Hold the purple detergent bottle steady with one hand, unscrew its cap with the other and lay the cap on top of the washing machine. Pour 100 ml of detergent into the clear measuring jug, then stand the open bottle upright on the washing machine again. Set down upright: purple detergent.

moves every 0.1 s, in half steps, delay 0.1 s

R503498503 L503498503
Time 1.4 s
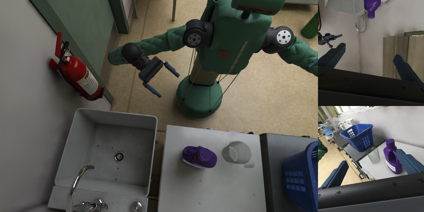C569 R510657334575521437435510425110e424740437 L655640334419531450545477414110e786713358

R502502504 L503502503
R500514503e499512499 L501514501e497520497
R501528501e499528499 L500530503e497538495
R501544501e501544499 L501544501e499550499
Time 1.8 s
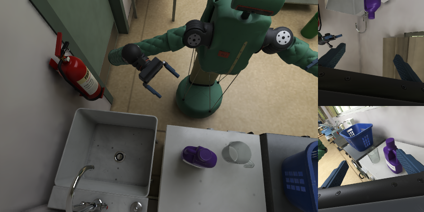C569 R510659334575521437435510425110e424742437 L655642334419531450545477414110e786714359

R501546501e503546500 L503546503e502550504
R502546504e501548501 L503548503e502552504
R502538504e499538499 L502540504e497546497
R502538504e499538499 L502538504e497544495
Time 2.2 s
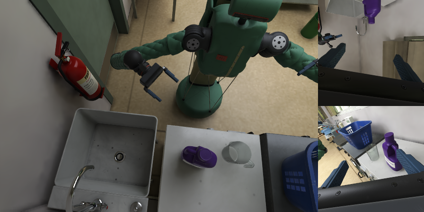C569 R510669334575521437435510425110e425752437 L655652334419531450545477414110e787724360

R501538501e497536500 L500538503e497546495
R501538501e497536500 L501540501e497546497
R501538501e499536499 L501538501e497546497
R502530504e496530499 L503532503e495540493
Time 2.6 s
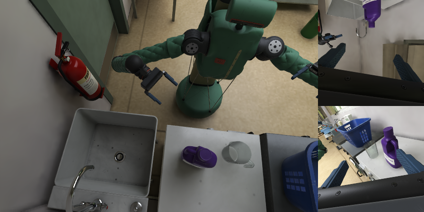C569 R510678334575521437435510425110e424761437 L655661334419531450545477414110e786733359

R500516503e493514499 L503518503e494528489
hold
hold
hold
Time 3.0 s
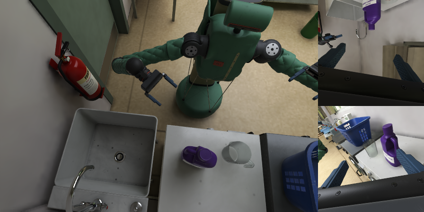C569 R510681334575521437435510425110e424765437 L655665334419531450545477414110e786738358

R503500503
L501498501500500500478
R504494504504500501500 L493494496495502493500
R508488509509498502500 L482488490489504482500
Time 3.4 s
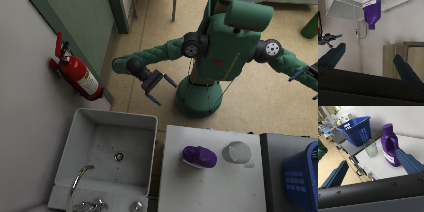C569 R510682334575521438435511425110e424765437 L655665334419531450545476414104e786738358

R509484514513498504500 L471482482484506470500
R511484512517498505500 L465482477481508461500
R510486509520496505500 L460480473479510457500
R511494499523494504500 L453482469478512453500
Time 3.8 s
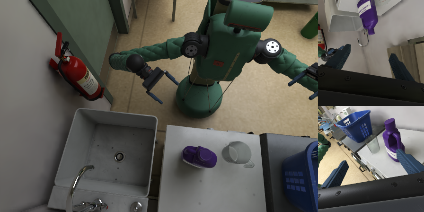C569 R512679336575530441435517426110e420754439 L648662329425543449532457416088e778728345

R509504490524492506500 L444486466476516449500
R506518478522492506500 L443490468479518452500
R503526470517492505500 L443494468482518451500
R499528475511494502500e500350569 L456498474486516461500
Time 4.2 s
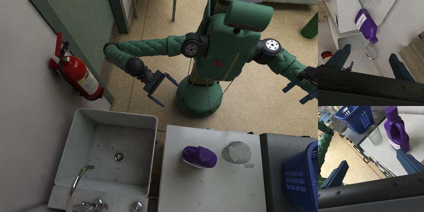C569 R513681332577542452439527426110e417733445 L636659321438560449503437422088e761713328

R496522480507498501500e510344570 L468500482490514472500
R502518483504498501500e511380545 L475500489492512479500
R502516483501498501500e512414516 L474500487493510481500
R499524477503496500500e512428505 L469502483493512478500e472464486
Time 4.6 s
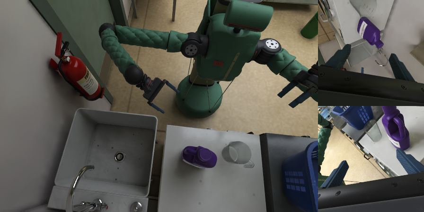C569 R513686327578545456441531425110e418705457 L628660317446568450482433428088e750705320

R495534466503496500500e515412495 L449506473492520466500e467442489
R498544458501494501500e520402480 L434512465490528457500e457424488
R499550451501494501500e521406468 L421518462492536452500e443418486
R500552449499494501500e516430452 L417522458494540452500e433420485
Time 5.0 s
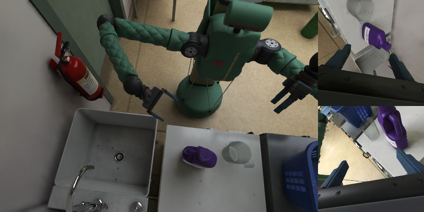C569 R512695318580546460444532424110e421689457 L616662311458578454453438438088e742693317

R501550448497494500500e509462441 L415524457497542455500e425424484
R503548449494494500500e503484436 L414526455499542459500e415442478
R506550449493494499500e503492433 L414528455501544460500e413444481
R507548450491494498500 L417530455504546463500e407462476
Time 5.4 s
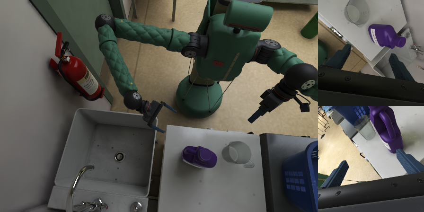C569 R512706306582545463448530420110e423680447 L597668301473589463419459459088e726676314

R511546448489494498500 L420528455505548467500e405468477
R514546448487494499500 L418530451508548470500e401472479
R518544449484494499500 L421528451510548474500e397484478
R523542448483492498500 L421530448511552475500e394480483
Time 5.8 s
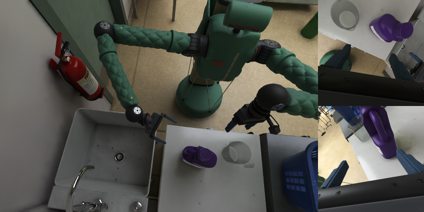C569 R514717295584541464452524416110e423679434 L579675290486596475402483489088e707667311

R530540449480492498500 L422528444514554478500e391490483
R534538450477492498500 L422524441514556481500e386490487
R537530458477492498500 L427522440515554486500e387496488
R538522464477492498500 L432514442513554488500e386494495
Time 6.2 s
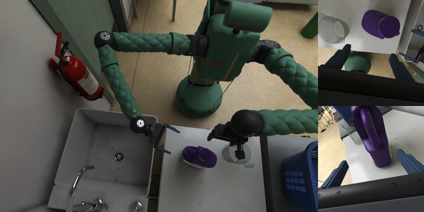C569 R519726283587535464458512410110e424682420 L562681278495599490404498527088e686663308

R535514475480494498500 L445510451514546491500e398494500
R527508484484496499500 L463506464511534494500e419502500
R515500495 L482500481504518498500
hold
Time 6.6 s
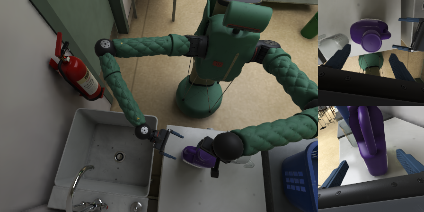C569 R526730278588530464462500407110e425686411 L551684268500600501416500554088e668661309

R503494503
hold
L501498501
hold
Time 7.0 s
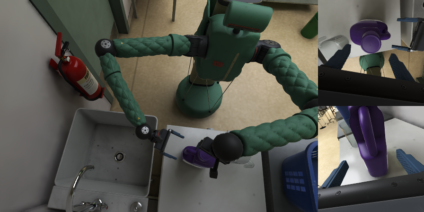C569 R526730278588530464462500407110e425686411 L551684268500600500417500555088e667661309

hold
R502494504 L503494503
hold
hold
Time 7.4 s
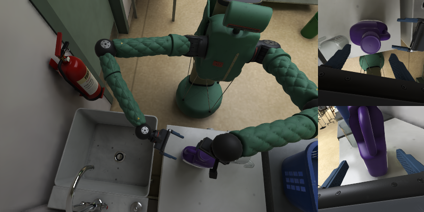C569 R526730278588530464462500408110e425686411 L550684267500600500416500555088e667661309

hold
hold
R515504495 L504510501
R532510488499498499500 L504524501
R550518480 L506536500
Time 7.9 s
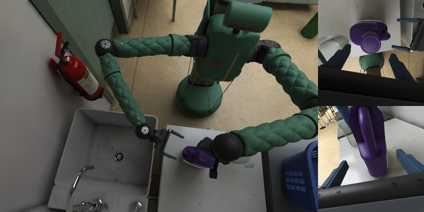C569 R527730278588530464462500407110e426686410 L550685268500600500416500555088e667661308

R560524475 L504540498
R562526475e530488427 L504542501
R562524478e533488427 L503538503
R559518483e529496435 L502534504500500500500
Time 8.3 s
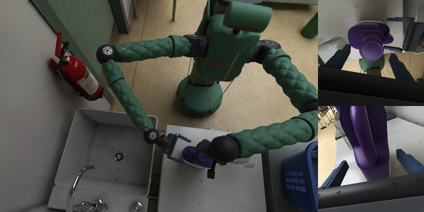C569 R538736272589529465463500407110e430685399 L551693267500600500416500555088e669666306

R550516486500500500500e527498443 L502532504
R535508488e523492456 L502526504
R522506493e519498464 L502518504
R513500498e510502477
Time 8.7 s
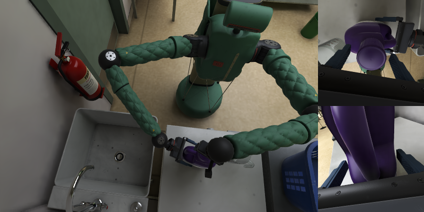C569 R548740268589529465463500407110e434682389 L551701267500600500416500555088e670669305

hold
hold
R500496503500500500492 L504498501500500500492
R501496501
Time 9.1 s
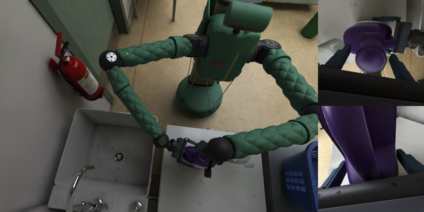C569 R549740268589529465463500407110e435681388 L551702267500600500416500555088e670669304

hold
R503496503500500500492 L501496501500500500492
hold
R503496503499500501492 L502496504500500500492
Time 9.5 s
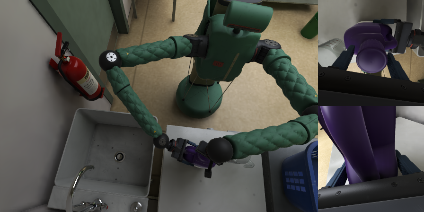C569 R549740268589529465463500407094e435681388 L551702267500600500416500555072e670670304

hold
R503496503500500500492 L503496503500500500492
hold
R502496504500500500492 L504498501500500500492
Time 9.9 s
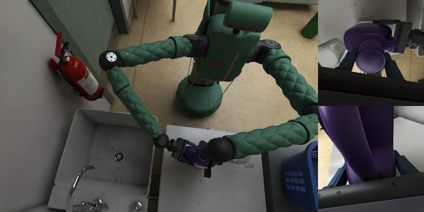C569 R549740268589529464463500407089e435681388 L551702267500600500416500555057e670669304

hold
L504498501500500500492
hold
hold
L501498501500474500500
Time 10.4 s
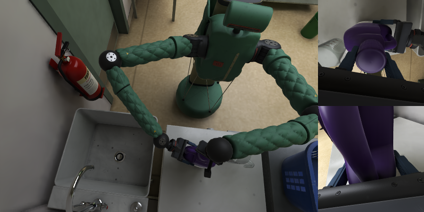C569 R549740268589529464463500407089e435681388 L551702267500600500417500555056e670669304

L500498503500444500500
L501498501499412501500e486486506
R503496500499508501500 L503498500499392501500
L503498500500386500500
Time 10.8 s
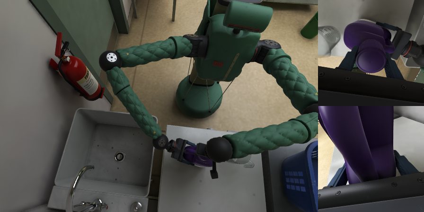C569 R549740268590529467466500406089e436681387 L550702268500600500402500518056e670667306

L501498499500388500500e485476511
R501496501 L501498501500392500500
L501498501500394500500
L503498503500394500500e484478512
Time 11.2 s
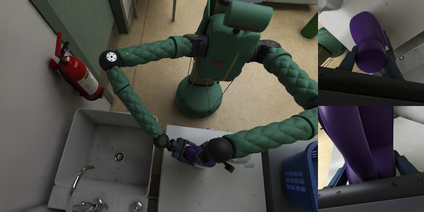C569 R549740268589529465463500407089e435681388 L550702268500600500419500441056e670660309

L503498503500394500500
L503498503500394500500
L503498503500392500500e478474515
L503498503500392500500
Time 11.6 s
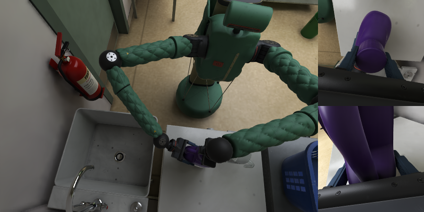C569 R549740268589529465463500407089e435681388 L550702267500600500484500401056e670654312

L503498503500396500500
L503498503500396500500e476474518
L504498504500392500500
L504498504500392500500
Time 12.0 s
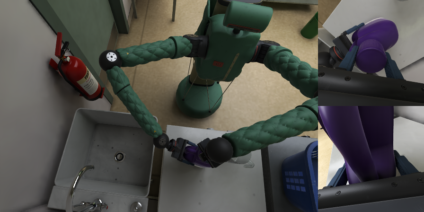C569 R549740268589529465463500407089e435681388 L550702267500600500557500418056e668646318

L503498503501394499500e469472520
L503498503501394499500
L502498504500394500500
L503498505500396500500
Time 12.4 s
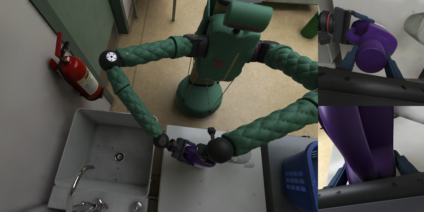C569 R549740268589529465463500407089e435681388 L550701267500600500598500482056e665637324

L502498504500394500500e459474528
L502498504500394500500
L502498504500394500500
L502498504500394500500e452476530
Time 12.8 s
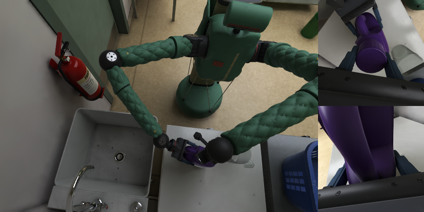C569 R549740268589529465463500407089e435681388 L551701267500600500583500555056e660629331

L502496504500394500500
L502490504500398500500e467496510
L500484503500408500500e473502503
L503486503501446501500e477506498
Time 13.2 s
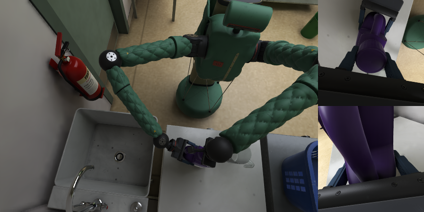C569 R549740268589529465463500407089e436681388 L550701267500600500522500598056e654622339

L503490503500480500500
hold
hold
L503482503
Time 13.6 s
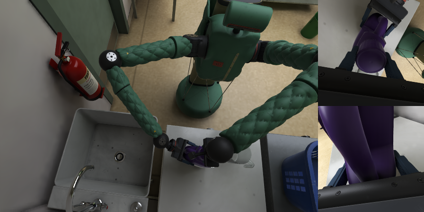C569 R549740268589529465463500407089e435681388 L550699267501600500505500600056e653621341

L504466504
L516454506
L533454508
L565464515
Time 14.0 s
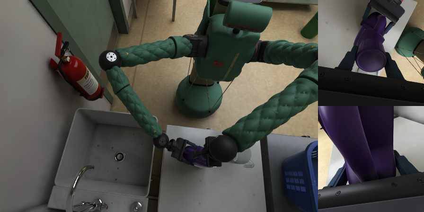C569 R549740268589529465463500407089e435681388 L552693268500600500506500600058e654619342

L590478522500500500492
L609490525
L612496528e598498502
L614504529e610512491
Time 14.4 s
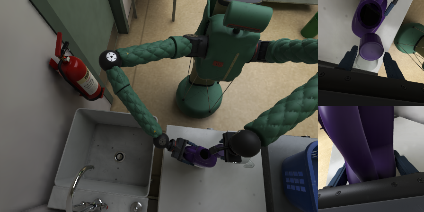C569 R549740268589529465463500407089e435681388 L571689272500600500506500600059e670614347

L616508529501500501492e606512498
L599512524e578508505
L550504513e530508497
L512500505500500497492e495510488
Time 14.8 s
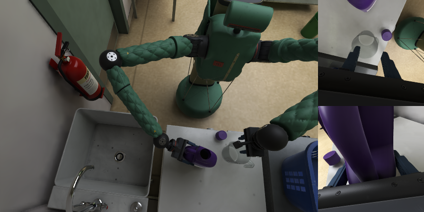C569 R549740268589529465463500407089e435681388 L593692277499600500506500600044e694614350

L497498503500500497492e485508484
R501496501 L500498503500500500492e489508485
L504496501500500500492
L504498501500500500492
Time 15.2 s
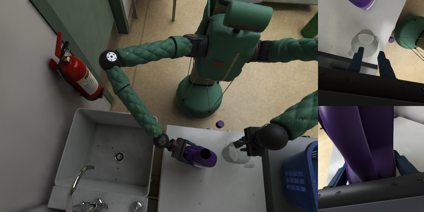C569 R549740268589529465463500407089e435681388 L592692277500600500506500600028e695614350

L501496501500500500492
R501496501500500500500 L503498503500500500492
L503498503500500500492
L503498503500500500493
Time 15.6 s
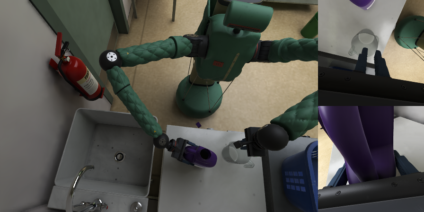C569 R549740268589529465463500407089e435681388 L593692277501600500506500600012e694614350

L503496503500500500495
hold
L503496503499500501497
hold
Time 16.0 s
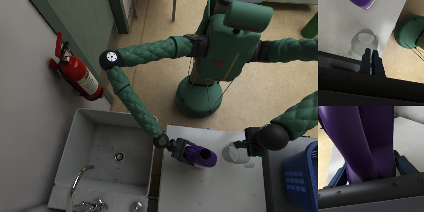C569 R549740268589529465464500407089e435681388 L593692277501600500506500600000e694614350

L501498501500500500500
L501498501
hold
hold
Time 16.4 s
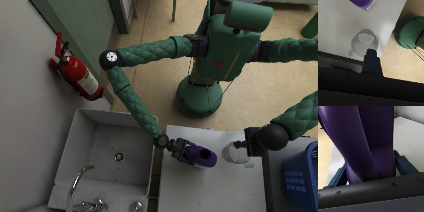C569 R549740268589529465463500407089e435681388 L592692277500600500506500600000e694614350

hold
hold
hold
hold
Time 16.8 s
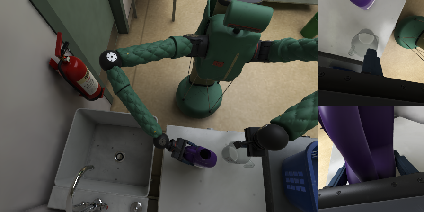C569 R549740268589529465463500407089e435681388 L593692277500600500506500600000e694614350

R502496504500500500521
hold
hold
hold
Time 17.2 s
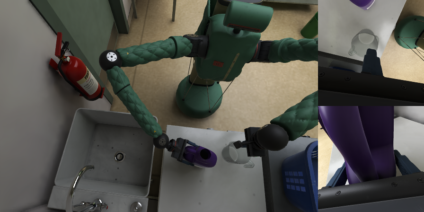C569 R549740268589529465463500407104e435681388 L593692277500600500506500600000e694614350

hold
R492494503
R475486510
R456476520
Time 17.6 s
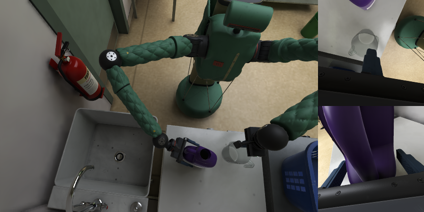C569 R547739268589529465463500407110e435681389 L592692277500600500506500600000e694614350

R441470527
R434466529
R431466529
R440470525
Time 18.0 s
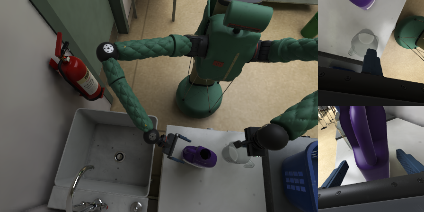C569 R535734274589529465463500407110e431680400 L592692277500600500506500600000e694614350

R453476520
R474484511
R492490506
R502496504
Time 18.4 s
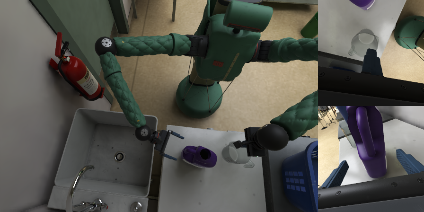C569 R526730277589529465463500407110e428681408 L592692277500600500506500600000e695614350

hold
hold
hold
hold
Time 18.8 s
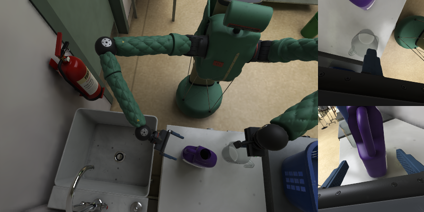C569 R526730277589529465463500407110e428681409 L592692277500600500506500600000e694614350

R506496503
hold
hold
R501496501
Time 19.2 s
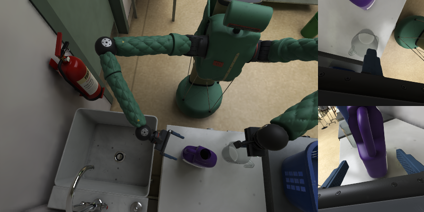C569 R526730277589529465463500407110e428680409 L593692277500600500506500600000e694614350

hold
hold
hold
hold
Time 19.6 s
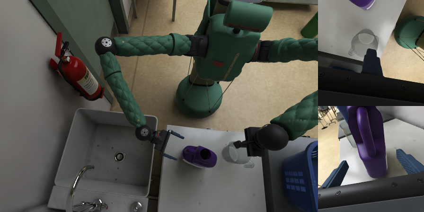C569 R526730277589529465463500407110e428680409 L592692277500600500506500600000e694614350

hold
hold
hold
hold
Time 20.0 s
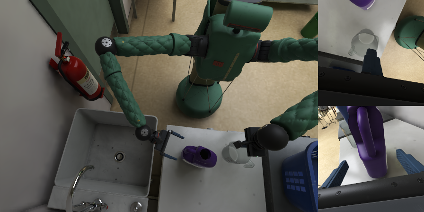C569 R526730277589529465463500407110e428680409 L593692277500600500506500600000e694614350

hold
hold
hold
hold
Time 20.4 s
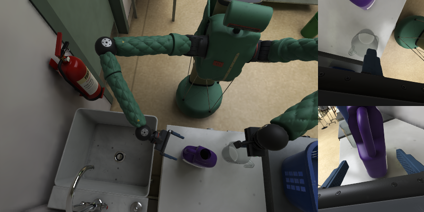C569 R526730277589529465463500407110e428680409 L593692277500600500506500600000e694614350

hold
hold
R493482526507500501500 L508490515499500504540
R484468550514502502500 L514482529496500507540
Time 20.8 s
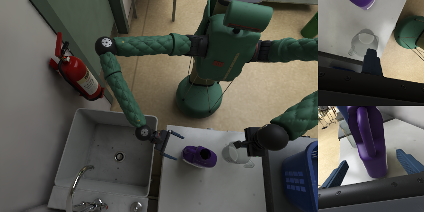C569 R526730278589529465464501407110e428680409 L593692277500600500506500600000e694614350

R478456569517502502500e491484559 L521474540495500509540
R475460577521502503500e489490563 L522474544496500510540
R469466577523502504500e492490566 L521476540495500512540e552516501
R470476570521504503500e495488560 L520478534496500510540e556526488
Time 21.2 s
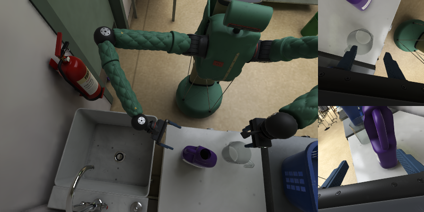C569 R521722292588535468462513409110e425677423 L596687285493600497505504600072e703612356

R471482565521504503500e496492558 L520480531496500510530e548518497
R471484565522504506500e496496555 L518478534496500510500
R470488567522504506500e496498558 L516478536496500510500
R470492564520506505500e499498552 L516476536496500507500
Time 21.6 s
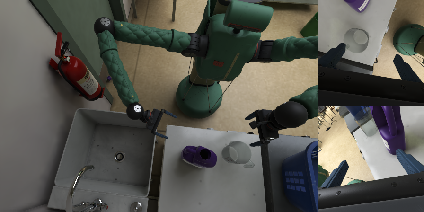C569 R514719306586542471458526413110e424677438 L600683291486599494505507600110e716614358

R468498563519506506500e502494552 L518478534496500507500
R469502561519506506500e510476549 L517480532498500509500
R469506561520506507500e527438548 L520480531498500509500
R469510561520508507500e539412546 L519480530496500510500
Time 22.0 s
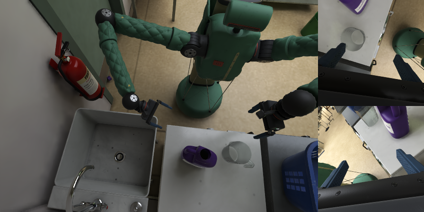C569 R507719319583548473453536420110e424675452 L603679298480598491504510599110e724614364

R465512563520510507500e541420547 L518478534496500510500
R456522576523512510500e543428557 L522472544495500512500e542512519
R446536591529516513500e552424562 L524468554494500513500e561532509
R439544598531520514500e552430565 L529464558492500515500e569538510
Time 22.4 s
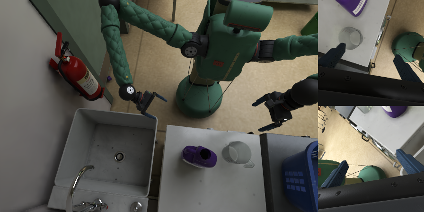C569 R499724333578557475444546431110e433659465 L607675306472595488503513599110e733616370

R440552597531520514500e553438555 L532464558494500516500
R437560594531522514500 L529464558494500516500
R439564590529524515500 L527464557495500514500
R438566587528526517500 L527464557495500514500
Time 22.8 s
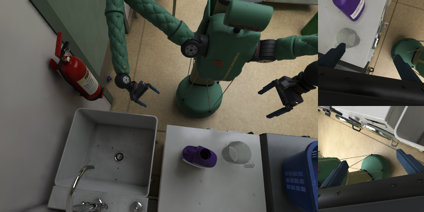C569 R486735354569569477430553452110e446645479 L613667318462591483501519598110e748623376

R438572584528526517500 L529464558494500516500e559544515
R438574584528528517500e544448493 L529464558494500516500e559550509
R442576580525528517500e527468497 L528468552495500514500
R439578580522528517500e516484503 L522470547495500512500
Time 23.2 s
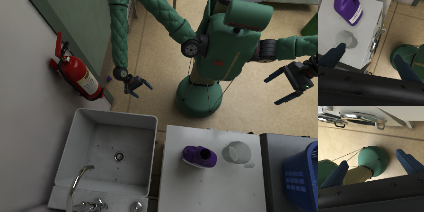C569 R473751372556580478417552478110e457632483 L618660330452585479499523597110e761631381

R438578579521530519500e513480488 L515476537495500509500e529526507
R438582579521532519500e518468465 L510486522e519524493
R442580574521532519500e515464447 Le505510491
R443582575520534520500
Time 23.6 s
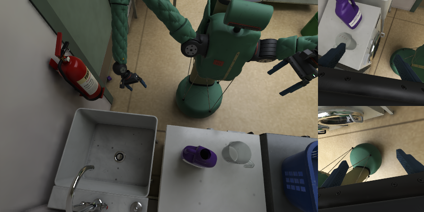C569 R460768388542589480410543505110e461628483 L621656336448582477497526597110e768636385

R441578576518534522500
R441580578517536520500 L503496505
R441580578515538522500
R441582578514540523500
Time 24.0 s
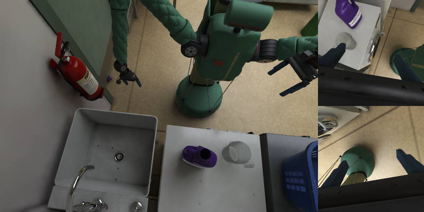C569 R447786404524596483410529534110e462624471 L621656336448582477498525597110e768637385

R439580577513540522500
R438580579511540523500
R438578581510542525500
R442574580509542526500
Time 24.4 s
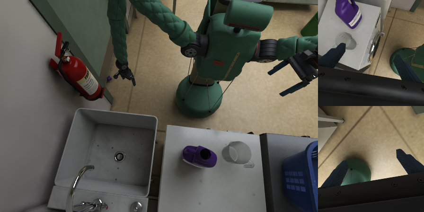C569 R434803421504599487421511561110e455627457 L621656336448582477498525597110e768637385

R441574581507544528500 L503498503
R440572583506546529500
R442566583506546529500
R445560582505546531500
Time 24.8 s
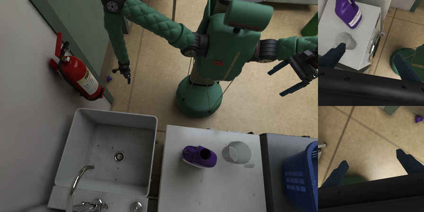C569 R422819438482598495445495583110e445638444 L621656336448582477498525597110e768637385

R447556584500544533500
R448550582499544534500
R451544579496544534500
R453534576496542534500
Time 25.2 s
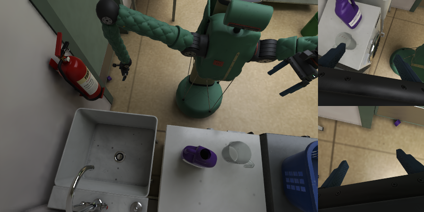C569 R411830455461592505477485596110e435653441 L621656336448582477498525597110e768637385

R455530578495540536500
R458522577494538537500
R462516576494536537500
R466508574492536539500
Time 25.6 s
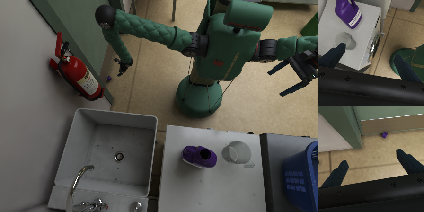C569 R401836472441580516509487599110e428666447 L621656336448582477498525597110e768637385

R466502571492534539500
R474498562492528533500
R480496546494520524500
R490494526497512516500
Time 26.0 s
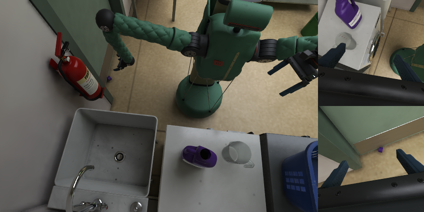C569 R394837486428564526533498595110e424677452 L621656336448582477498525597110e768637385

R496494510
hold
R501498501
hold
hold
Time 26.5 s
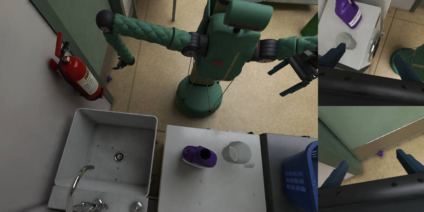C569 R394837488426561528536500593110e423679453 L621656336448582477498525597110e768637384

hold
R500498500 L504496504
hold
L504498504
hold
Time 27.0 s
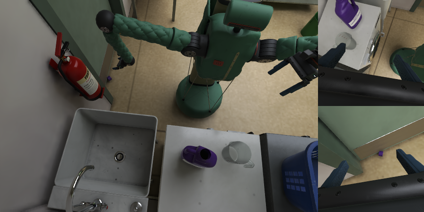C569 R393837488426561528536500593110e423680453 L621656336448582477498525597110e768637385

hold
R500498500
R500502500 L503502503
R501508501e500512503 L503510503e497510497
R501516501e500520503 L503518503e497520497
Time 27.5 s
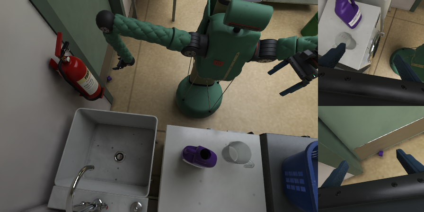C569 R393838488426561528536500593110e423680453 L621657336448582477498525597110e769637385

R501522501e501526501 L503524503e496526496
R501526501e500530500 L501528501e496528496
R501536501e500540500 L501536501e496536496
R501542501e500546500 L503540503e497542497
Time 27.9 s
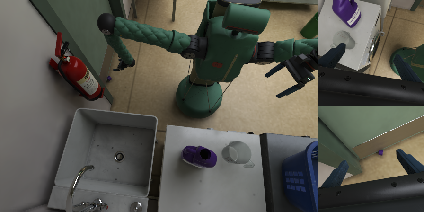C569 R393844488426561528536500593110e423685454 L621663336448582477498525597110e769643385

R501546501e497550500 L503546503e498546496
R501550501e497554500 L503552503e500546494
R501552501e496556502 L504554501e500546494
R500544500e499548501 L501544501e498542496
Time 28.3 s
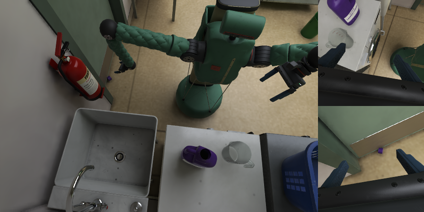C569 R393855488426561528536500593110e423696454 L621674336448582477498525597110e769653384

R500540500e500544500 L501540501e497540497
R501542501e500546500 L503542503e497542497
R501540501e500544500 L503540503e497542497
R501538501e500544500 L503540503e497542497
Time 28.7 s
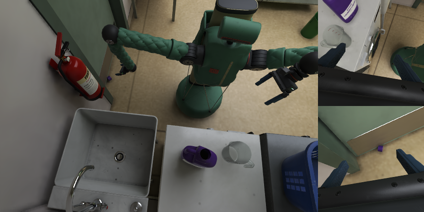C569 R393865488426561528536500593110e423706454 L621684336448582477498525597110e769662384

R501542501e499546499 L503544503e497544497
R501542501e499546499 L501544501e497544497
R500544500e499548499 L501546501e498544496
R500542500e500546500 L501542501e497542497
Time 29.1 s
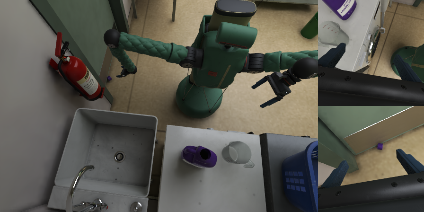C569 R393874488426561528536500593110e423715454 L621693336448582477498525597110e769672384

R501540501e500544500 L503540503e497542497
R501542501e500548500 L503544503e498544496
R501542501e500546500 L503544503e498544496
R500544500e500548500 L501544501e497544497
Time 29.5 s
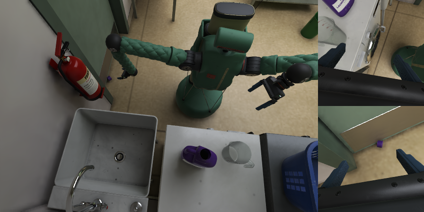C569 R393884488426561528536500593110e423725454 L621703336448582477498525597110e769681384

R500544500e500548500 L501544501e497542497
R501540501e500546500 L503542503e497542497
R501540501e500544500 L503540503e498542496
R501538501e500544500 L504540501e497542497
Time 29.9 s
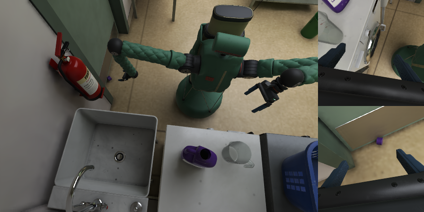C569 R393893488426561528536500593110e423735454 L621713336448582477498525597110e769691384

R500542500e500546500 L503542500e497542497
R500542500e500546500 L501542501e497542497
R500544500e499548499 L500544503e498544496
R501542501e500548500 L503544503e498544496
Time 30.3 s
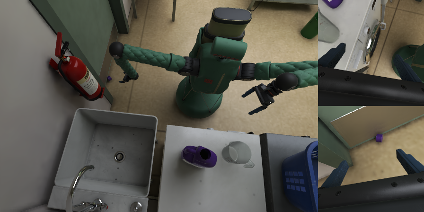C569 R393903488426561528536500593110e423744454 L621722336448582477498525597110e769700384

R501538501e500544500 L503540503e499540499
R501538501e500544500 L503540503e497540497
R500542500e500548500 L501544501e497542497
R500542500e500546500 L501544501e497544497
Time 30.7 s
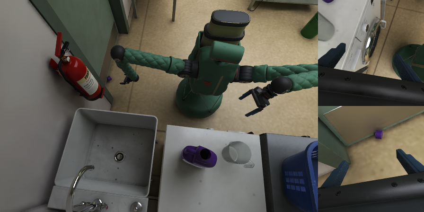C569 R393912488426561528536500593110e423753454 L622731336448582477498525597110e769710384

R500542500e500546500 L501542501e497544497
R501544501e500548500 L501544501e498544496
R501544501e500548500 L501544501e498544496
R500542500e500546500 L501542501e499544499
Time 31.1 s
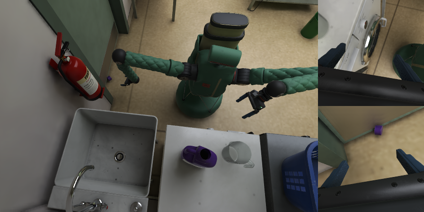C569 R393922488426561528536500593110e423763454 L621741336448582477498525597110e769720384

R500540500e500544500 L503540503e499544499
R500536500e501540499 L503538503e499542499
R501530501e503536497 L501532501e496540499
R500524500e501528499 L501524501e496530499
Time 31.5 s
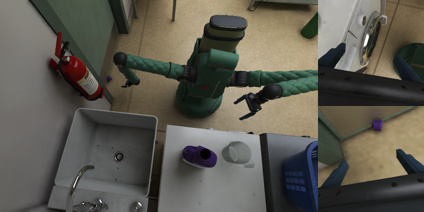C569 R393931488426561528536500593110e423772454 L622750336448582477498525597110e769729384

R500516500e500522500 L501518501e497520497
R500510500e500514500 L501512501e500510497
Le500506497
hold
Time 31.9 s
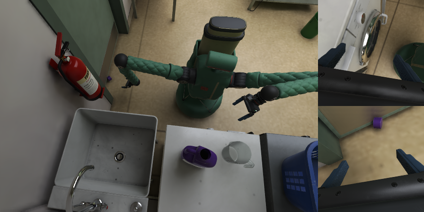C569 R393934488426561528536500593110e423777454 L621754336448582477498525597110e768734385

hold
hold
R491504510499492499492
R479512521498482496500
R468518530500474494492
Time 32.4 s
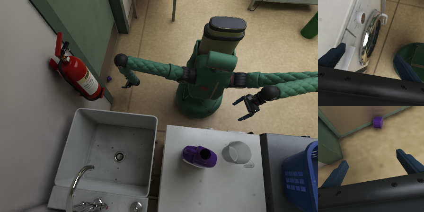C569 R393935489426562527534500594106e423777454 L621754336448582477498525597110e768734385

R464522537500468494492
R459522543498464496492
R459522543498464496492
R459522546498464496492
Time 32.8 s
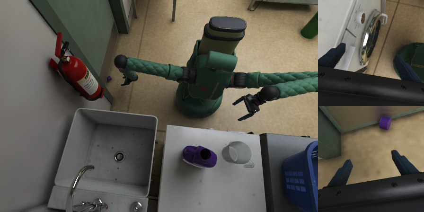C569 R385940496424565509512500599090e421784456 L621754336448582477498525597110e768734385

R458522551499464499492
R456522549497464500492
R455524551499464501494
R453524552499464501500
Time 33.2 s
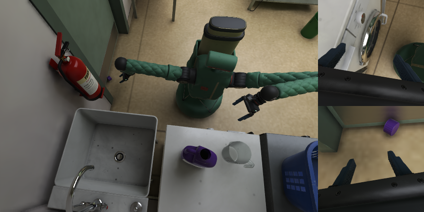C569 R376945506426566489486501599074e419796459 L621754336448582477498525597110e768734384

R453526552497464503500
R451526552497464506500
R449530551497464506500
R445532547496466507500
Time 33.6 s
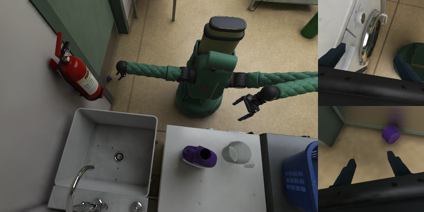C569 R366951518431564468460502592072e418814463 L621754336448582477498525597110e768735384

R443534546496468507500
R441534542496470510500
R443534537496472510500
R452530527498480509500
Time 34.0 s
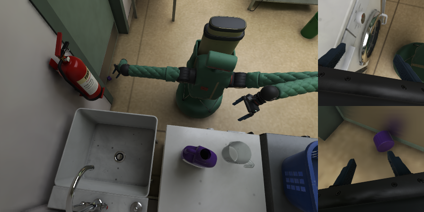C569 R354959527438561450438502579072e420838471 L621754336448582477498525597110e768735384

R466520518497486506500
R479506511 L504498501
hold
hold
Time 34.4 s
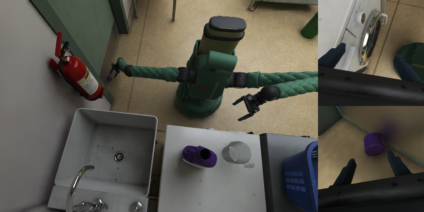C569 R346964532443558441429501570072e425853479 L622754336448582477498525597110e768735384

hold
R494502495
R488506492500500503500
R484510488
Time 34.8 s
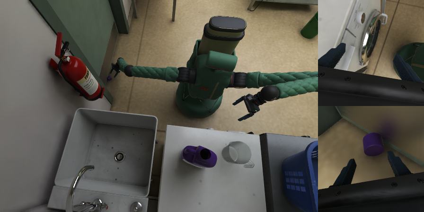C569 R346964531442557442429501571072e425853479 L622754336448582477498525597110e768735384

R482514487 L501498501
R481514486
R481514486
R482512484
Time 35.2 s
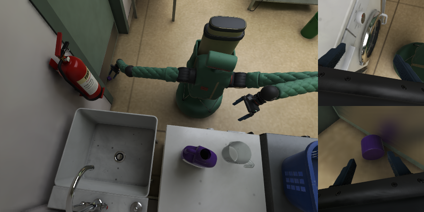C569 R342968529442557442429500571072e427856480 L622754336448582477498525597110e768735384

R485510484
R486510485
R487510488
R490508491
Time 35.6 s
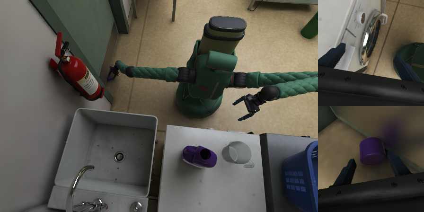C569 R338971525442557442429500571072e427859480 L622754336448582477498525597110e768735384

R493504493
hold
R499498499
R500498500500502500497
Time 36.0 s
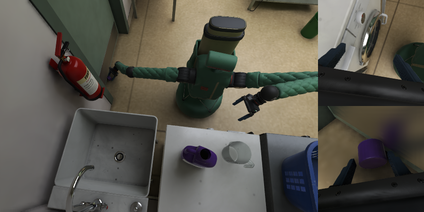C569 R337972524442557442429500571072e428861480 L622754336448582477498525597110e768735384

hold
hold
R500496500500500500497
hold
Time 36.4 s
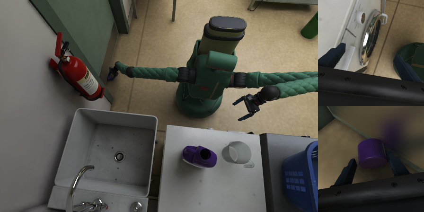C569 R336973524441557442430500571069e428860480 L622754336448582477498525597110e768735384

R501496499500500500497
hold
R500496500500500500497
hold
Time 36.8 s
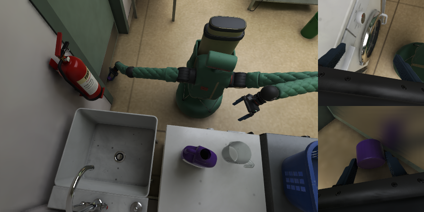C569 R337973524441557443430500571063e428860480 L622754336448582477498525597110e768735384

R500496500500500500497
hold
R500498500499500501497
hold
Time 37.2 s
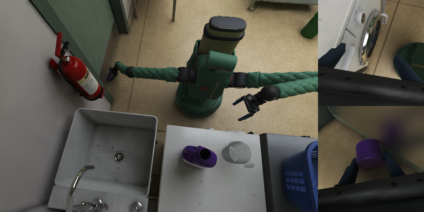C569 R336972524441557443430500571057e428860480 L622754336448582477498525597110e768735384

R501498501500500500497
R503496500
R508488500500500500497
R515478498
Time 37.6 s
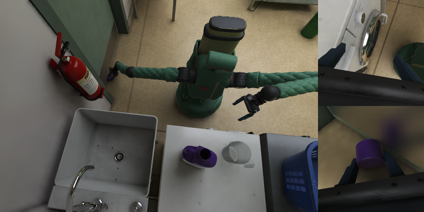C569 R337973524441557442430500571057e428860480 L622754336448582477498525597110e768735384

R525466496
R532462491
R538466478501500496500
R542476462502502491500
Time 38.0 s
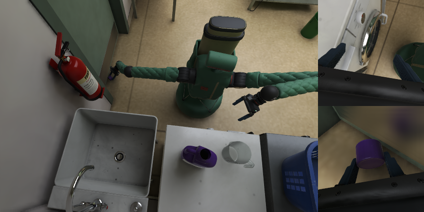C569 R342967523441557443430500571056e424852476 L622754336448582477498525597110e768735384

R546486442504502487500
R552494426505504486500
R553494416505506483500
R555490415503506481500
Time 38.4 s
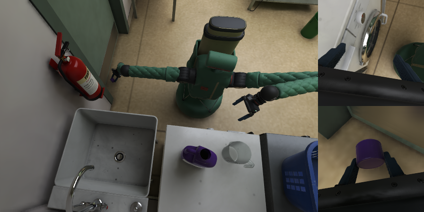C569 R351964512444563446432503573056e419835468 L621754336448582477498525597110e768735384

R556484413505506480500
R556480416505506480500
R555474418503506481500
R556472419503508481500e505410491
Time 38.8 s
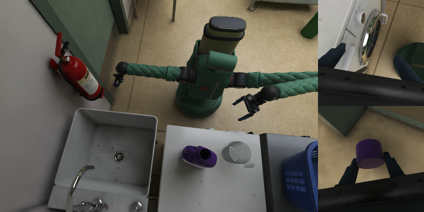C569 R363962494450571451437509577056e418815463 L622754336448582477498525597110e768735384

R555466420505508480500
R555460420505508480500
R552458426503510481500
R551458431502510483500
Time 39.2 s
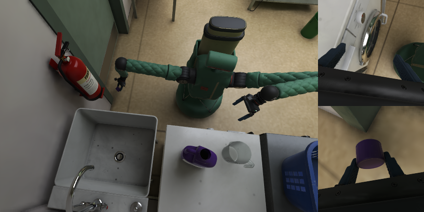C569 R374956477457579456443515581056e419795461 L622754336448582477498525597110e768735385

R543464442501508484500
R530470457499504489500
R516484479500502494500
hold
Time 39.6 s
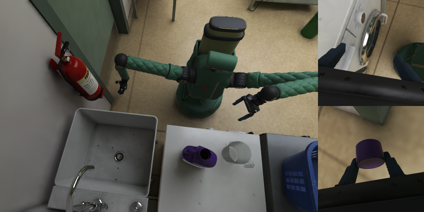C569 R383949465463583459450520584056e422782459 L622754336448582477498525597110e768734384

hold
R500496500
hold
hold
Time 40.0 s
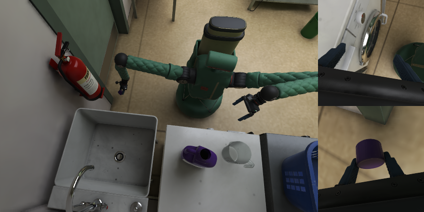C569 R384948464464584459451520585056e422781459 L622754336448582477498525597110e768734385

hold
R499496501
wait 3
R500494500
R500490500 L501492501
R500484500e500488500 L501484501e499486499
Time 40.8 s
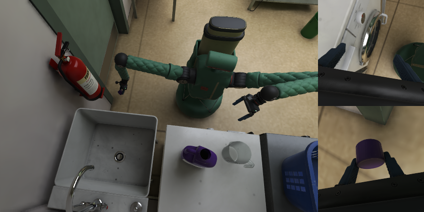C569 R384948464464584459451520585056e422781459 L621754336448582477498525597110e768735385

R500476500e499482501 L503476503e499476499
R500470500e497474500 L503470503e500468497
R500466500e497470500 L501468501e498464496
R500458500e500464500 L501460501e497458497
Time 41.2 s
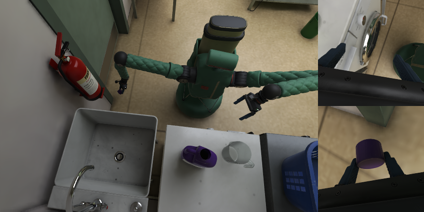C569 R384943464464584459451520585056e423777459 L622749336447582477498525597110e768731385

R500450500e500456500 L501452501e497456497
R500444500e501450499 L503446503e496454499
R501446501e501452499 L501448501e496454499
R501454501e500458500 L501454501e497456497
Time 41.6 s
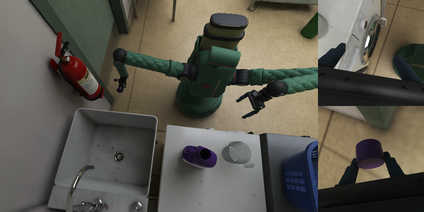C569 R383933464464584459451520585056e423767459 L622739336448582477498525597110e768722385

R500458500e499462501 L501458501e498458496
R500458500e499462499 L503460500e500458497
R500454500e499460499 L504456501e499456499
R500454500e500458500 L503454503e497456497
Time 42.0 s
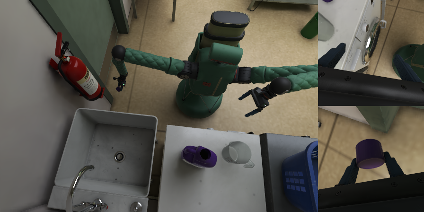C569 R384924464464584459451520585056e423758458 L621730336448582477498525597110e768713385

R500458500e499462501 L503458503e497458497
R501456501e500460500 L501458501e497456497
R501456501e499462499 L501458501e497456497
R500456500e499460499 L501456501e497456497
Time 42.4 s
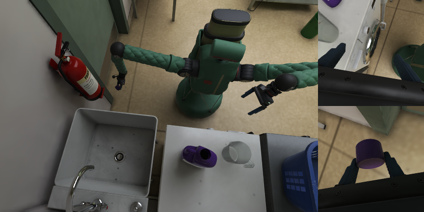C569 R384915464464584459451520585056e423749459 L622721336448582477498525597110e768705385

R501458499e499462501 L501458501e497458497
R500458500e500462500 L501460501e497458497
R501456501e500462500 L503458503e497458497
R501458501e500462500 L503458503e497458497
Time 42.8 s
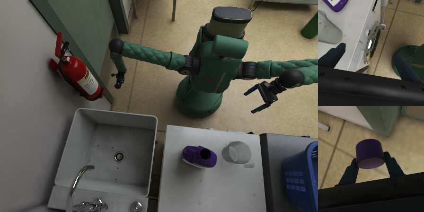C569 R383907464464584459451520585056e423741459 L621713336448582477498525597110e768696385

R501456501e500462500 L503458503e497458497
R500460500e499464499 L501462501e498460496
R500460500e499464499 L501460501e498460496
R500458500e500462500 L501458501e497458497
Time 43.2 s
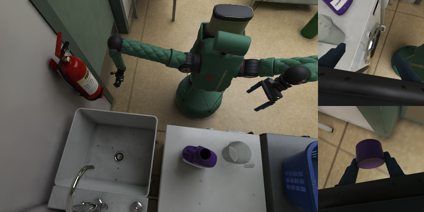C569 R384899464464584459451520585056e423733458 L621704336448582477498525597110e768688385

R501456501e500460500 L503458503e497458497
R501456501e500460500 L503458503e497458497
R501460501e499466501 L503462503e497460497
R500460500e499466501 L501462501e497458497
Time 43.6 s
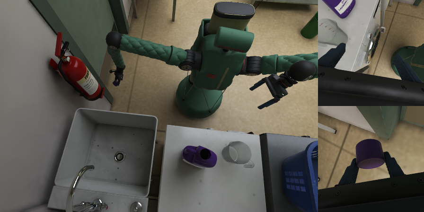C569 R384890464464584459451520585056e423724458 L622696336448582477498525597110e768680385

R500460500e499464499 L501460501e497458497
R500456500e499462499 L501458501e497458497
R501458501e500464500 L503460503e498460496
R501458501e499464501 L503460503e498460496
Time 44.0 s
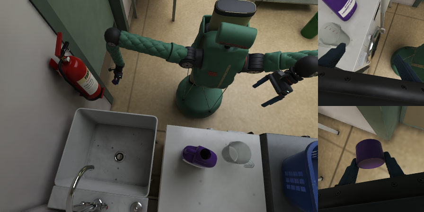C569 R383882464464584459451520585056e423716458 L621688336448582477498525597110e768671385

R501456501e500462500 L503458503e497458497
R500458500e499462499 L503458503e497458497
R500458500e499462499 L503458503e497456497
R501458501e499464501 L503458500e497456497
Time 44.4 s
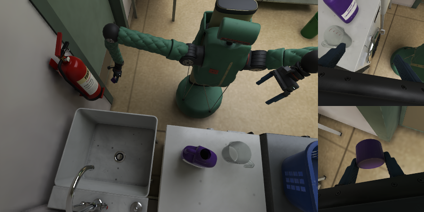C569 R383874464464584459451520585056e423708458 L622680336448582477498525597110e768663385

R501456501e499462501 L501458501e496456496
R501456501e500462500 L503458503e496458496
R500456500e500462500 L503458503e497458497
R500456500e500462500 L503458503e497456497
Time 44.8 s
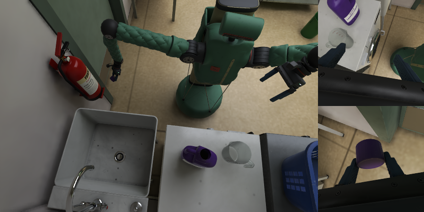C569 R383865464464584459451520585056e423700459 L621671336448582477498525597110e768655385

R501460501e499464499 L503460503e496456496
R501460501e499464499 L501460501e496458496
R501456501e500462500 L501458501e496458496
R501458501e499464501 L503460503e497458497
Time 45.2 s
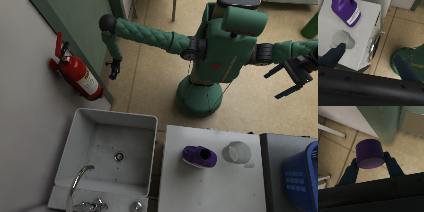C569 R383857464464584459451520585056e423691458 L621663336448582477498525597110e768646385

R501466501e496470502 L504466501e498460496
R500474500e496478502 L503474503e498464496
R501482499e497486500 L503484503e498476496
R503488500 L503490503e497486497
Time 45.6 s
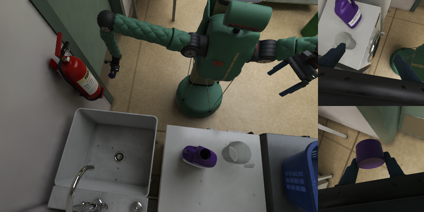C569 R383851464464584459451520585056e423684459 L621657336448582477498525597110e769639385

hold
hold
hold
hold
Re502496513
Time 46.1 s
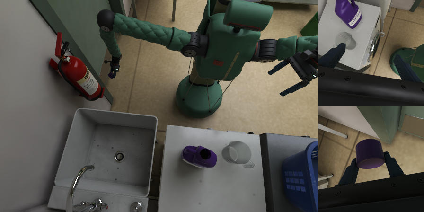C569 R384851464464584459451520585056e422683459 L622656336448582477498525597110e769637385

hold
Re503498521
R500496503e504496522
Re504498522
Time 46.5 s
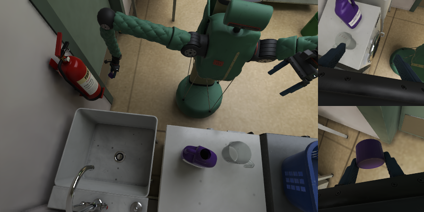C569 R384850464464584459451520585056e423683462 L622656336448582477498525597110e769637385

R511490491500500497500
R528478471498502493500 L501496501
R548464455498506490500
R563452438496508486500
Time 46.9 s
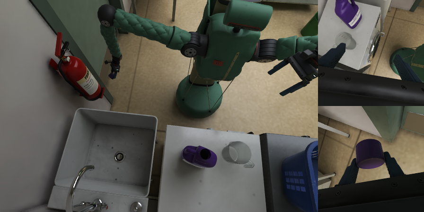C569 R387848460466584459452522585056e424680464 L621656336448582477498525597110e769637385

R569444435496508483500
R571438429496508483500
R568436432496508483500
R566434433498508482500
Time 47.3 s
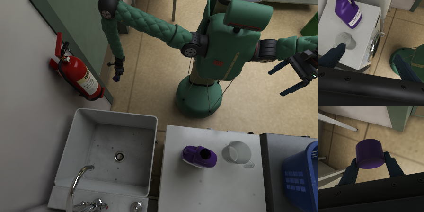C569 R401837445473587459461529587056e430666464 L622656336448582477498525597110e769637385

R567428431498508482500
R564428434496508483500
R563426436496510483500
R561424434499510483500
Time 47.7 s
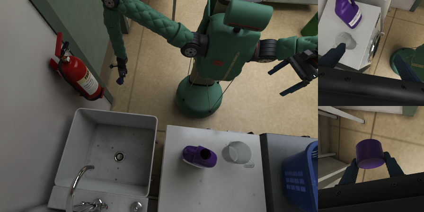C569 R415822431481589458471535589056e438651465 L621656336448582477498525597110e768637385

R561422434499508483500
R561420434499508483500
R559420437499508483500
R557420436499510483500
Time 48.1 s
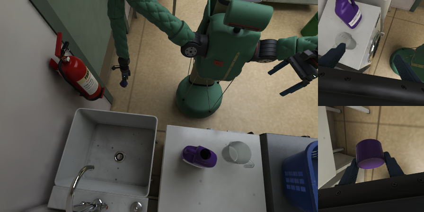C569 R427806417489591460481538591056e449638471 L621656336448582477498525597110e768637385

R557420436499510483500
R559422434499508483500e531512600
R557422436499508483500e525516584
R557422436499508483500e520508553
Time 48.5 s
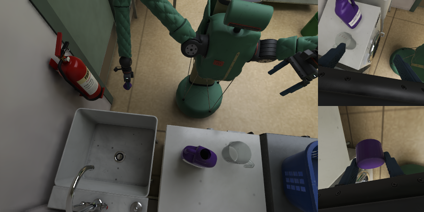C569 R439790403497592460492540591056e458634490 L621656336448582477498525597110e768637385

R560420433500510482500e516498527
R560422433502510483500e509498514
R560424433502510483500e504498504
R560426433500510482500
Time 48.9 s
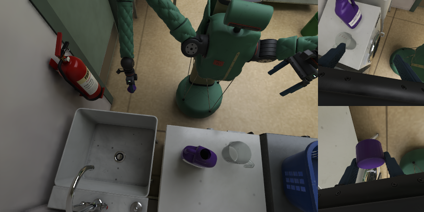C569 R451774389505592461504539592056e463634497 L621656336448582477498525597110e768637385

R561428431500510482500
R563430430502508483500
R565432427502508483500
R565438427502510483500
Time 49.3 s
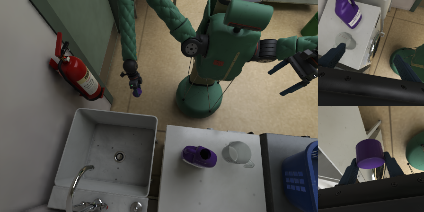C569 R464760374514591462515536592056e463632495 L621656336448582477498525597110e768637385

R569440425503510481500
R569446425503510481500e474500442
R569452422503510481500e471500434
R572458419503510481500e473498422
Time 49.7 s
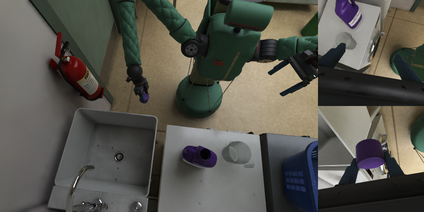C569 R478748357523590463527531591056e460630485 L621656336448582477498525597110e768637385

R575466419506510481500e475498411
R577472416506510481500e477498402
R579480415505510483500e480498393
R578490419505510483500
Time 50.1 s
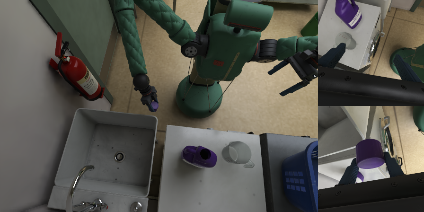C569 R493742340532588465537522590056e456628467 L621656336448582477498525597110e768637385

R580496416506510481500
R578504419505510483500
R578514419506508484500
R578520419506508484500
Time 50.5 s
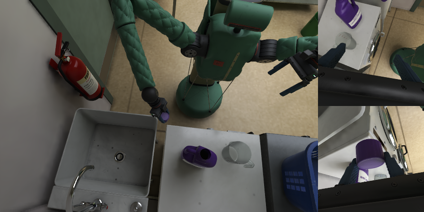C569 R510742322540585467546513588056e454627444 L621656336448582477498525597110e768637385

R576528421505508486500
R574534424505508486500
R563538436505506488500
R547538453502506491500
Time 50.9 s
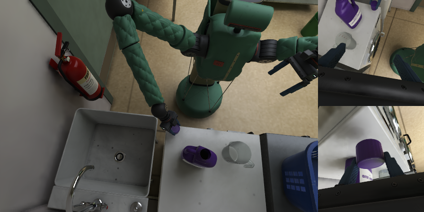C569 R526748305547583470551503586056e456629418 L622656336448582477498525597110e768637385

R529536470500504494500e496532432
R513532488500502497500
R501524499
R499518501
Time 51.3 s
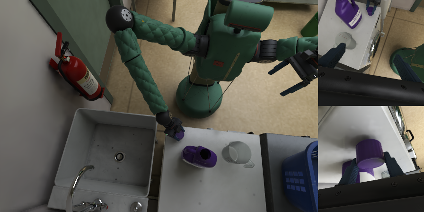C569 R531756299549582470553500585056e456633405 L622656336448582477498525597110e768637385

R499512501
hold
hold
hold
hold
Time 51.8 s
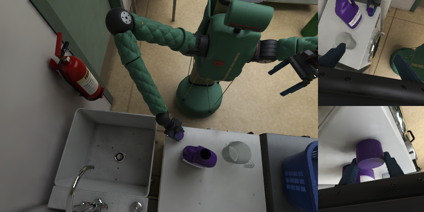C569 R531758299549581469553500585056e456635403 L622656336448582477498525597110e768637385

hold
R500498503
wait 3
R500500503
R500502503500500500524
hold
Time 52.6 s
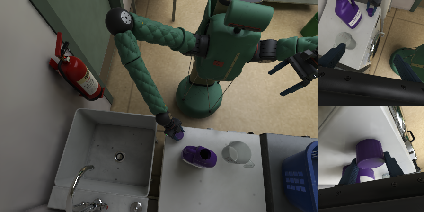C569 R531758300549581469553500585056e456635403 L622656336448582477498525597110e768637385

R501498501
hold
R500494503500500500530 L501500501
R499484504 L504510496
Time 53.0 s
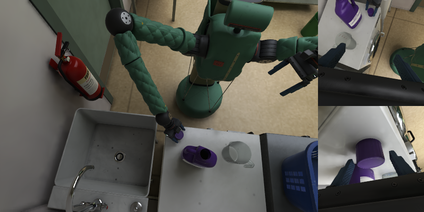C569 R531759299549581469553500585091e456635403 L622656336448582477498525597110e768637385

R495470506 L508524488
R489456506496496499500 L513540477
R486448506492488500500 L515548471
R485450502480474501500 L515552468
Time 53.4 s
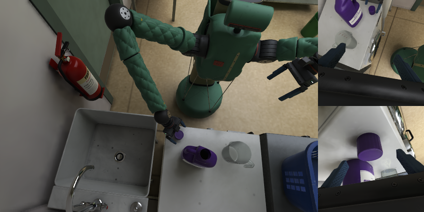C569 R529752300550581469551501586110e455634408 L623663332447582477498525597110e770639383

R483454498469462502500 L518558465e513528479
R480462495460452499500 L518558465501500501500e514530481
R481464494453446501500 L519556464e513530479
R481470494449446503500 L519556464e512530478
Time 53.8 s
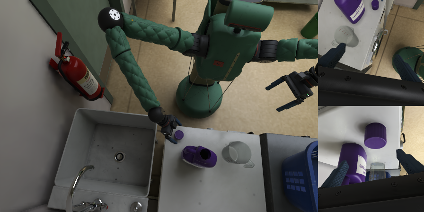C569 R526743300559574467524523594110e441647419 L627675324447582478498525597110e773645380

R484470494446448503500 L522556463e510528480
R488474495445448505500 L523556465
R490476496442450505500 L523556465
R493480496442452505500 L522556463
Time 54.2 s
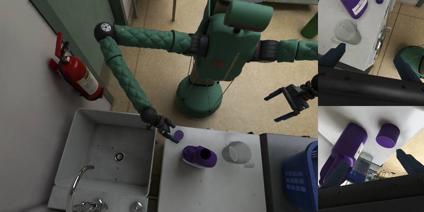C569 R522738298570562465487559580110e426674426 L631688316447582478498525597110e776652377

R493484496441454506500 L521556465
R494486495437456508500 L521558465
R495486493434458508500 L519558466e503522481
R500488492433458509500 L518560465e502520480
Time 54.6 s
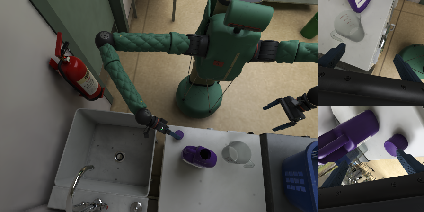C569 R520735297579551465463584538110e420692428 L635700308447582478498525597110e778659373

R501490490431460511500 L518560465e499520477
R502492489430462512500 L515560465
R505494486427464513500 L514560467
R508494483429466514500e504502471 L512558468
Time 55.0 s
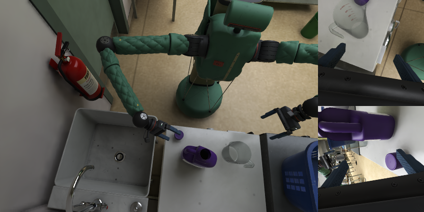C569 R519734294585541466452586482110e419701427 L637714300447582478498524597110e779663370

R509494478426468517500e508488464 L512560468
R514490472425470518500e511470461 L510560468
R515490468425472518500e516462452 L507560471
R519486458422474521500e521454444 L504560471
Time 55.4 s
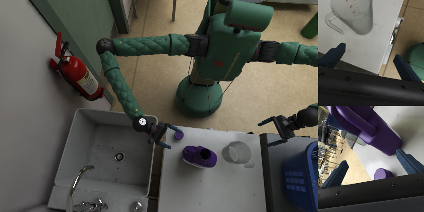C569 R521733288588533466453555431110e420699422 L639727293447582478498525597110e779668366

R520484454426476523500e522452442 L504556474
R520482459437482519500e520470445 L503544481e493524469
R517484466451486516500e517482454 L502532486e500536470
R509490481472492510500e510490471 L503516494
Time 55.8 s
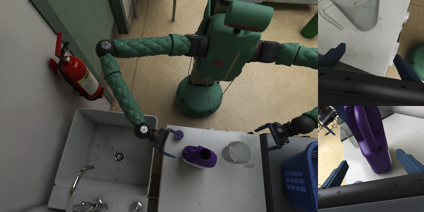C569 R525731279589529465461508408110e424691412 L639738288447582478498525597110e778671361

R504492496
L500496503
hold
hold
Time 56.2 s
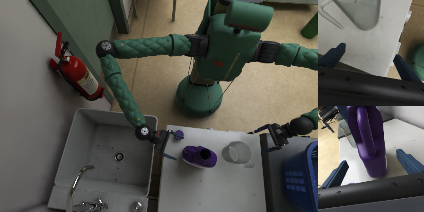C569 R526730277589529465463500407110e425690410 L639740287447582478498525597110e778675359

hold
R501498501
R503498503 L501498501
hold
hold
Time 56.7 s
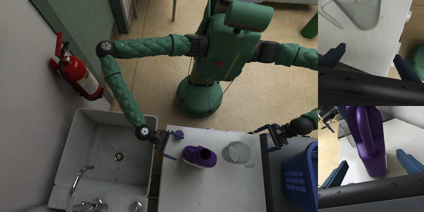C569 R526730277589529465463500407110e425690410 L639740287447582478498525597110e778675359

R501496501
hold
R508500500
R522506496500502500500
R538512491e518480459
R552520484500502500500e524474446
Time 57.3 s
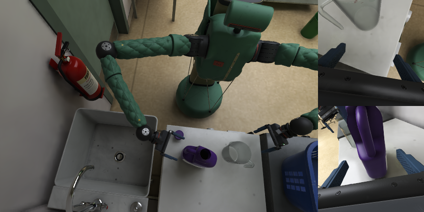C569 R528731277589529464463500407110e425690408 L639740287447582478498525597110e778675359

R561524480
R562524478500502500500
R558520480e528488439
R553518483e532486437
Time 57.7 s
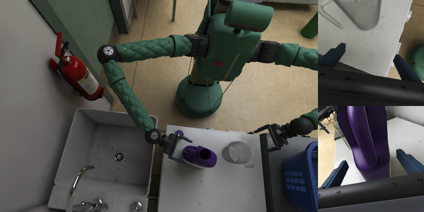C569 R539736272588529463462500408110e429686398 L639740287447582478498525597110e778674359

R542512486
R528506490
R515502495
R507498498
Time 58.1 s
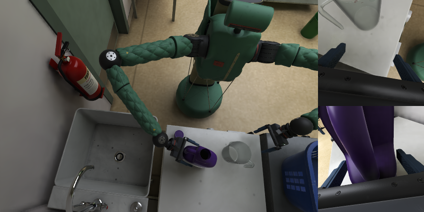C569 R548740268588529463462500408110e434684390 L639740287447582478498525597110e778675359

hold
R500496503
R500496503500500500492
hold
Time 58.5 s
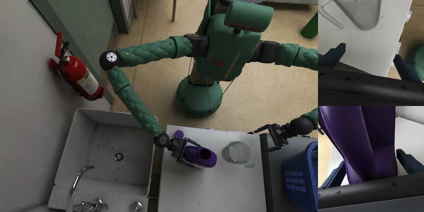C569 R549740268588529463461500408110e434684389 L639740287447582478498525597110e778675359

R499498501500500500492
hold
R500498503500500500492
hold
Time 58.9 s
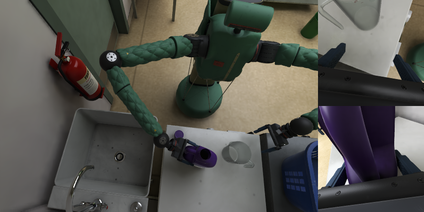C569 R549740268588529463462500408094e434684389 L639740287447582478498525597110e778675359

R500496503500500500492
hold
R500496503500500500492
hold
hold
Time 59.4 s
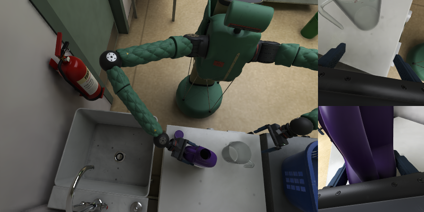C569 R549740268588529463461500408089e434684389 L639740287447582478498525597110e778675359

R501484501
R501470501499502501500
R506448500496504502500
R511424499489504501500
R515408498483508501500
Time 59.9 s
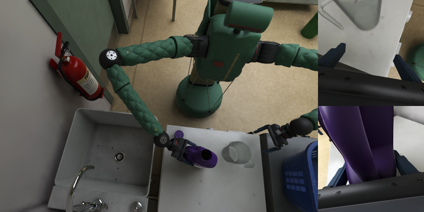C569 R549737267587532462460499408089e435680390 L639740286447582478498525597110e778675359

R517408493478514504500
R519420488474518509500
R520436486471518512500
R520450486470518513500
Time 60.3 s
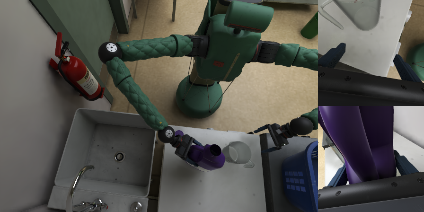C569 R552721265580531449452484414089e437671393 L639740287447582478498525597110e778675359

R519464490471518512500
R516474491471520514500
R516482491471520517500
R516490491473520519500
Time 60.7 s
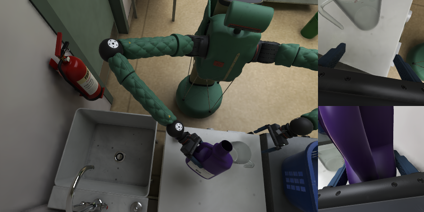C569 R556716262568529432443462427089e440665393 L639740287447582478498525597110e778675359

R515498492474518517500
R512502492476518518500e519508458
R511506491476520521500e527504452
R512510492474520523500e535494448
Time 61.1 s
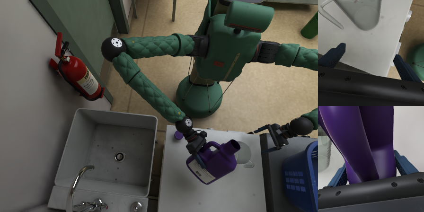C569 R559717259552526418441441444089e445659388 L639740287447582478498525597110e778674359

R511514494476520521500
R511516494479520524500
R511518494480522525500
R511516494480520522500e543510434
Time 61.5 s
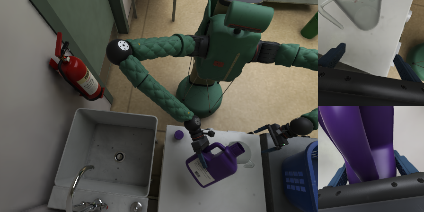C569 R561722257533522408446424463089e455653379 L639740287447582478498525597110e778675359

R510518495481518521500e523538435
R504514496484514518500e515542444
R501506499488510513500e515532457
R500496500
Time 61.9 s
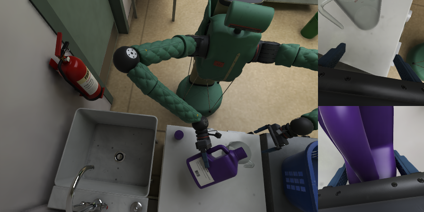C569 R563727255516517403455414478089e462653369 L640740287447582478497525597110e778675359

R500492503
hold
hold
hold
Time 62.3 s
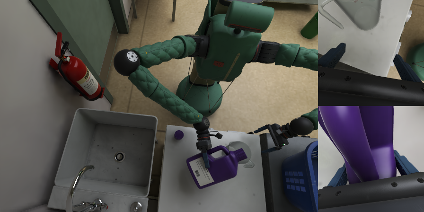C569 R563728255514516402457412479089e462655367 L640740287447582478497525597110e778675360

hold
L496496502
L495496503
L496496504
hold
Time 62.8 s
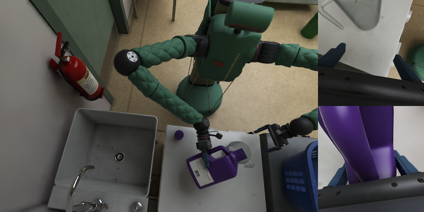C569 R563728255514516402457412479089e463655367 L639740287447582478498525597110e778674359

hold
R493482499488500516500
R487476496482500529500e508506488
R487466496479500535500e495520490
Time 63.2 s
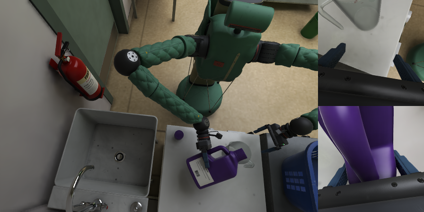C569 R562728255513515402461410481089e463653367 L639740287447582478498525597110e778674359

R489464501482500532500e498514493 L497496503
R493464502486500522500e504506493
R497474503489500512500e499514489
R499484501e498520487
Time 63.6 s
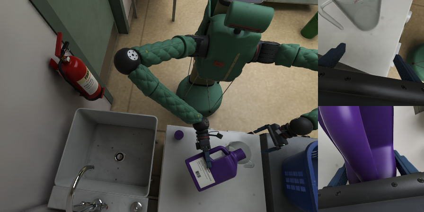C569 R560723254511508401482402490089e463653368 L639740287447582478498525597110e778674359

R499488501492498500500e501516487
Re502514489
hold
hold
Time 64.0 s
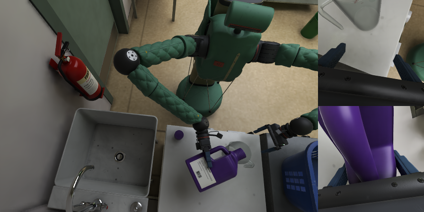C569 R560722254511506401485401492089e462654368 L639740287447582478498525597110e778674359

hold
hold
hold
hold
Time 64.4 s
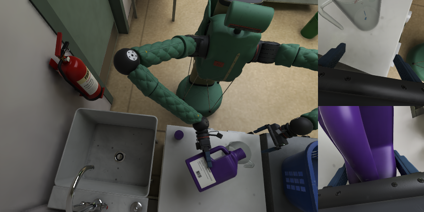C569 R560722254511506401485401492089e462654368 L639740287447582478498525597110e778674359

hold
hold
hold
hold
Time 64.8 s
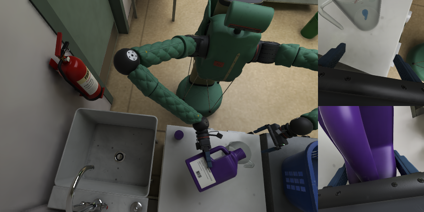C569 R560722254511506401485401492089e462654368 L639740287447582478498525597110e778674359

hold
hold
hold
hold
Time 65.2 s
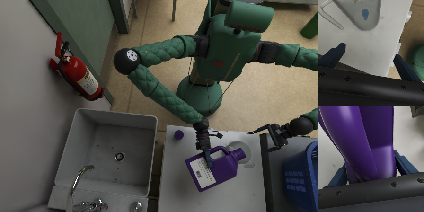C569 R560722254511506401485401492089e462654368 L639740287447582478498525597110e778674359

hold
hold
hold
R497484503493500502500
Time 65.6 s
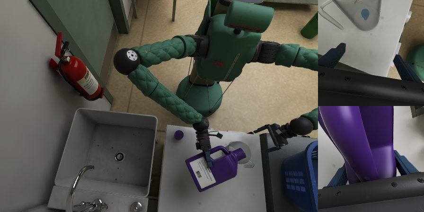C569 R560722254511506401485401492089e462654368 L639740287447582478498525597110e778674359

R497480503493500505500
hold
R500486503494500500500
hold
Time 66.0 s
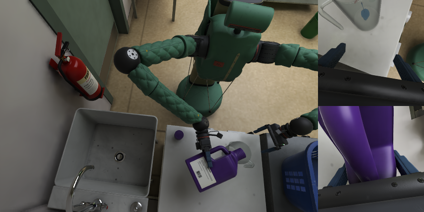C569 R560721254511506401488401493089e463653369 L639740287447582478498525597110e778674359

R499488501493500499500
hold
hold
hold
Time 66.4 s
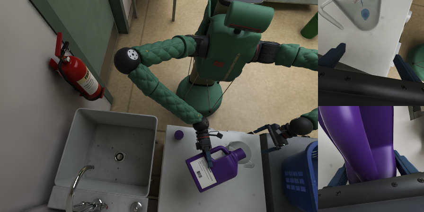C569 R560721254511505401488401494089e463653368 L639740287447582478498525597110e778674359

R499488504494500497500
hold
L500496503
hold
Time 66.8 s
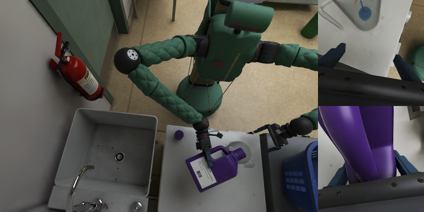C569 R560721254511504401488401494089e463653368 L639740287447582478498525597110e778674359

L499496504
L499496504
hold
hold
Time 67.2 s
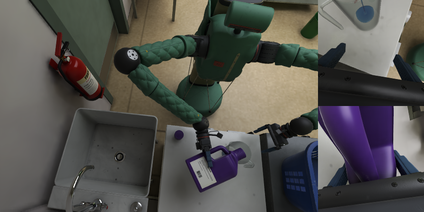C569 R560721254511504401488401494089e463653368 L639740287447582478498525597110e778674359

hold
hold
hold
hold
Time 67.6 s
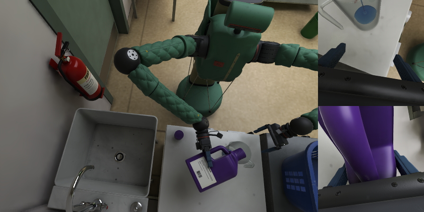C569 R560721254511504401488401494089e463653368 L639740287447582478498525597110e778674359

hold
hold
hold
hold
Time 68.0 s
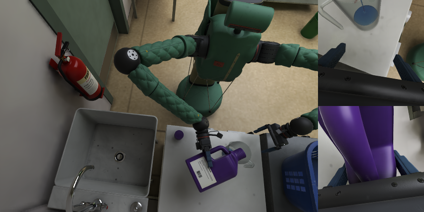C569 R560721254511504401488401494089e463653368 L639740287447582478498525597110e778674359

hold
hold
hold
hold
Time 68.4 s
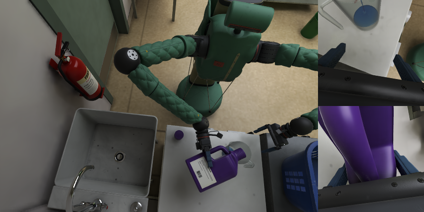C569 R560721254511504401488401494089e463653368 L639740287447582478498525597110e778674359

hold
hold
hold
hold
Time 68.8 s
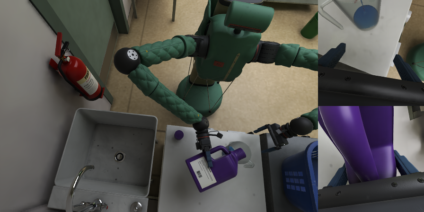C569 R560721254511504401488401494089e463653368 L639740287447582478498525597110e778674359

hold
hold
hold
hold
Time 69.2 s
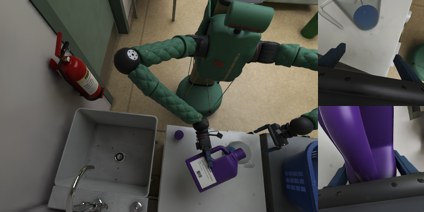C569 R560721254511504401488401494089e463653368 L639740287447582478498525597110e778674359

R500492503496500496500
R500506503501500484500
R502520504507500471500e486542480
R503522505511500467500e481548483
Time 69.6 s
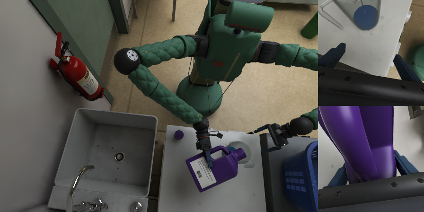C569 R561722254511505401483402493089e462655368 L639740287447582478498525597110e778674359

R506514508510500468500e485544484
R508506509506500473500e489536485
R509496508502500480500e495526488
R506490505e499518489
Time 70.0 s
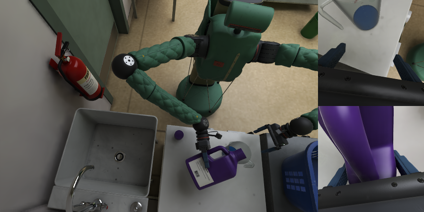C569 R562728255513513402461410483089e458662366 L639740287447582478498525597110e778674359

Re501512490
hold
hold
R497490503
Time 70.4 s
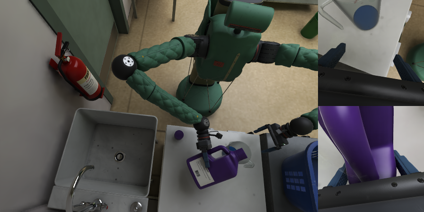C569 R563728255514514402457412482089e458663366 L639740287447582478498525597110e778674359

hold
R497488503
R496486504
hold
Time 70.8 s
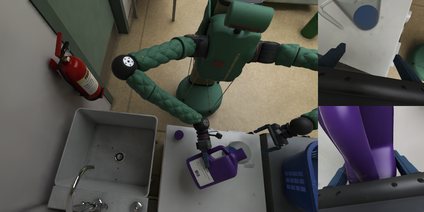C569 R563728255514514402457411482089e458663366 L639740287447582478498525597110e778674359

hold
hold
hold
hold
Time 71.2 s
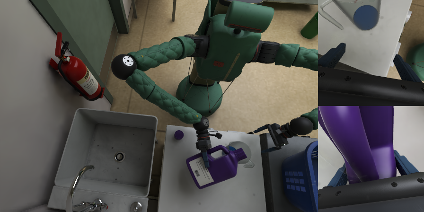C569 R563728255514514402457411482089e458663367 L639740287447582478498525597110e778674359

hold
R493484502489500512500e505502491
R489478498484500524500e512492492
R489472498483500528500e517484493
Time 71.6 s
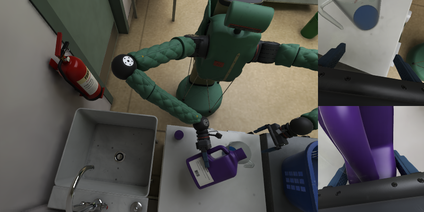C569 R562728255513513402460410483089e458662367 L639740287447582478498525597110e778674359

R490470499483500528500e517482493
R494464500482500527500e518478495
R494462500484502524500e521476495
R497466500488502516500e512486495
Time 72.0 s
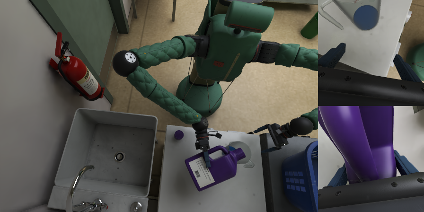C569 R560723254512506401480402491089e461656368 L639740287447582478498525597110e778674359

R499476501492500509500e507498493
Re504506490
hold
hold
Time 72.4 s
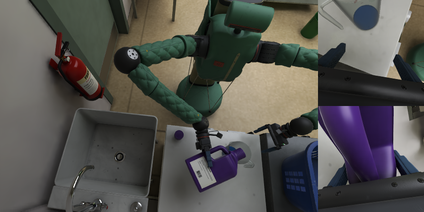C569 R560720254511504401489401495089e463653368 L639740287447582478498525597110e778674359

hold
R499488504
hold
hold
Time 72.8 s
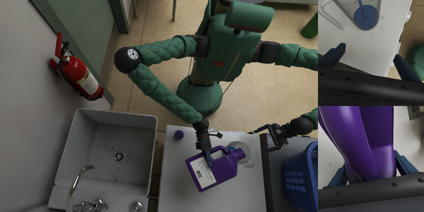C569 R560720254511504401489401495089e463652368 L639740287447582478498525597110e778674359

hold
hold
hold
hold
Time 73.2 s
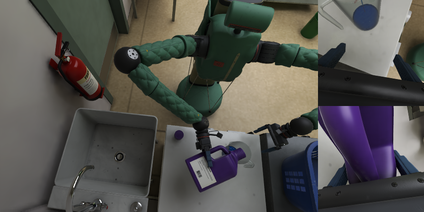C569 R560720254511504401489401495089e463652368 L639740287447582478498525597110e778674359

hold
hold
hold
hold
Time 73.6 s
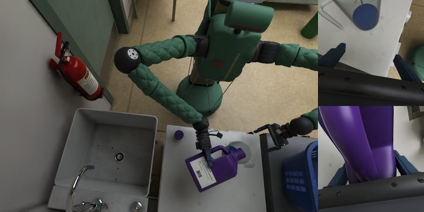C569 R560720254511504401489401495089e463652368 L639740287447582478498525597110e778674359

hold
hold
hold
R497488503496500496500
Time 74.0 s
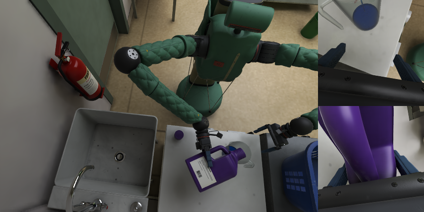C569 R560720254511504401489401495089e463652368 L639740287447582478498525597110e778674359

hold
hold
R500490503
R500492503497500497500e501514487
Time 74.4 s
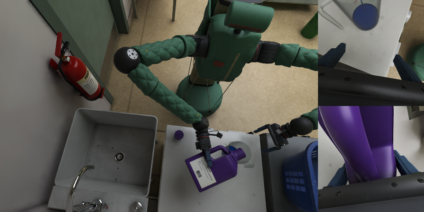C569 R560720254511504401488401495089e463653369 L639740287447582478498525597110e778674359

R500506503502500486500e492530485
R502520504507500471500
R503526505509500465500e480552480
R507516507508500467500e482548481
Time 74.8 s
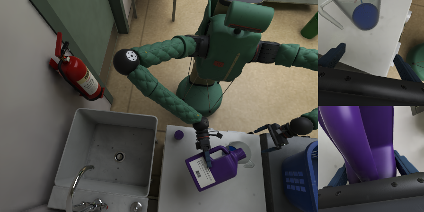C569 R561724254511508401478403490089e461656368 L639740287447582478497525597110e778675359

R508506509506500473500e485536487
R509498508503500479500e492526488
R505490507499500489500e498516490
R502488504496500499500e501512490
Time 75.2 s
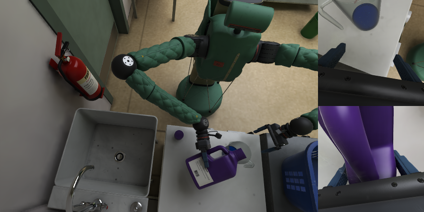C569 R562728255513514402458411482089e458662367 L639740287447582478498525597110e778674359

Re504510490
R499490501
hold
hold
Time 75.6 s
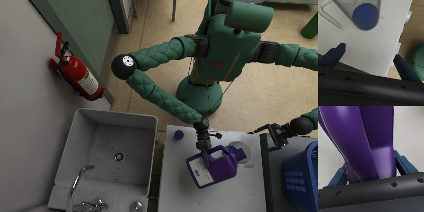C569 R563728255513514402457412481089e458663367 L639740287447582478498525597110e778675359

hold
hold
hold
hold
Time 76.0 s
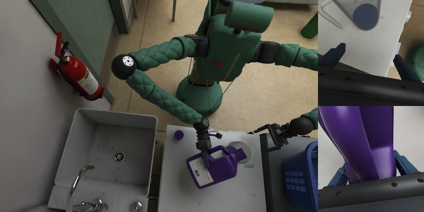C569 R563728255513514402457412481089e458663367 L639740287447582478498525597110e778674359

hold
hold
hold
hold
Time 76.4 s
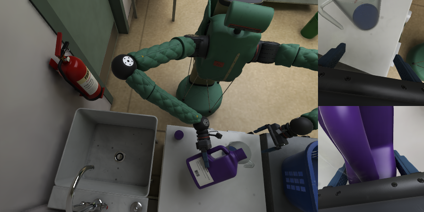C569 R563728255513514402457412481089e458663367 L639740287447582478498525597110e778674359

hold
hold
hold
hold
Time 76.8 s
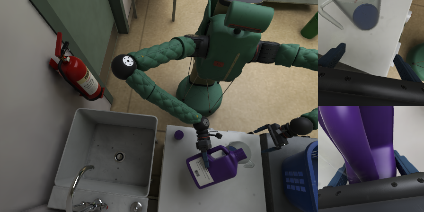C569 R563728255513514402457412481089e458663367 L639740287447582478498525597110e778674359

hold
hold
R497482506496494496500
R496476507500490492500e477518514
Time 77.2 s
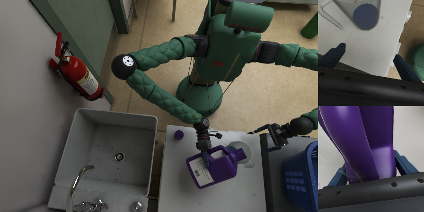C569 R563728255513514402457412481089e458663367 L639740287447582478498525597110e778674359

R492468509503486484500e466520526
R491462510505482480500e462524533
R489460509506480478500e458528538
R488460511510480477500e458532538
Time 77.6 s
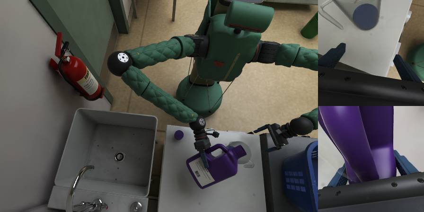C569 R562724256526518405450418471089e451665374 L639740287447582478498525597110e778674359

R488462513510480477500e464528535
R488462513510478477500e469526531
R488466513513478477500e472526529
R487468515514480478500e479520524
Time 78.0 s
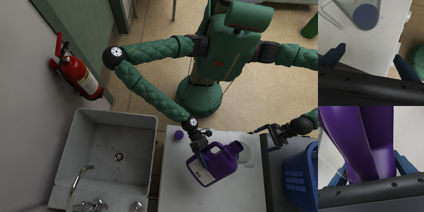C569 R560719258545522413443432453089e443668384 L639740287447582478498525597110e778674359

R487474515516480479500e484516518
R487476515516480479500e488512513
R487482515517480481500e492510509
R485488516519482479500e496506504
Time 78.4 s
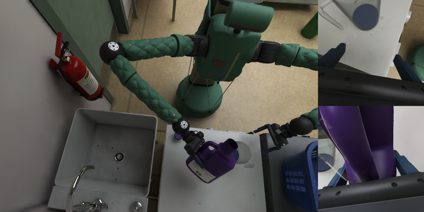C569 R558715261562526426443451435089e439667391 L639740287447582478498525597110e778674359

R484496515520482480500e499508499
R484502518523478475500e500508494
R478516518523478477500e498518487
R480530520523482483500e499524480
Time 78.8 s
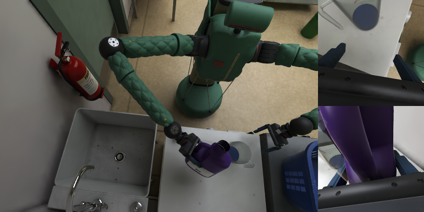C569 R554717264575529441448471419089e440664394 L639740287447582478498525597110e778674359

R478544518523482486500e499530475
R483550517519484488500e498536469
R485554514513490488500e497542468
R488552511509494490500e495544469
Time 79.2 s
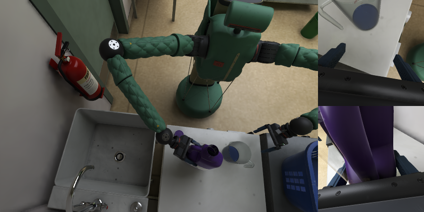C569 R550727267585531458458491410089e440666392 L639740287447582478498525597110e778674359

R492542509505496494500e496544472
R497528506e497540473
R502516504e499532477
R500506506e500524482
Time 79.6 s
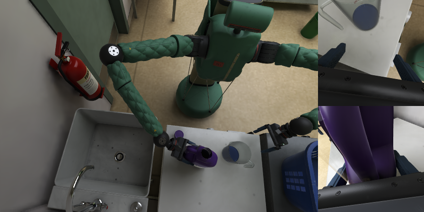C569 R548738268587531462461497408089e439672389 L639740287447582478498525597110e778674359

R500498506e501522484
R500502503504500496521e502516483
R501500501e506508481
Re506506484
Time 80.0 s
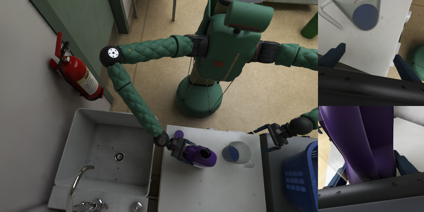C569 R549740268588529462461499408089e438674388 L639740287447582478498525597110e778674359

hold
hold
hold
hold
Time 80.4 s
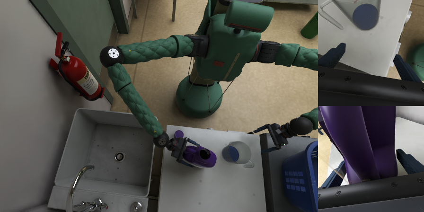C569 R549740268588529463461500408110e438675388 L639740287447582478498525597110e778674359

hold
hold
R501498501
hold
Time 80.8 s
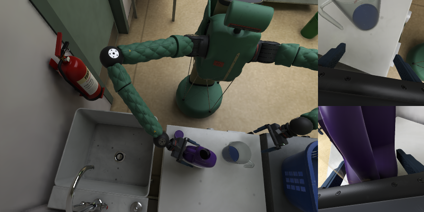C569 R549740268588529463461500408110e438675388 L639740287447582478498525597110e778674359

hold
hold
R484490509
R466480518
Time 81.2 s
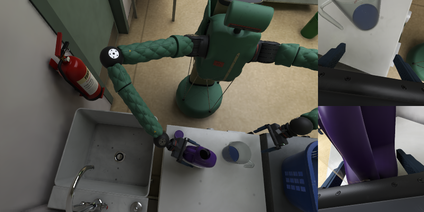C569 R549740268588529463461500408110e438675388 L639740287447582478498525597110e778674359

R446470527
R435466531
R430464531
R432466528
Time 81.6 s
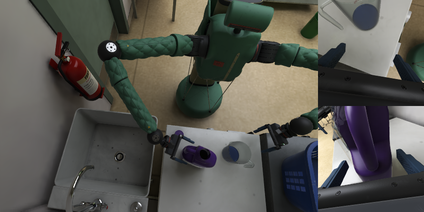C569 R539736273588529462461500408110e434673397 L639740287447582478498525597110e778675359

R446472524
R463478518
R481486510
hold
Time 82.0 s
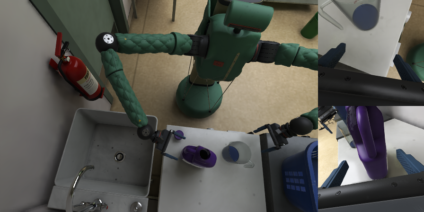C569 R527730277588529463461500408110e431672408 L639740287447582478498525597110e778675359

hold
hold
R500496503
hold
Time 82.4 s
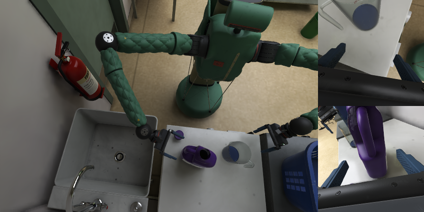C569 R526730278588529463461500408110e431672409 L639740287447582478498525597110e778674359

hold
hold
hold
hold
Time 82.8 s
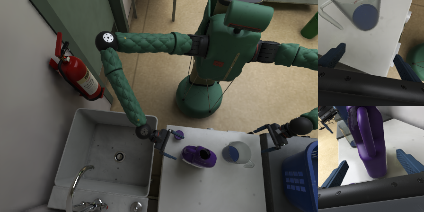C569 R526730278588529463461500408110e430672409 L639740287447582478498525597110e778674359

hold
hold
hold
hold
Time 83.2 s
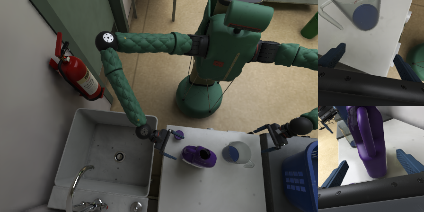C569 R526730278588529463461500408110e431672409 L639740287447582478498525597110e778674359

hold
hold
hold
hold
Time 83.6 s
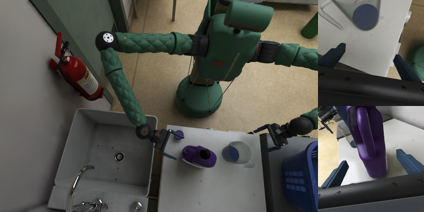C569 R526730278588529463461500408110e431672409 L639740287447582478498525597110e778674359

done
